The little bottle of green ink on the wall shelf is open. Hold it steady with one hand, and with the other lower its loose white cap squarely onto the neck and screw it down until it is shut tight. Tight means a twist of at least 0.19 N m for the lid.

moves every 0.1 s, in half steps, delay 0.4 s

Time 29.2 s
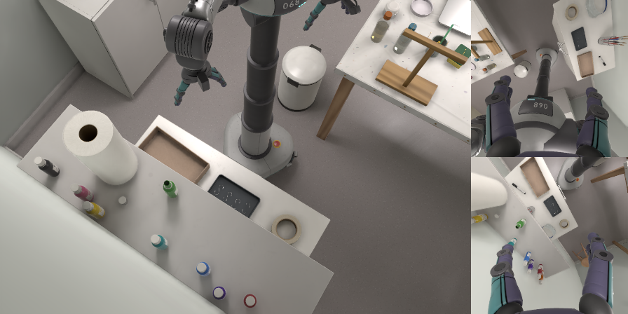C571 R479678347500600500588500547083t500450596i508549597m492549597e492650399 L545679391500600500412500453083t500550596i508451597m492451597e572654437

hold
R500504500 L500504500
R500518500e500518500 L500518500e500518500
R502534501e500536500 L500534500e500536500
R500544503e502542501 L500544503e502544501
R499550502e503542502 L499550502e506542502
R500548500e502540501 L500548500e503542500
R500540500e500540500 L502540501e500540500
R500536500e498540499 L500536500e500540500
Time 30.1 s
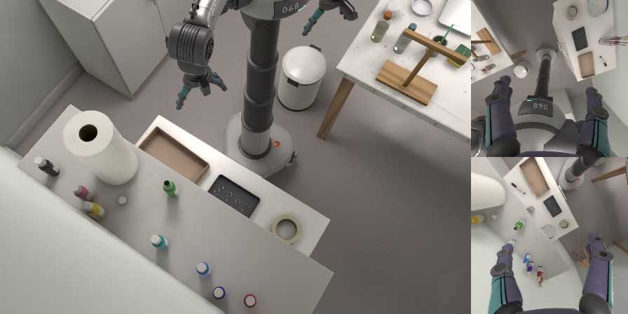C571 R479684347500600500588500547083t500450596i508549597m492549597e492654399 L545685391500600500412500453083t500550596i508451597m492451597e572658436

R500534500e498540499 L499534502e497540500
R499524502e497538498 L499524502e493536499
hold
hold
hold
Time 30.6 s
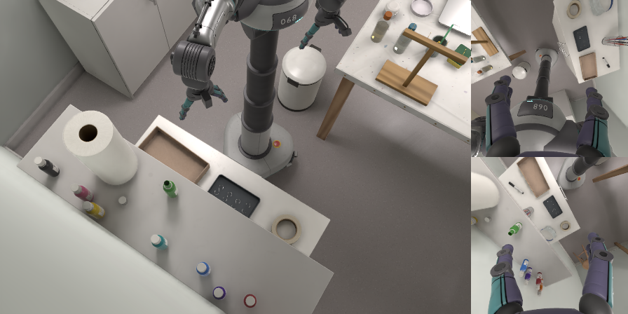C571 R479696347500600500588500547083t500450596i508549597m492549597e492666400 L545697391500600500412500453083t500550596i508451597m492451597e572670437

hold
hold
R497508498499488507500t500502500i500498500m500498500 L504512495503492510500t500497500i500503500m500503500
R494516495499476514500t500506500i500494500m500494500 L507522488504482521500t500494500i500506500m500506500
R491526493498464522500t500509500i500491500m500491500 L511534480505474532500t500491500i500509500m500509500
R486532489496452527500t500510500i500490500m500490500 L514544476506468541500t500490500i500510500m500510500e562536486
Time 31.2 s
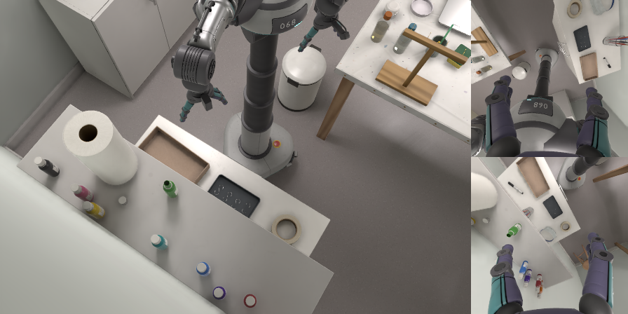C571 R479698347500600500588500547083t500450596i508549597m492549597e492670399 L545699391500600500412500453083t500550596i508451597m492451597e572674437

R483534489496446530500t500510500i500490500m500490500 L514548476508466545500t500490500i500511500m500511500e573552482
R483536489496446530500t500508500i500489500m500489500 L514548476508464545500t500492500i500511500m500511500e571554488
R483536489495448532500t500506500i500489500m500489500 L514548476506464543500t500494500i500505500m500505500e566558494
R482536491495448532500t500505500i500496500m500496500e504492521 L511548476506464543500t500495500i500504500m500504500e562558499
R482536491496448530500t500506500i500496500m500496500e483484522 L511548476508464545500t500495500i500504500m500504500e556558504
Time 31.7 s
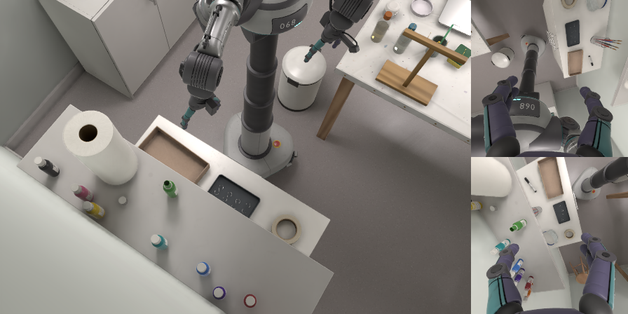C571 R476704345485599496571514569070t500459596i508540597m492540597e495670401 L547706387477597502424483437070t500541596i508460597m492460597e581679434

R482534491496448530500t500502500e474484520 L513548477508464545500i500508499m500508499e553566507
R480536489496446530500t500511499i500487498m500487498e472488516 L511548476508464545500t500503500i500501500m500501500
R482536488496446530500t500498500i500498500m500498500e471490510 L513548474507464546500t500501500i500501500m500501500e541572512
R483536489495446529500t500500499i500501500m500501500e475492506 L511550476505464545500t500499500i500501500m500501500e537578514
R483536489494446531500t500500499i500504500m500504500e486496502 L511550476506464543500t500484497i500512498m500512498e529576515
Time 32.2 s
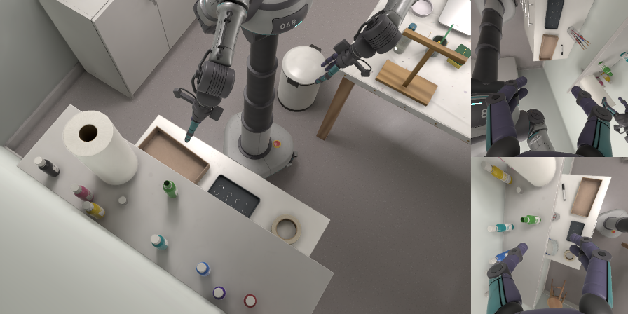C571 R471714342462590479521531593049t500469597i508529597m492529597e496668406 L550719380439579493463464415050t500531596i508470597m492470597e599695433

R480534489495448532500t500501500i500503500m500503500e495500496 L511548476508466545500t500499500i500499500m500499500e520580516
R479534488495448532500t500501500e517508488 L510548477508466545500t500501500e515582517
R479534488496448530500e560524476 L510548477508466542500e508582519
R482538491498452529500e616560457 L510546477506466541500e499584520
R485536490496450527500 L512546479508466542500e491586521
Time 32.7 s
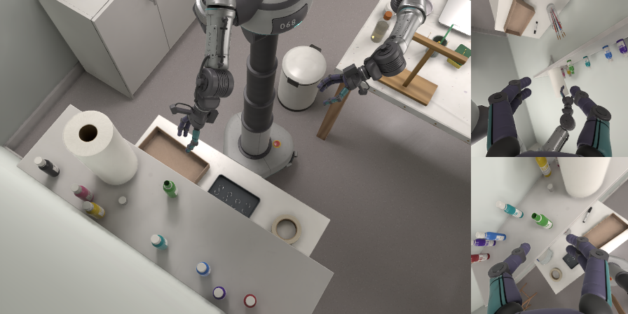C571 R466724338456576453463532587042t500472596i508525597m492525597e490666408 L553733373417547472511464407041t500528596i508475596m492475596e610716436

R486534489496446527500e592612430 L510548477508466542500e481590521
R481532482493450528500e565636421 L505540481505472535500
R478534480494454526500e539660421 L503528487503480525500
R483530479497462520500e510648439 L502518491503486515500
R492524478498480512500e498600468 L501508498502494507500
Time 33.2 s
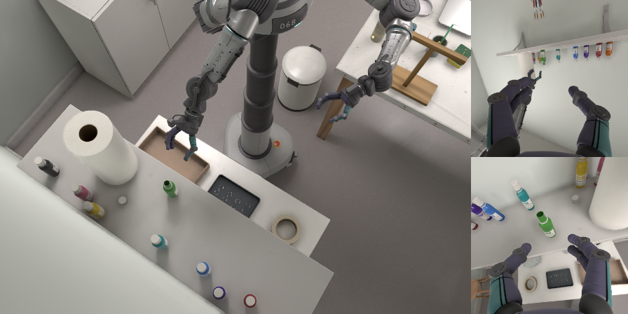C571 R461734335464563431420517558042t500473596i508526597m492526597e509678399 L556745366417515446552484416045t500529596i508472597m492472597e611739441

R497516482500494503500e496546486
Re497516495 L499500502
R497502500500500500500
hold
hold
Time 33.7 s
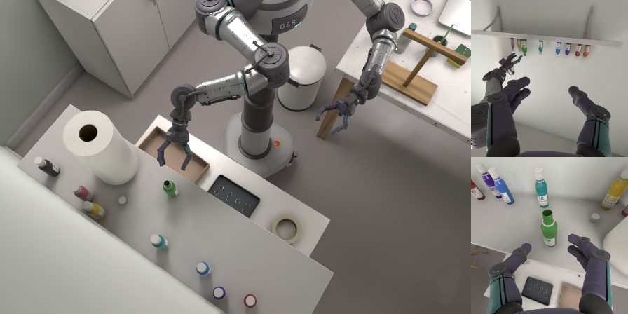C571 R457742330479554419403500525042t500473596i508527597m492527597e518713382 L558752362426500433567500426045t500529596i508472597m492472597e607751444

R503502500500508500500
R506502499500516500500e522512515
R512502497499528502500
R514502496497540500500e531476532
R515502494497542500500e514416531
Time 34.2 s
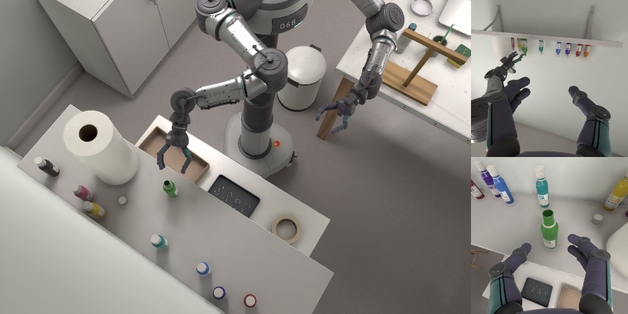C571 R456743328480554419403500524042t500473596i508527597m492527597e518716381 L557752362426500433567500426045t500529596i508472597m492472597e606751444

R515500494499538502500e499412524
R515500494499536502500e492438517
R512502492499542502500
R512500484498548503500
R515496481496546505500
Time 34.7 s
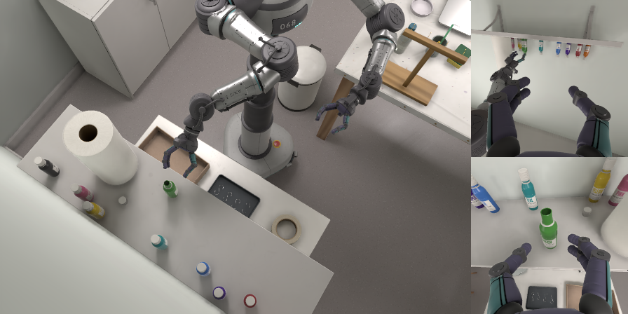C571 R459744327457553427414500551042t500473596i508527597m492527597e523709388 L558752362426500433567500426045t500529596i508472597m492472597e607751444

R514498486498544503500
R509502492500534503500
R504502495502520501500
R501500498500510500500
R499500502
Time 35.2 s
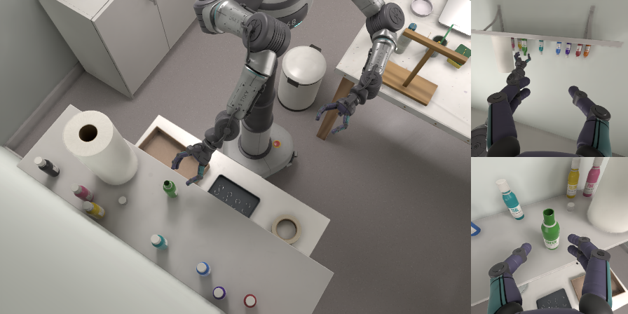C571 R463744324431551448440501580042t500473596i508527597m492527597e512690388 L557752362426500433567500426045t500529596i508472597m492472597e606751444

hold
hold
R494504498
R485510493
R473514489
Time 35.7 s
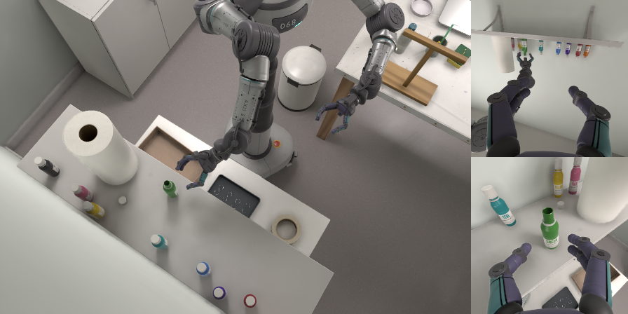C571 R464744323422550462456501590042t500473596i508527597m492527597e508691384 L557752362426500433567500426045t500529596i508472597m492472597e606751444

R467518487502500501500
R470518486
R475516490t500502500i500498500m500498500
R481512492t500505500i500495500m500495500
R487508494
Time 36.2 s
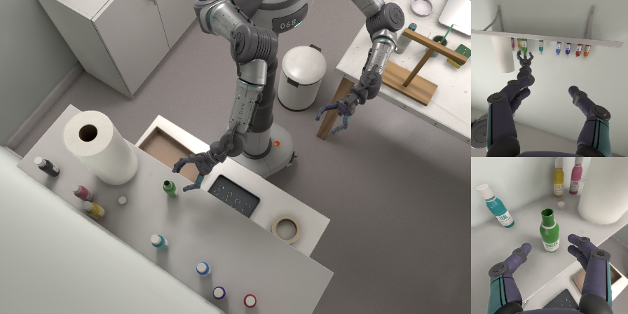C571 R461746321422550462456500590042t500473596i508527597m492527597e506693382 L557752362426500433567500426045t500529596i508472597m492472597e606751444

R492504497t500505500i500495500m500495500
Rt500505500i500495500m500495500
Rt500505500i500495500m500495500
Rt500505500i500495500m500495500
Rt500505500i500495500m500495500
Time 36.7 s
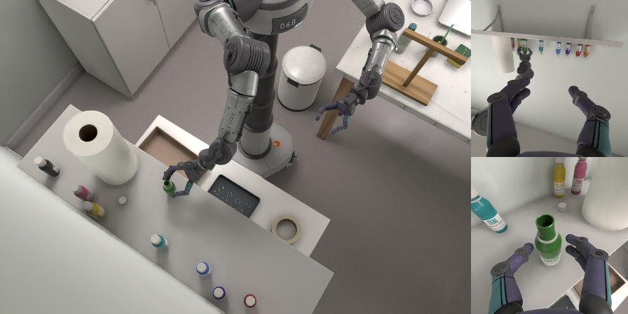C571 R455750318422550462456500590036t500476596i508523597m492523597e502697378 L557752362426500433567500426045t500529596i508472597m492472597e606751444

Rt500503499i500498499m500498499
Rt500509497i500493498m500493498
Rt500516494i500488496m500488496
R499498502t500517493i500487496m500487496
R500486500i500487496m500486496
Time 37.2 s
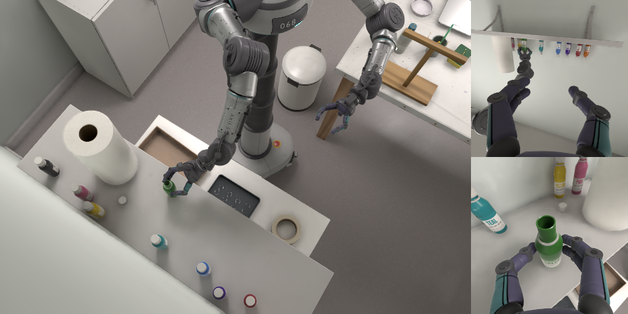C571 R454750318422550462456500590026t500481596i508518597m492518597e502697378 L557752362426500433567500426045t500529596i508472597m492472597e606751444

R506474502500496500500t500516494i500487496
R533476513500486500500
R561482526500474500500
R576490533500466500500
R582496535500464500500e559484557
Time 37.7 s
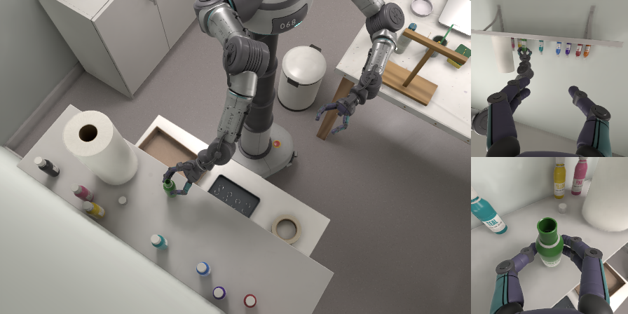C571 R454749318422550462456500590023t500483595i508517597m492518597e502696378 L557752362426500433567500426045t500529596i508472597m492472597e606751444

R582498535500464500500e549484557
R582498532501464498500e544488558
R582500532501464498500e524478550
R581500533500464500500e500464541
R582498532500464500500e484460530
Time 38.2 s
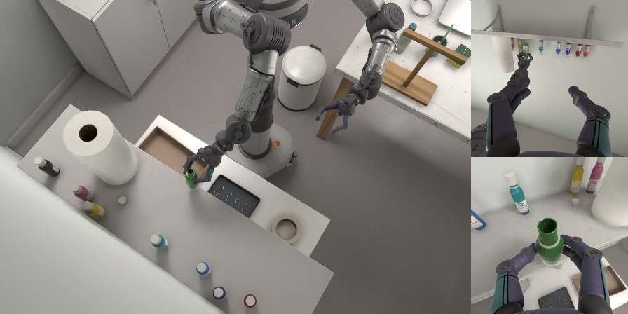C571 R471745324434550444435500576023t500483595i508517597m492517597e515690390 L558752362426500433567500426045t500529596i508472597m492472597e606751444

R580500531500462500500e473460522
R580500531498462499500e467464512
R583498530498462499500e465470505
R585498532500464500500e464476497
R582498532502464501500e466482488
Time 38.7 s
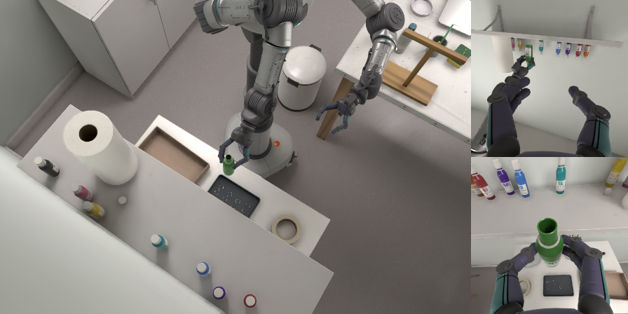C571 R494745333457550425413499549023t500483595i508517597m492517597e519683403 L558752362426500433567500426045t500529596i508472597m492472597e606751444

R580498531500462500500e471488485
R580498531501462498500e489496494
R582500532501464498500e498502496
R582500532500466500500e498504493
R575500534500470500500e507506501
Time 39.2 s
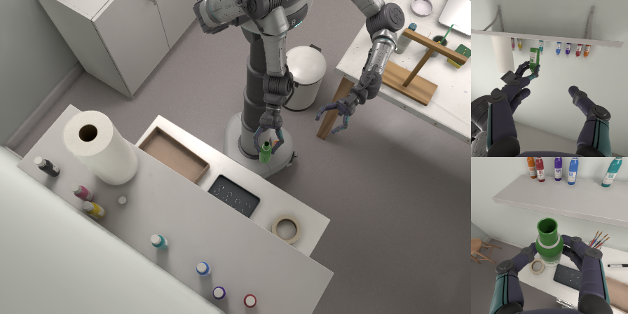C571 R518745342486550415401499516023t500483595i508517597m492517597e510675403 L558752362426500433567500426045t500529596i508472597m492472597e607751444

R565500534500476500500e512506502
R546500529e507506495
R527498521e506504499
R511500512
hold
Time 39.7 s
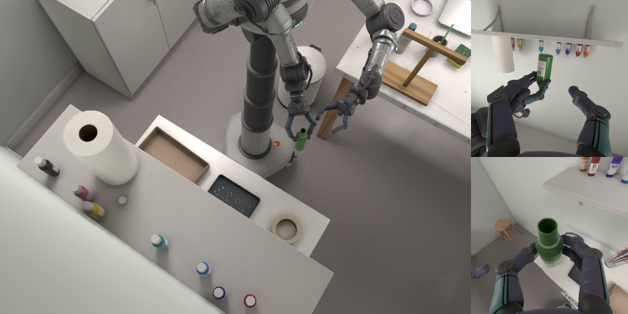C571 R541745351515550415402500483023t500483595i508517597m492517597e509676402 L557752362426500433567500426045t500529596i508472597m492472597e607751444

hold
R500498500500498500500
hold
hold
R500500500503500500500 L488498493
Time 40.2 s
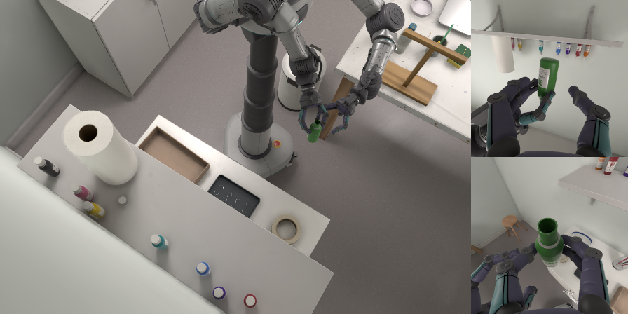C571 R548745355519550416403500477023t500483595i508517597m492517597e511677402 L557752362426500433567500426045t500529596i508472597m492472597e607751444

R500500500504500501500 L477498484
R500498500506500502500 L471498479
R499498502506500502500 L467498477t500498500i500502500m500502500
R499498502503500502500 L472498478t500495500i500505500m500505500
L480498484
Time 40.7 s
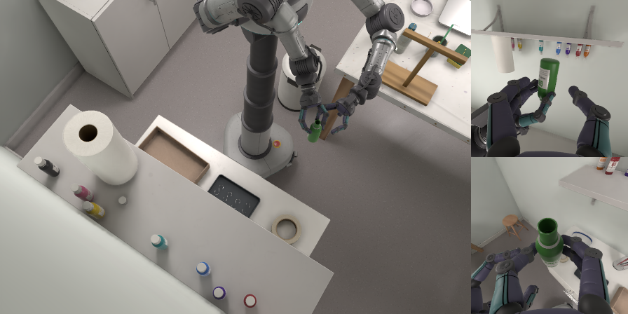C571 R548745355520551416403500476023t500483595i508517597m492517597e511676402 L556752362426500433567500426045t500529596i508472597m492472597e606751443

L491500493t500495500i500505500m500505500
L497500498t500495500i500505500m500505500
Lt500495500i500505500m500505500
Lt500495500i500505500m500505500
Lt500494500i500505500m500505500
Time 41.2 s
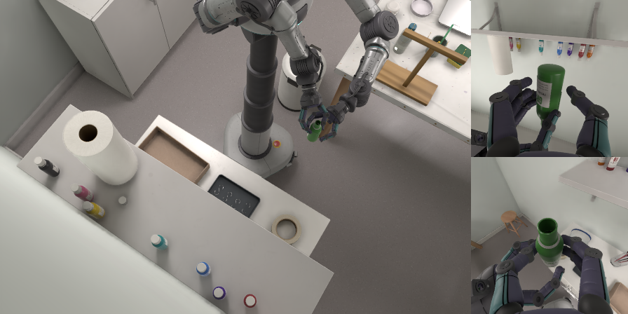C571 R548744355519554418403499476023t500483595i508517597m492517597e510676403 L549752356426500433567500426038t500525596i508475597m492475597e601751436

Rm500485495 Lt500494500i500505500m500505500
Lt500493498i500505499m500505499
Lt500480490i500516494m500516494
Lt500469480i500525488m500525488
Lt500468477i500528486m500528486
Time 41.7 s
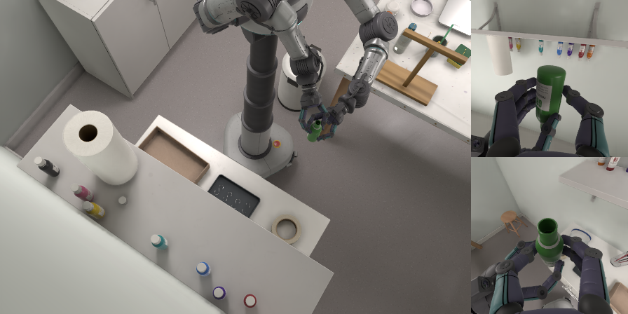C571 R548744355519554418403499476023t500483595i508517597m492517597e510676403 L549752355426500433567500426027t500519596i508481597m492481597e601751436

R500500500t500512496i500490497m500489497 Lt500468478i500528486m500528486
R499500502t500504499i500496499m500496499 Lt500469479
Rt500499500i500501500m500501500
R499498502
Ri500501500m500501500
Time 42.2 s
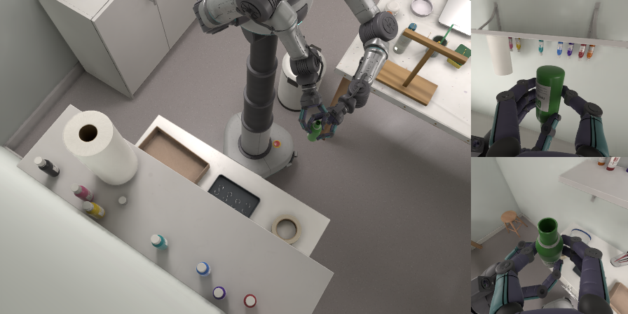C571 R548744355519554418403499476022t500483595i508517597m492517597e510676403 L549752355426500433567500426022t500516595i508483597m492483596e601751436

R498494509t500499500i500501500m500501500
R494488521t500497500i500503500m500503500
R483478535500504500500t500493500i500507500m500506500e475480509
R466474542500508503500t500493500m500507500e464476510
R437488524499518504500e469480514
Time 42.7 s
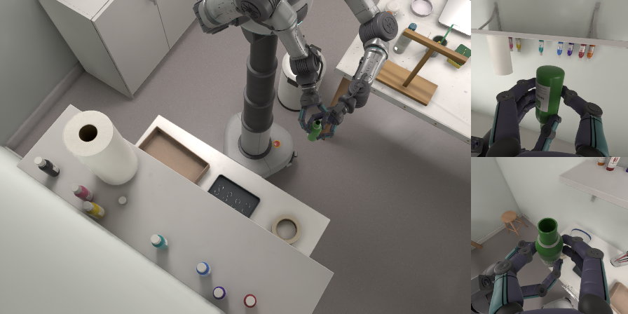C571 R548744356519554418403499476026t500481596i508519597m492519597e510676403 L549752355426500433567500426022t500516595i508483597m492483596e601751436

R413504503499528504500e475488506
R406510484501532506500e478492493
R406512471501532508500t500502501i500498500m500498500e480498484
R409512463501534508500t500505501i500495500m500495500e482504478 L500500500
R411512457499534507500t500505500e483508474
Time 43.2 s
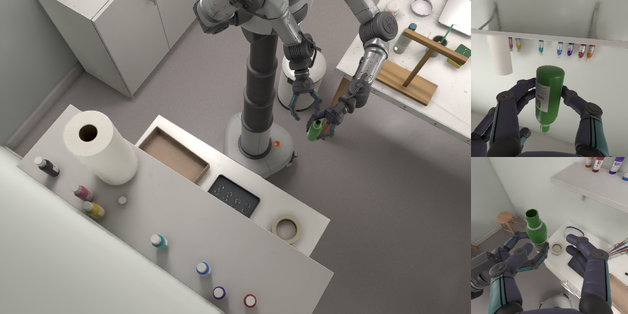C571 R540740363512554417401497484040t500474596i508525597m492525597e504671406 L549752355426500433567500426022t500516595i508483597m492483596e601751436

R412512456499534507500t500501500i500499500m500499500e482510471
R412512456499534507500t500506498i500495499m500495499e481512469
R411514455499534507500t500502500i500498500m500498500e481516467
R411512455499532507500t500505499i500496499m500496499e481518467
R412512456499532507500t500499500i500500501m500500501e479520465
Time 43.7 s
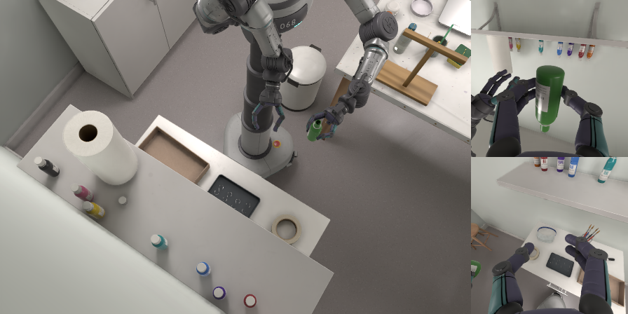C571 R513743355482554418402491515035t500477596i508523597m492523597e498671402 L549752355426500433567500426022t500516595i508483597m492483596e601751436

R414512454501534508500t500499500i500501500m500501500e480524464
R414512454501534508500i500501500m500501500e480528464
R414512454499534507500e479530463
R411512455499534507500e477534461
R411514455499532507500e476540463
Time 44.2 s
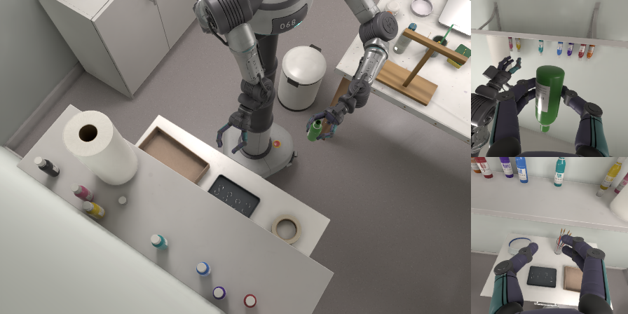C571 R488747342454552428412485545027t500481595i508519596m492519596e492675392 L549752355426500433567500426022t500516595i508483597m492483596e601751436

R414514454499532507500e476546463
R414512454498534509500e473550463
R412512453498534509500e470558464 Lt500470480i500528485
R414512454499532507500e466566465
R418512458501528506500
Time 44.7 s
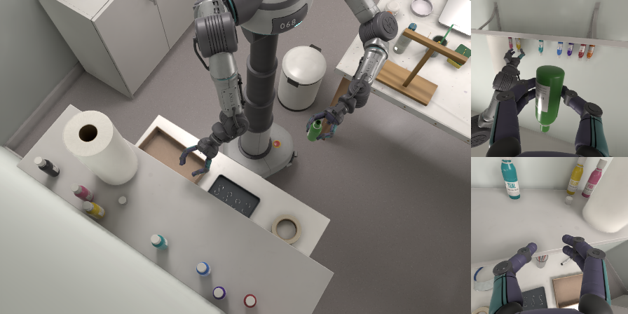C571 R463751330430548448433479571029t500480596i508520597m492520597e486684382 L549752355426500433567500426022t500516595i508483597m492483596e601751436

R429512464499524504500
R450510476498514503500
R469506488499504502500
R485502496
hold
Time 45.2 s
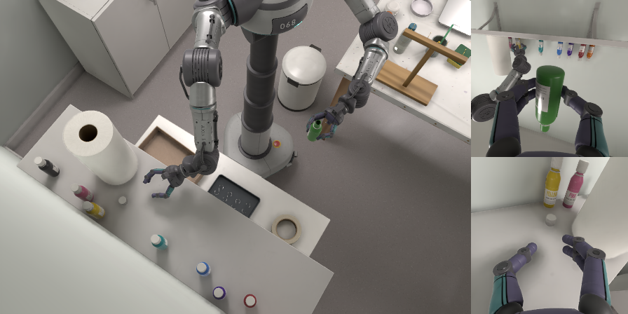C571 R439755317414542472459475588029t500480596i508520597m492520597e477701372 L549752355426500433567500426022t500516595i508483596m492483596e601751436

hold
R492502497
R482504496
R474508494
R471510492
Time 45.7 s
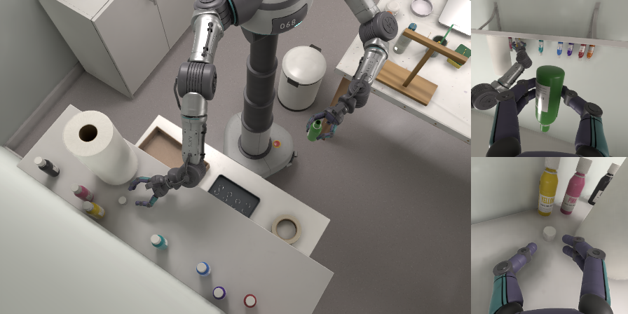C571 R431757314412541478465475590029t500480596i508520597m492520597e474709370 L549752355426500433567500426022t500516595i508483596m492483596e601751436

R475510493
R481508495t500501500i500499500m500499500
R482506496t500504500i500495500m500495500
R487504497
R493502499t500504500i500495500m500495500
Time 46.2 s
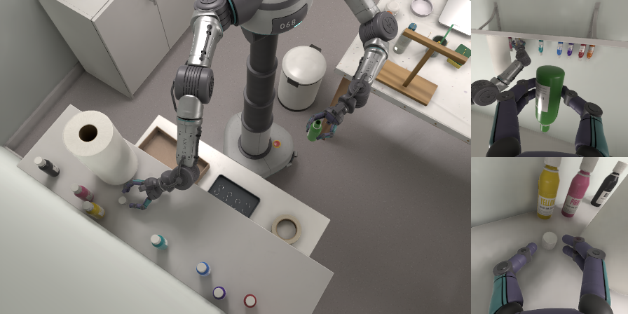C571 R426758313412541477465475590029t500480596i508520597m492520597e472713370 L549752355426500433567500426022t500516595i508483596m492483596e601751436

Rt500504500i500495500m500495500
Rt500504500i500496500m500496500
Rt500501500i500499500m500499500
Rt500505499i500496499m500496499
Rt500509496i500493497m500492497
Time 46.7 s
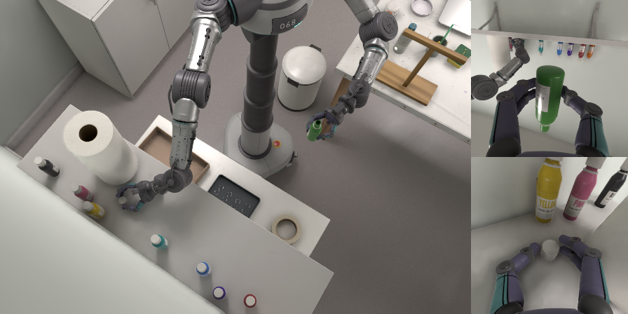C571 R422760312412541477465475590021t500483596i508516597m492516597e470717370 L549752355426500433567500426022t500516595i508483596m492483596e601751436

Rt500511496i500492497m500490497
Rm500490496
Rt500509497i500496499m500488496
R500492500m500487495
R502484501m500486495
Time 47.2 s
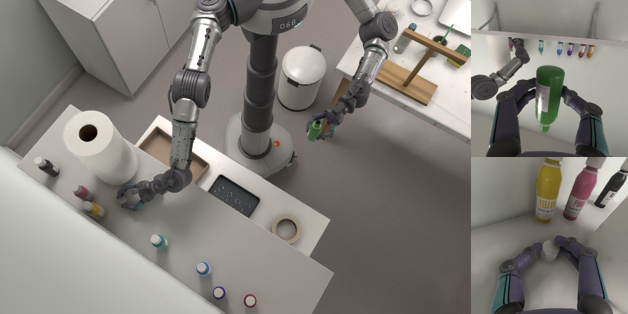C571 R422760312412541477465475590013t500487595i508510596m492514597e470717370 L549752355426500433567500426022t500516595i508483596m492483596e601751436

R508474503t500509497i500498500m500485495
R512470504 Lt500470481m500528485
R512474504
R510480503t500508497i500499500m500489496
R506490502t500506498i500502501m500491497
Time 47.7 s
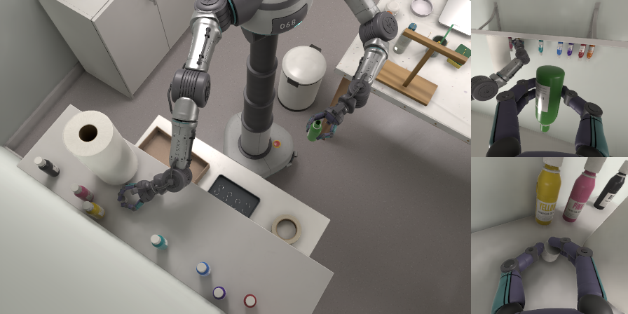C571 R422758311412541477465475590009t500489595i508504594m492514597e470716370 L549752355426500433567500426022t500516595i508483596m492483596e601751436

Rt500504499i500503501m500492498
Rt500502499i500504501m500493498
Rt500501499i500504501m500494498
R502498501t500501500i500504502m500495499
R513496506499496502500t500503500i500501501m500492498
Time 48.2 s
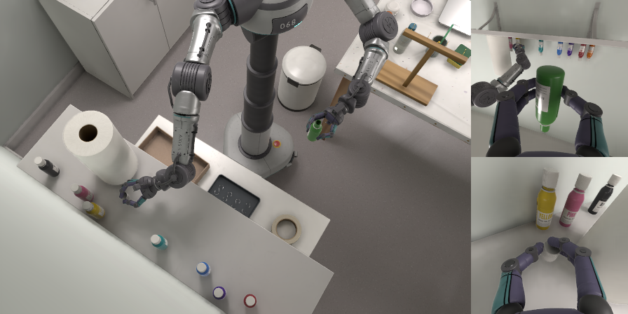C571 R424753312412541477465475590009t500489595i508504594m492514597e471710371 L549752355426500433567500426022t500516595i508483596m492483596e601751436

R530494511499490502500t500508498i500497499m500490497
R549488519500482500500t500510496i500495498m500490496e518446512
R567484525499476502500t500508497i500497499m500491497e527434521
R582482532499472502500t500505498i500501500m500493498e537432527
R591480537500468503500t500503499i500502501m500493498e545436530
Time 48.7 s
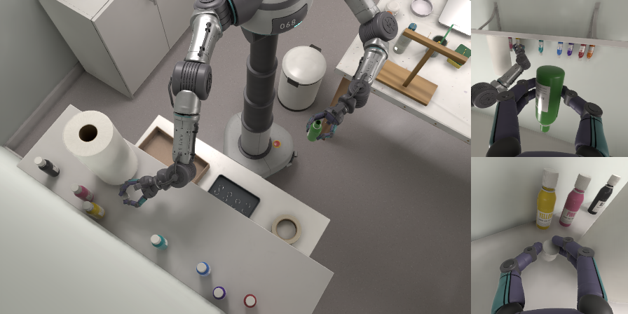C571 R426752313412540476464475590013t500487596i508509596m492513597e471708371 L549752355426500433567500426022t500516595i508483596m492483596e601751436

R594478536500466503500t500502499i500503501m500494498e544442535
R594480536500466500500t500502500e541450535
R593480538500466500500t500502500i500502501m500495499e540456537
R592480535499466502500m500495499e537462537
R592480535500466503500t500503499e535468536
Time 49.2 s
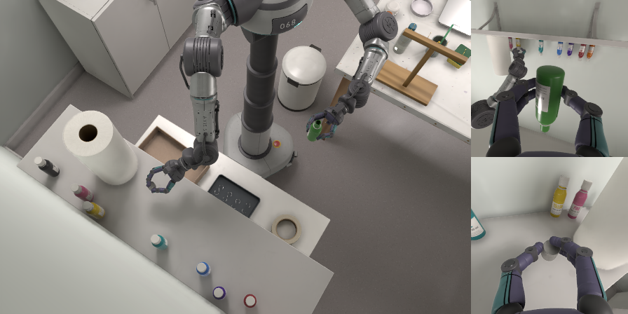C571 R445748319419539455444475579011t500488596i508506595m492514597e480691377 L549752355426500433567500426022t500516595i508483596m492483596e601751436

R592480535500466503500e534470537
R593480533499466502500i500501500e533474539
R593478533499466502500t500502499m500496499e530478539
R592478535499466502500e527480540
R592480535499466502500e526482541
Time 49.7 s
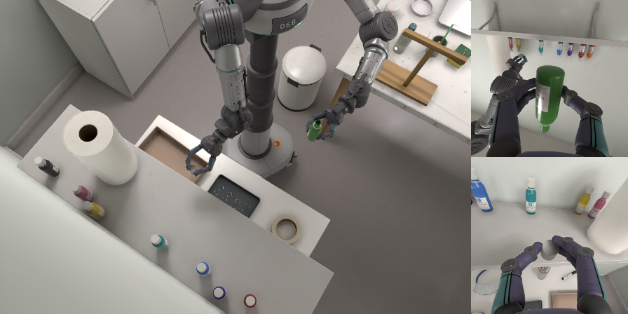C571 R472742329438537431422474557013t500486597i508508596m492513597e491679387 L549752355426500433567500426022t500516595i508483596m492483596e601751436

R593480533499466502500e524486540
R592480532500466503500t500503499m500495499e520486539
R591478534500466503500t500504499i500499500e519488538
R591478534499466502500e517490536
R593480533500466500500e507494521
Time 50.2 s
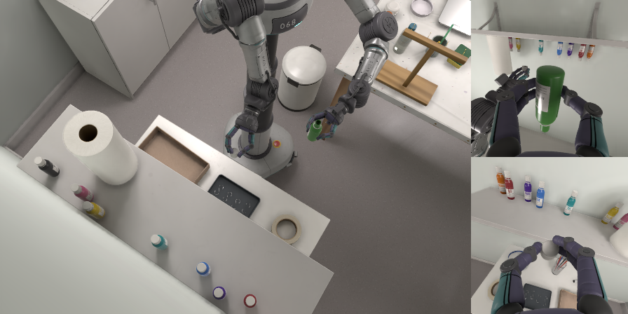C571 R498737338463535414408473528014t500486596i508509596m492513597e500673398 L549752355426500433567500426022t500516595i508483596m492483596e601751436

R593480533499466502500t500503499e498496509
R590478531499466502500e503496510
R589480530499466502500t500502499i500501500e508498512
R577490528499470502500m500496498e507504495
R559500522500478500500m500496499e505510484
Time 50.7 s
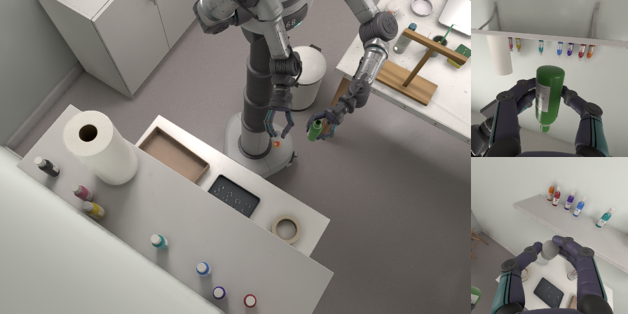C571 R525731347492535407404471497013t500487596i508509596m492513598e504670408 L549752355426500433567500426022t500516595i508483596m492483596e601751436

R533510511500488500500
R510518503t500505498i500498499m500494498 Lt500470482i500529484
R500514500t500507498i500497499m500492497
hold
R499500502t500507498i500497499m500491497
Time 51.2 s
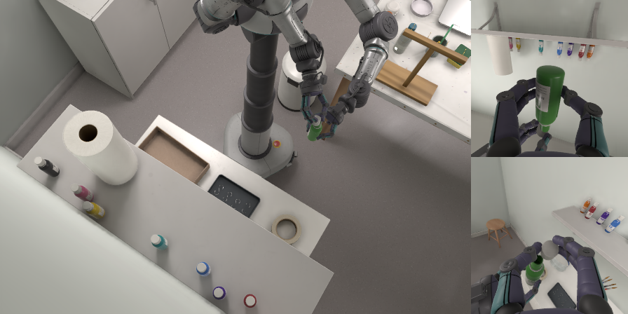C571 R548727355518534408409470471014t500486596i508509596m492513597e506671408 L549752355426500433567500426022t500516595i508483596m492483596e601751436

Rm500492497
Rt500504499i500500501m500493498
R500498500504500501500t500503499i500501500m500494498
R500498500507500501500i500502501m500495499
R497500500509500502500t500502499
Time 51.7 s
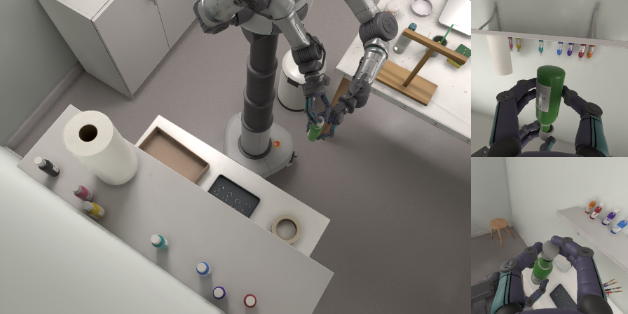C571 R549730355520534408410469469011t500487596i508507596m492513597e508672407 L549752355426500433567500426022t500516595i508483596m492483596e601751436

R497500500510500503500i500502501
R498498499512500504500t500502500m500495499
R500498500513500503500m500496499
R499498502513500503500i500501500
R499498502513500503500
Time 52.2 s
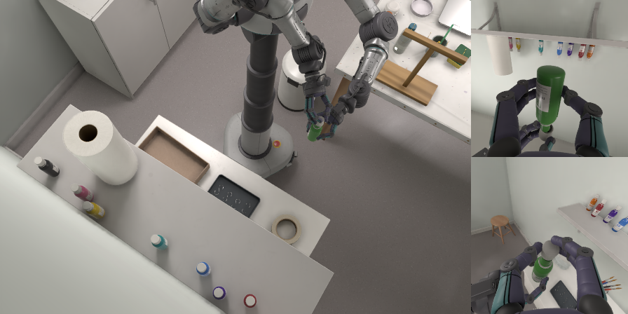C571 R549730355519538410410470468012t500487596i508508596m492514597e506672407 L549752355426500433567500426022t500516595i508483596m492483596e601751436

R500498500512500502500
R500500500510500503500
R500500500510500503500
R500498500509500502500
hold
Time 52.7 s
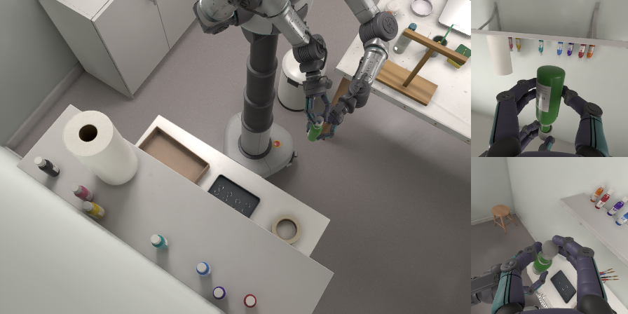C571 R549730355518549415411471464013t500486597i508509596m492513598e503670406 L549752355426500433567500426022t500516595i508483596m492483596e601751436

hold
R499500502
hold
hold
R500500500501500498500
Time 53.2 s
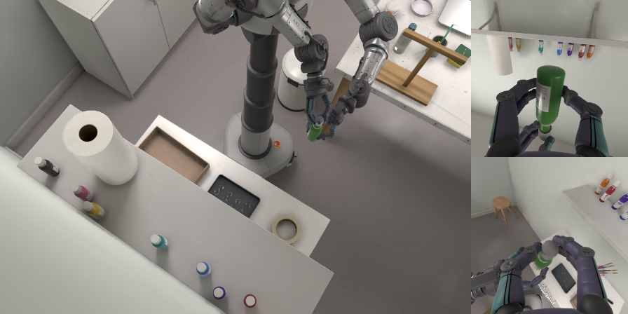C571 R549730355517556419412473462014t500486597i508509596m492513598e501670405 L549752355426500433567500426022t500516595i508483596m492483596e601751436

R499500502501500496500
R499500502501500496500
R500502500
R500506500501500498500
hold
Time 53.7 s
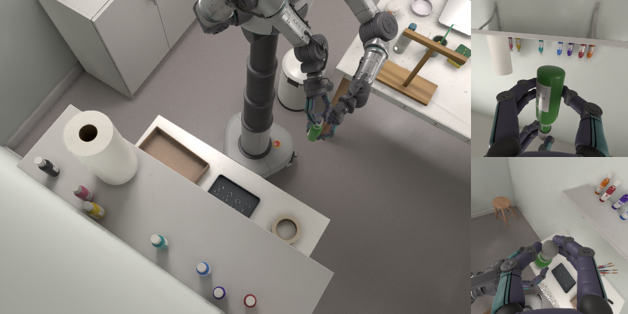C571 R549730355517557419411473462014t500486597i508509596m492513598e501670405 L549752355426500433567500426022t500516595i508483596m492483596e601751436

hold
R499500502
hold
hold
R500500500
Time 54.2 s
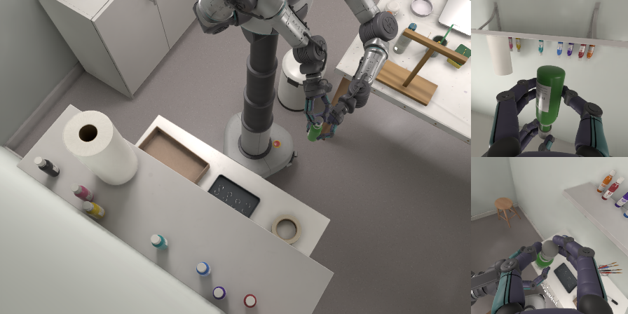C571 R548731355519557420411476462014t500486597i508509596m492513598e501670405 L549752355426500433567500426022t500516595i508483596m492483596e601751436

R500502500
R499506502
R499506502
R500504500
R500504500t500502499m500498499
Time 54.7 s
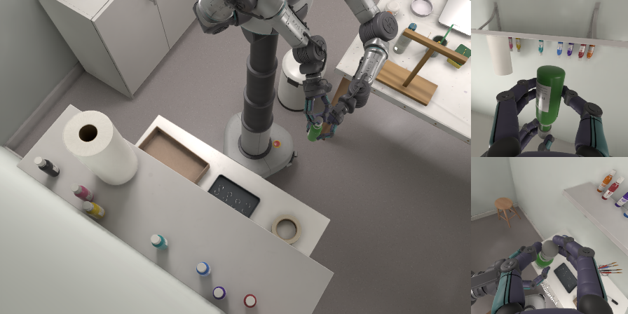C571 R548731355519557420411476462014t500486597i508509596m492513598e501670405 L549752355426500433567500426022t500516595i508483596m492483596e601751436

Rt500501500m500499500
R499502502t500499500m500501500
Ri500501500
Rt500499500i500502500m500501500
R500500500t500499500m500501500
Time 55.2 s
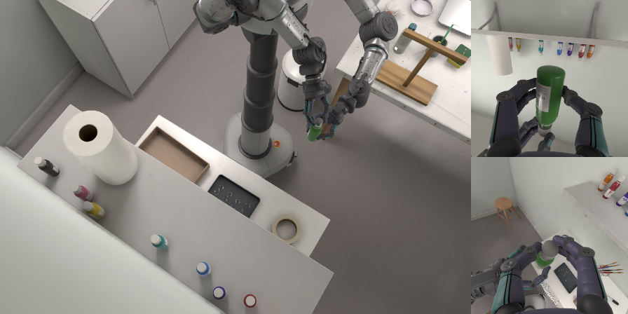C571 R548733355519557420411476462014t500486597i508509596m492513598e502671404 L549752355426500433567500426022t500516595i508483596m492483596e601751436

R500500500501500498500t500497500i500504500m500503500e495502491
R500500500511506493500t500494499i500508500m500506499
R498500499523514487500t500495499i500508500m500505499
R497500500539524483500m500503499
R502500501551534477500t500499500e456524440
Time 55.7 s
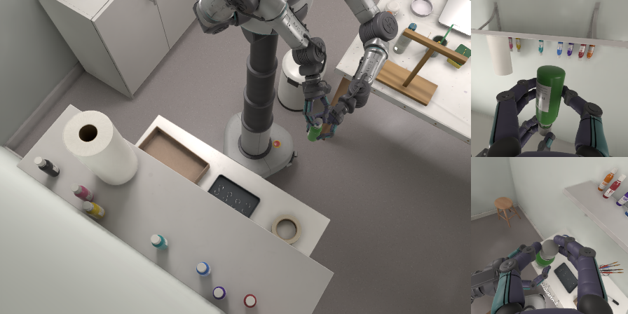C571 R548733355519557420411476462016t500485597i508511596m492515598e502671404 L549752355426500433567500426022t500516595i508483596m492483596e601751436

R503500502553538478500e442568390
R497498498551542481500e451584395
R493498492551546484500t500501500
R500498497553550488500e509534476
R506496502552552493500m500499500 L502498504499500502500
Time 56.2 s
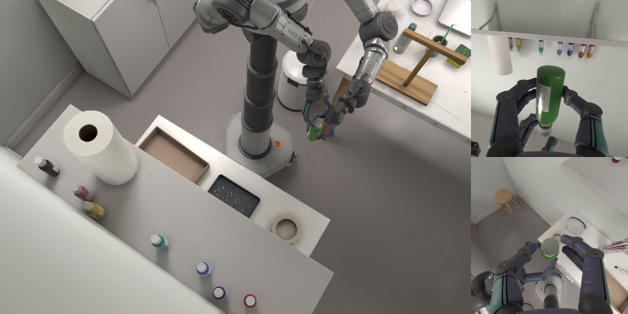C571 R549734356515575435403498475028t500479596i508519597m492520597e496674396 L549752356426500433567500426022t500516595i508483596m492483596e601751436

R503498500550552499500
R501500496542544502500
R501500496529532502500
R500498500516518502500
hold
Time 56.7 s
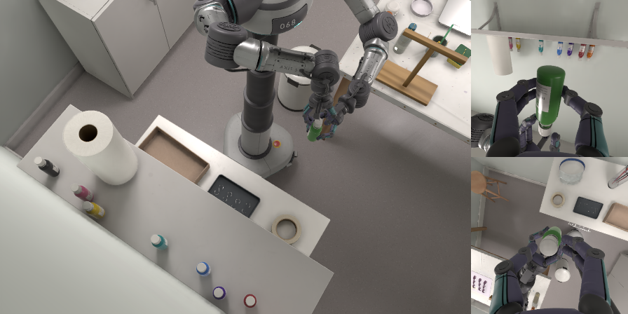C571 R548734356506597475404512524028t500480596i508519597m492520597e492688380 L549752355426500433567500426022t500516595i508483596m492483596e600751436

hold
hold
R500498497500500500500t500501500
R501498496t500504500i500496500m500496500
Rt500505500i500495500m500495500
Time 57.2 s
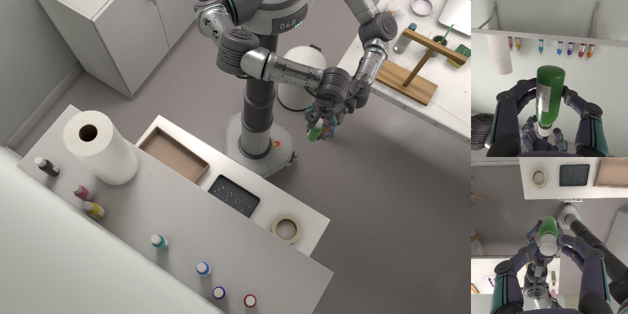C571 R548734355500600499413501549028t500480596i508519597m492519597e497692379 L549752355426500433567500426022t500516595i508483596m492483596e600751436

Rt500505500
Rt500505500i500495500m500495500
R499500502t500504500i500495500m500496500
R499502502t500510496i500493498m500493498
R500502500500504500500t500521488i500485493m500484493
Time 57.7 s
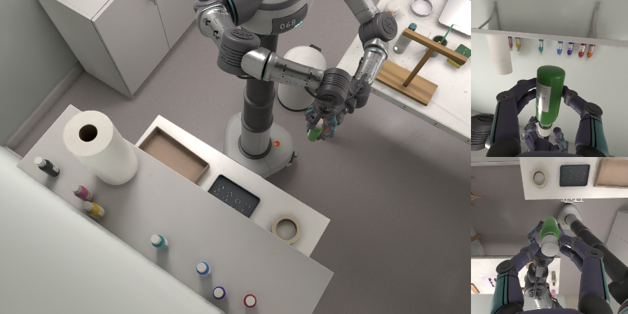C571 R548734355500600499413501549022t500483596i508517597m492517597e498692379 L549752355426500433567500426022t500516595i508483596m492483596e600751436

R500502500500528500500t500527481i500480489m500479488
R499500502500556500500t500524485i500482491m500480490
R499500502500582500500t500524485i500482491m500479490
R500500500500600500500t500524484i500481490m500478489e502494507
R500500500498606499500
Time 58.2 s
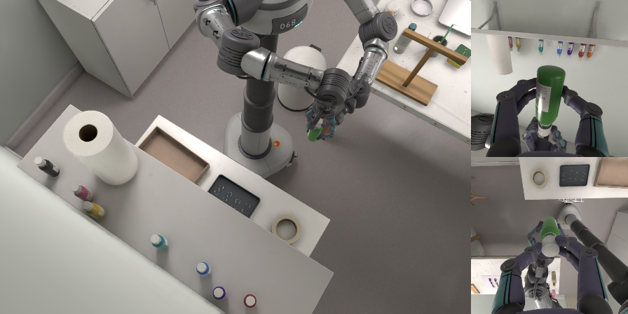C571 R548734355500600499414501550012t500488595i508512596m492512596e498692379 L549752355426500433567500426022t500516595i508483596m492483596e600751436

R499500502500608497500
R499500502500608497500
R499500502500608500500
R499500502500608500500e505492507
R500500500498608499500
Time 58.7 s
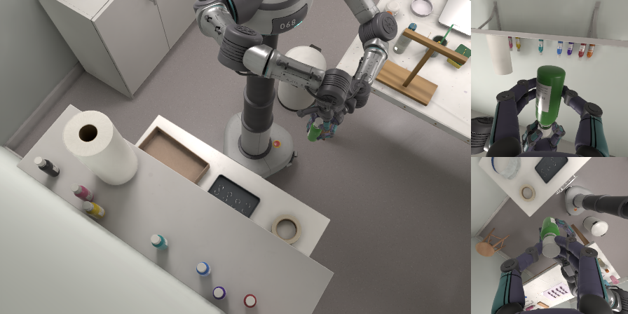C571 R548734355500600499475501597011t500489595i508511596m492512596e499690381 L549752355426500433567500426022t500516595i508483596m492483596e600751436

R498500499500608497500
R497500500500610497500
R499500502500610500500
R500500503500608500500
R502500501498608499500
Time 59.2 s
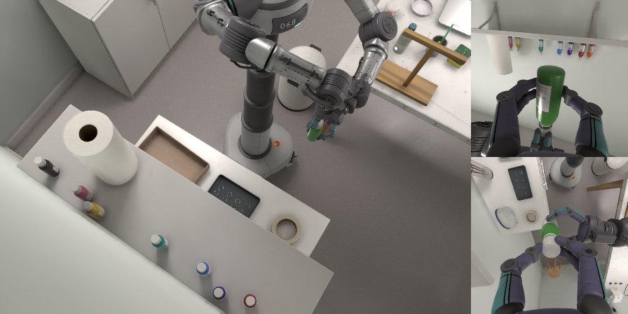C571 R548734355500600499570501571011t500489595i508511596m492512596e500687383 L549752355426500433567500426022t500516596i508483596m492483596e600751436

R500500500498608499500
R499500502500608500500
R499500502501608498500e510496510
R500500500500608497500
R500500500500608500500
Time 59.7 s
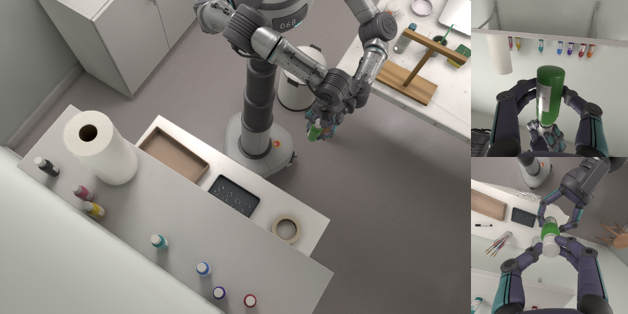C571 R548734355500600499597500475011t500489595i508511596m492512596e503684388 L549752355426500433567500426022t500516596i508483596m492483596e600751436

R500500503500608500500
R500500503500608500500
R500500500500608500500
R500500500498608499500
R500500500498608499500t500524485m500478488
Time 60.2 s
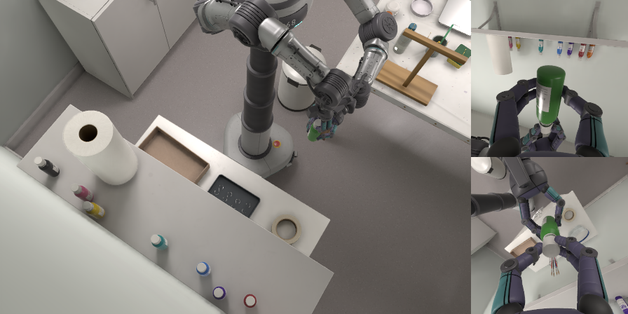C571 R548735355500600499528499404011t500489595i508511596m492512596e507682392 L549752355426500433567500426022t500516596i508483596m492483596e600751436

R500500500501606498500
R499500502501590498500 Li500527486
R499500502500570500500i500483492m500476487 Lt500468480i500525487m500526487
R499500502500540500500
Rt500523486i500486493 Li500523489m500525488
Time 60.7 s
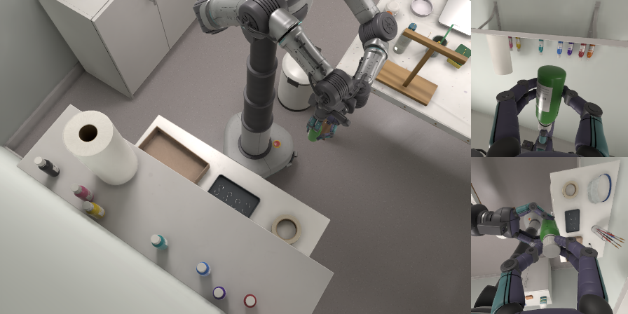C571 R548735355500600498432499427011t500489595i508511595m492513596e512681397 L549752355426500433567500426022t500517596i508484596m492484596e600751436

hold
Rt500522487i500488494
Rt500517491i500491496m500481491
Rt500506498i500497499m500493498
R499498502t500499500i500501500m500500501
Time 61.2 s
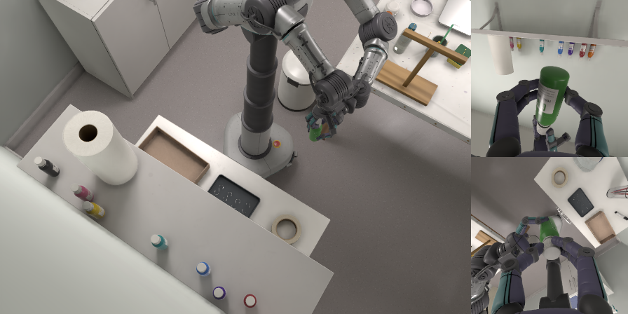C571 R548735355500600499404500472010t500489595i508508595m492514596e515682399 L549752356425500433567499425021t500518596i508486594m492485595e600751436

Rm500501500 Lt500467479
Ri500501500
Rt500500499i500501500
R500500503500498500500t500498500i500503500m500502500
R499498504497486500500t500493500i500511500m500506500
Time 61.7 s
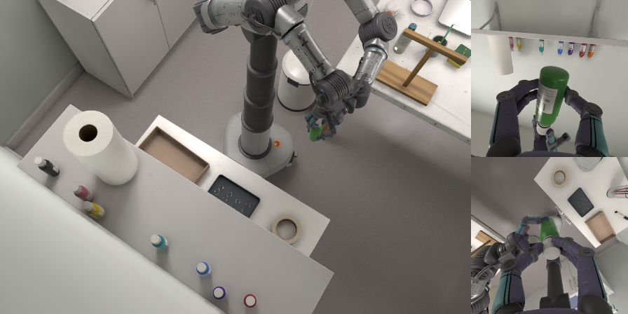C571 R549735355500600499404500472013t500488595i508508595m492515597e515682399 L549752355426500433567499426021t500518596i508486594m492485595e600751436

R498496506494470501500t500488501i500517501m500509500
R497496510489442501500t500488501i500521501m500510500e483480509
R496496512483418502500t500492501i500511501m500506500
R496496515476404504500i500504500
R496496515471398508500i500499500
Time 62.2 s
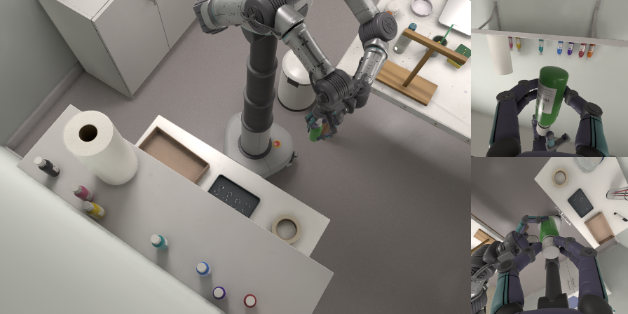C571 R548735355500600498406499467018t500484595i508511595m492517597e515681399 L549752355426500433567499426021t500518596i508485595m492485595e600751436

R496496515468398515500m500501500
R497496513464398520500
R497496510462400526500 Lt500467478i500524489m500525488
R495498509459404532500
R498500506459406539500e493488525
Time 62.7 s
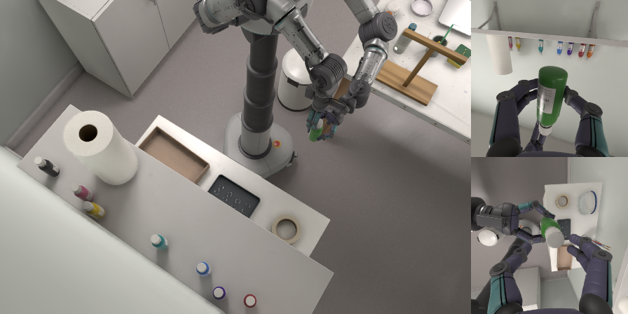C571 R548734358504598480455484412042t500473596i508528596m492526597e509674404 L549752355426500433567500426021t500518596i508485595m492485595e600751436

R499500504458410543500
R499500502457414550500e498494516
R499502502455418556500e491496498
R499502502456420559500e487498487
R497500500453424562500e484502475
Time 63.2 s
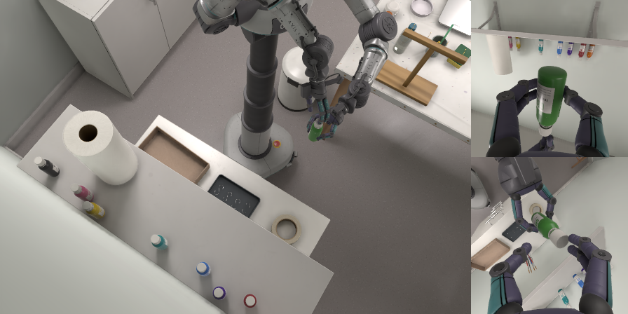C571 R547733360510587452550453427042t500473596i508527597m492526597e505669412 L549752355426500433567500426021t500517596i508484595m492484595e600751436

R500498500451430568500e493504477
R503498500453434572500e502506484
R502500501457438576500e504508485
R500500500462440580500e508506496
R500500500467444583500e508504499
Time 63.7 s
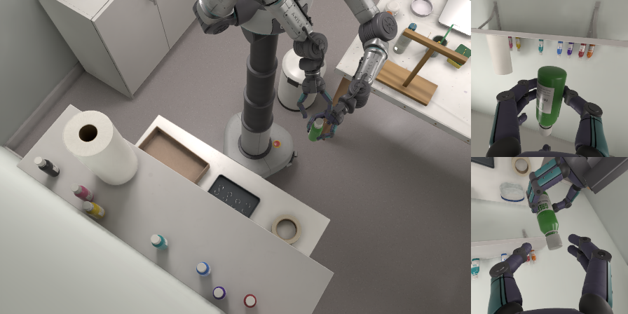C571 R547733360516568428598483506042t500473596i508527597m492526597e502668411 L549752355426500433567500426021t500517596i508484596m492484595e600751436

R499500502472448587500e503504492
R499500502476448588500e501502498
R500498500479448588500e500500500
R500498500480448589500e500500497
R500500500480448589500e502500501
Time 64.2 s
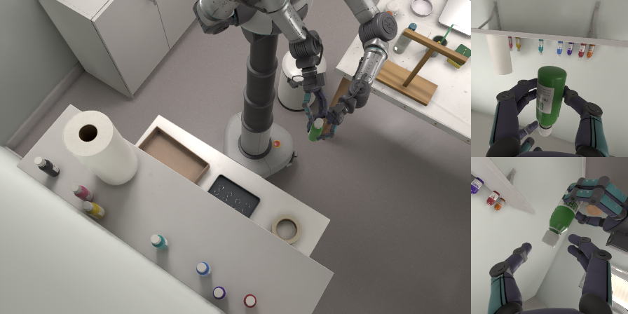C571 R547733360520550416562560551042t500473596i508527597m492526597e504670408 L549752355426500433567500426021t500517596i508484596m492484595e600751436

R499500502477448589500e500500500
R499500502477448589500e500500500
R500504500480448589500e502502497
R500510500480450589500e506506492
R498522499480452586500e515512491
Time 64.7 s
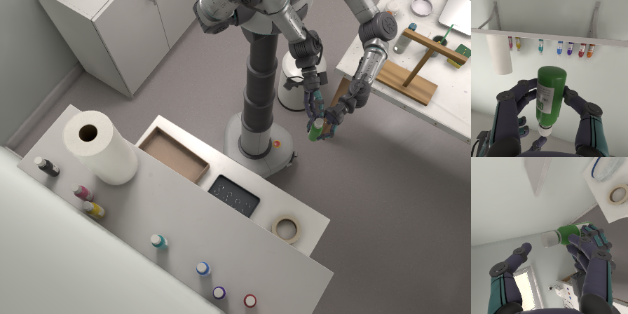C571 R547733360520549415469585542042t500473596i508527597m492526597e504670408 L549752355426500433567500426021t500517596i508484596m492484595e600751436

R500532497482454578500e518516484
R501532496485466557500e519518482
R501530493491478537500e520518488
R503524490496490518500
R504516485t500502500i500498500m500498500
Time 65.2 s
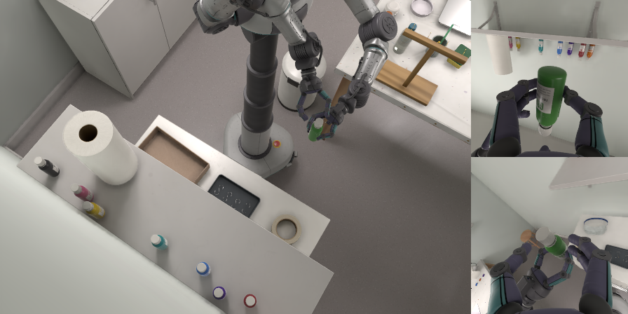C571 R547736360519549415405531496042t500473596i508527597m492526597e505671407 L549752355426500433567500426021t500517596i508484596m492484595e600751436

R503508487t500505500i500495500m500495500
R500506490
R499502494t500505500i500495500m500495500
R501500498t500505500i500495500m500495500
Rt500505500i500495500m500495500
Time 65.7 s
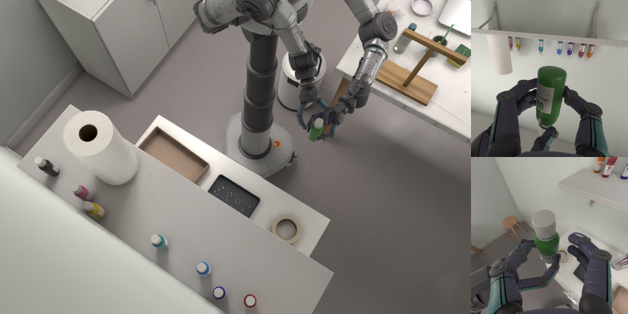C571 R548743357520549415403499477042t500473596i508527597m492526597e510676403 L549752355426500433567500426021t500517596i508484596m492484595e600751436

Rt500501500i500495500m500495500
Ri500495500m500495500
Ri500495500m500495500
Ri500500501m500494500
Rt500508498i500497499m500496499
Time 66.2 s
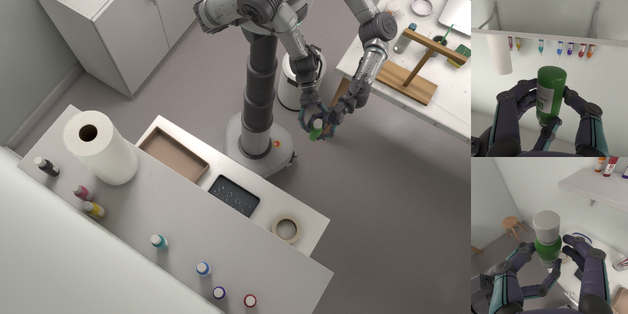C571 R548744356520549415403500477029t500480596i508520597m492519597e510677402 L549752355426500433567500426021t500517596i508484596m492484596e600751436

Rt500515495i500492497m500492497 Lt500474485i500520492m500520492
Rt500520493i500487495m500488495 Lt500490497i500507498m500507498
Rm500487495 L500500503t500501500i500500501m500501500
Rm500486495 Li500499500m500500499
Rt500517494i500487496 Lt500501500m500500499
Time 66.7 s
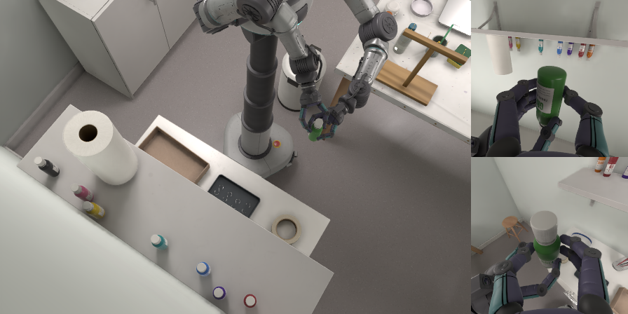C571 R548744356520549415403500477026t500479596i508517597m492515597e510677402 L549752355426500433567500426021t500517596i508484596m492484596e600751436

Lm500500499
R497500500 L502500501t500502499i500498499m500498500
R491500493 L506498505t500506500i500493500m500494501
R478498483 L513498513t500511500i500488500m500489501
R454498474500510500500 L521500522t500509500i500490501m500491501
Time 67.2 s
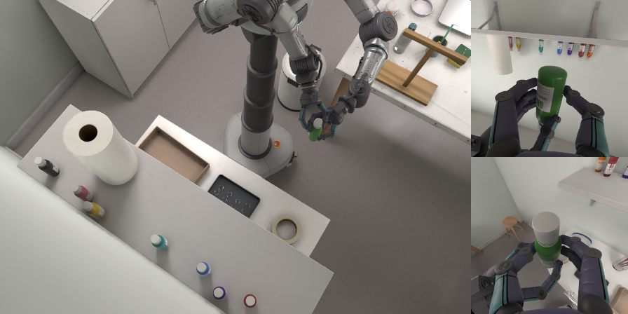C571 R548744356520549415403500477023t500481596i508516596m492516597e511677402 L549752356426500433567500426027t500520596i508482596m492481596e601751436

R435498466500520500500e472496483 L529500528
R425498466500528500500e471496482 L534500532t500502500i500498500
R420500469500534500500e476496486 L533500529
R418500471500536500500e479498488 L525500523
R420498469500536500500e479498488 L516500518
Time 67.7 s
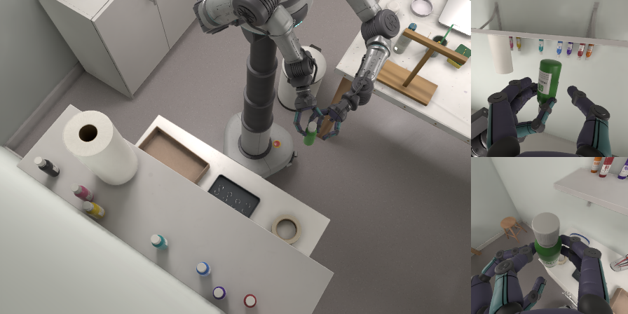C571 R543744352517549415402500480023t500481596i508516597m492516597e508676400 L552752358426500433567500426045t500529596i508472596m492473597e603752439

R418498468500536500500e477500487 L508498509
R418498468500536500500e478502485
R420498469500538500500e477504484 L500500500
R420498469500538500500
R420500469500536500500
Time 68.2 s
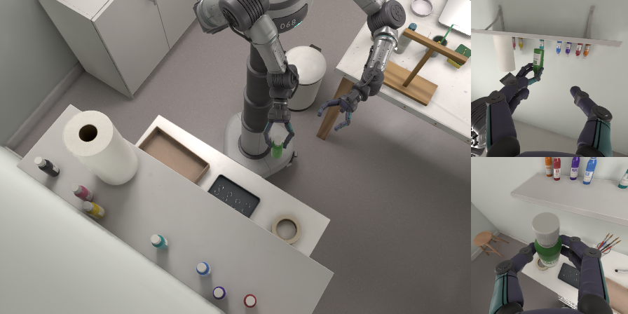C571 R520744343490549414401500511023t500481596i508516597m492516597e501675396 L560752365426500433567500426049t500531596i508471596m492471597e608752447

R420500469500536500500
R418498468500536500500e472512478
R418498468500536500500e467514477
R418500468500536500500e472518478
R420498469500536500500e475520477
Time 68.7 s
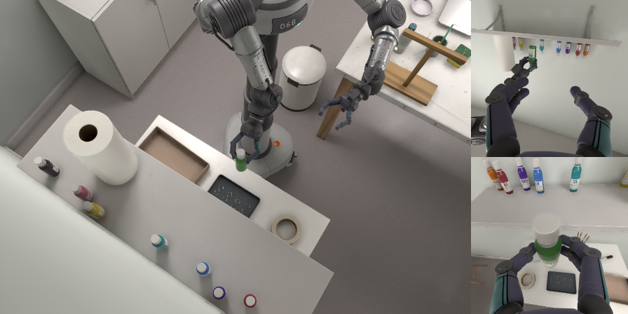C571 R497744334461550422411500545023t500481596i508516597m492516597e494676391 L560752365426500433567500426049t500531596i508471596m492471597e608752447

R420498469500536500500e473522476
R420500469500534500500e473528473
R422502469500534500500e473532473
R430504472500530500500
R455512482500520500500
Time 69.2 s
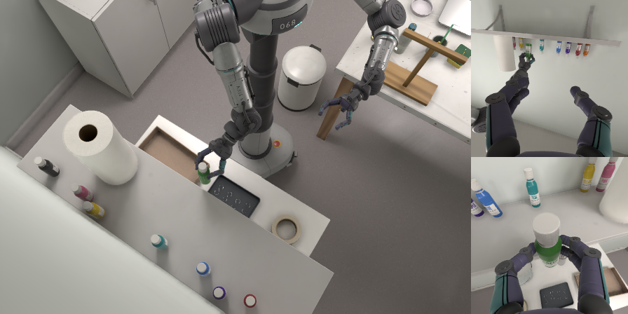C571 R474744326437550441432500573023t500481596i508516597m492516597e486681385 L560752365426500433567500426049t500531596i508471596m492471597e608752447

R482518493
R496514499500502500500
hold
hold
hold
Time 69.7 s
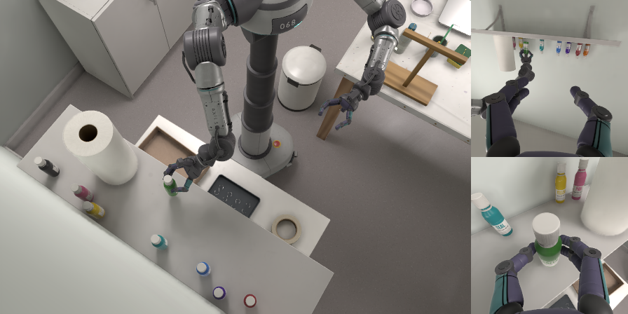C571 R455745318423550461455500589023t500481596i508516597m492516597e480689378 L560752365426500433567500426049t500531596i508471596m492471597e608752447

R500502500501500498500
R499506502505500497500
R499508502507500498500
R499508502504500498500
R499508502
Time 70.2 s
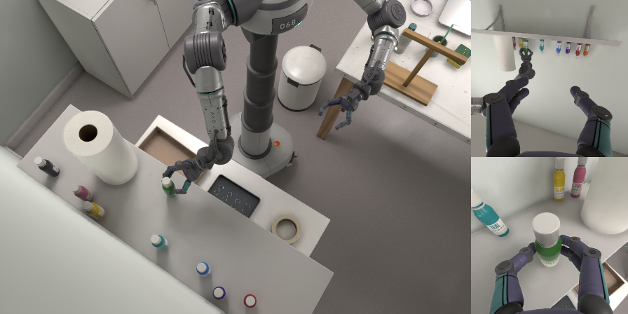C571 R454747318422550462456500590023t500481596i508516597m492516597e480691377 L560752365426500433567500426049t500531596i508471596m492471597e608752447

R500506500501500498500t500513496i500491497m500489496
Rt500504499i500497499m500496499
R499502502t500499500i500501500m500501500
hold
R500502500i500501500m500501500
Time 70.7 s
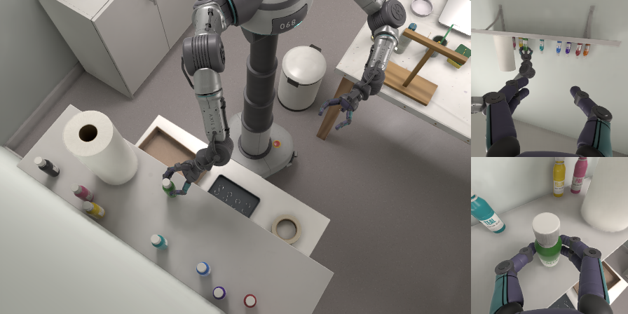C571 R454750318423553464456498590023t500481596i508516597m492516597e479692377 L560752365426500433567500426049t500531596i508471596m492471597e608752447

Rt500499500i500501500m500501500
Rt500497500i500503500m500503500
Rt500493500i500507500m500508500
Rt500493500i500508500m500509500
Rt500496500m500507500
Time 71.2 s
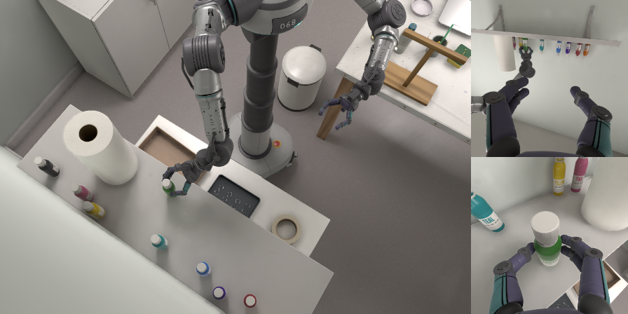C571 R454750318424554464456497590027t500479596i508518597m492517597e479692376 L560752365426500433567500426049t500531596i508471596m492471597e608752447

Rt500499500
R502498501
R506494505
R515488510
R529478515
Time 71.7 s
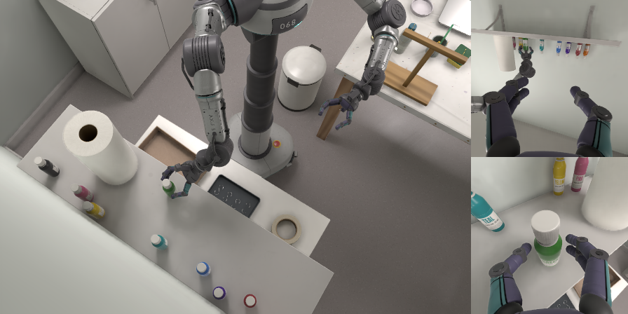C571 R454750318424554464456497590041t500472596i508525597m492525597e479692376 L560752365426500433567500426049t500531596i508471596m492471597e608752447

R539470518
R545466520
R544462522
R539456521e508472522
R535452517e505474522
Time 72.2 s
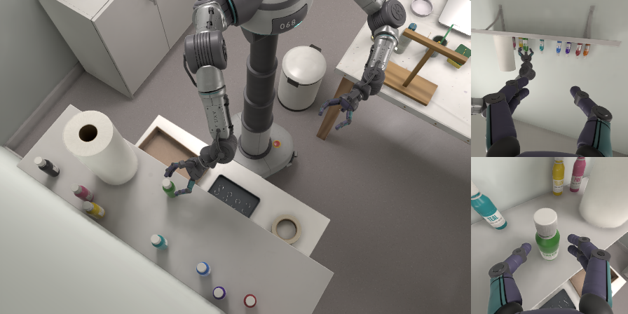C571 R457748320424554464456497590042t500473596i508526597m492527597e481690378 L560752365426500433567500426049t500531596i508471596m492471597e608752447

R526462513e506482518
R517476508e504490511
R508488503
hold
hold
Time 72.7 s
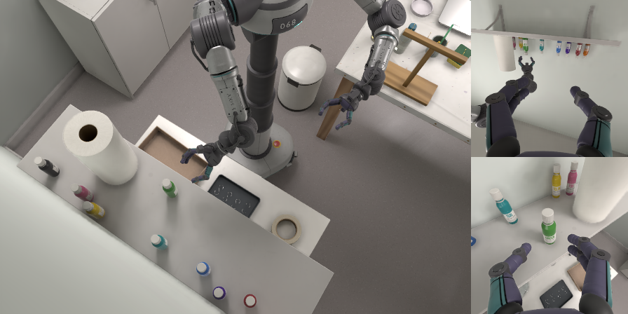C571 R469736325424554464456497590042t500473596i508526597m492527597e485682384 L560752365426500433567500426049t500531596i508471596m492471597e608752447

hold
hold
hold
hold
hold
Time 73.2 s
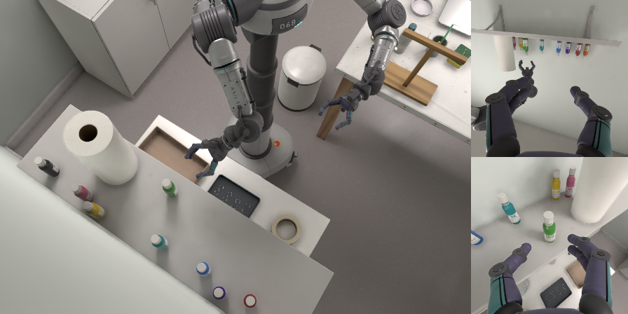C571 R471733326424554464456497590042t500473596i508526597m492527597e485681385 L560752365426500433567500426049t500531596i508471596m492471597e608752447

hold
hold
hold
hold
hold
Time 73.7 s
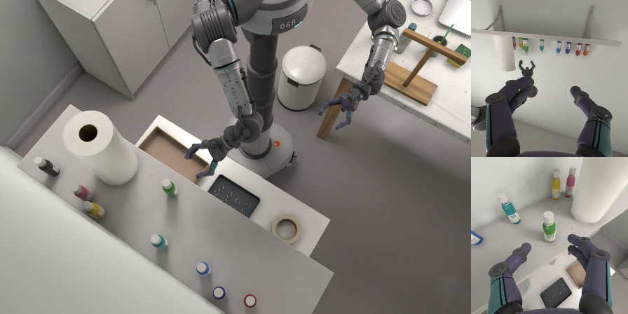C571 R471733326424554464456497590042t500473596i508526597m492527597e485681385 L560752365426500433567500426049t500531596i508471596m492471597e608752447

done
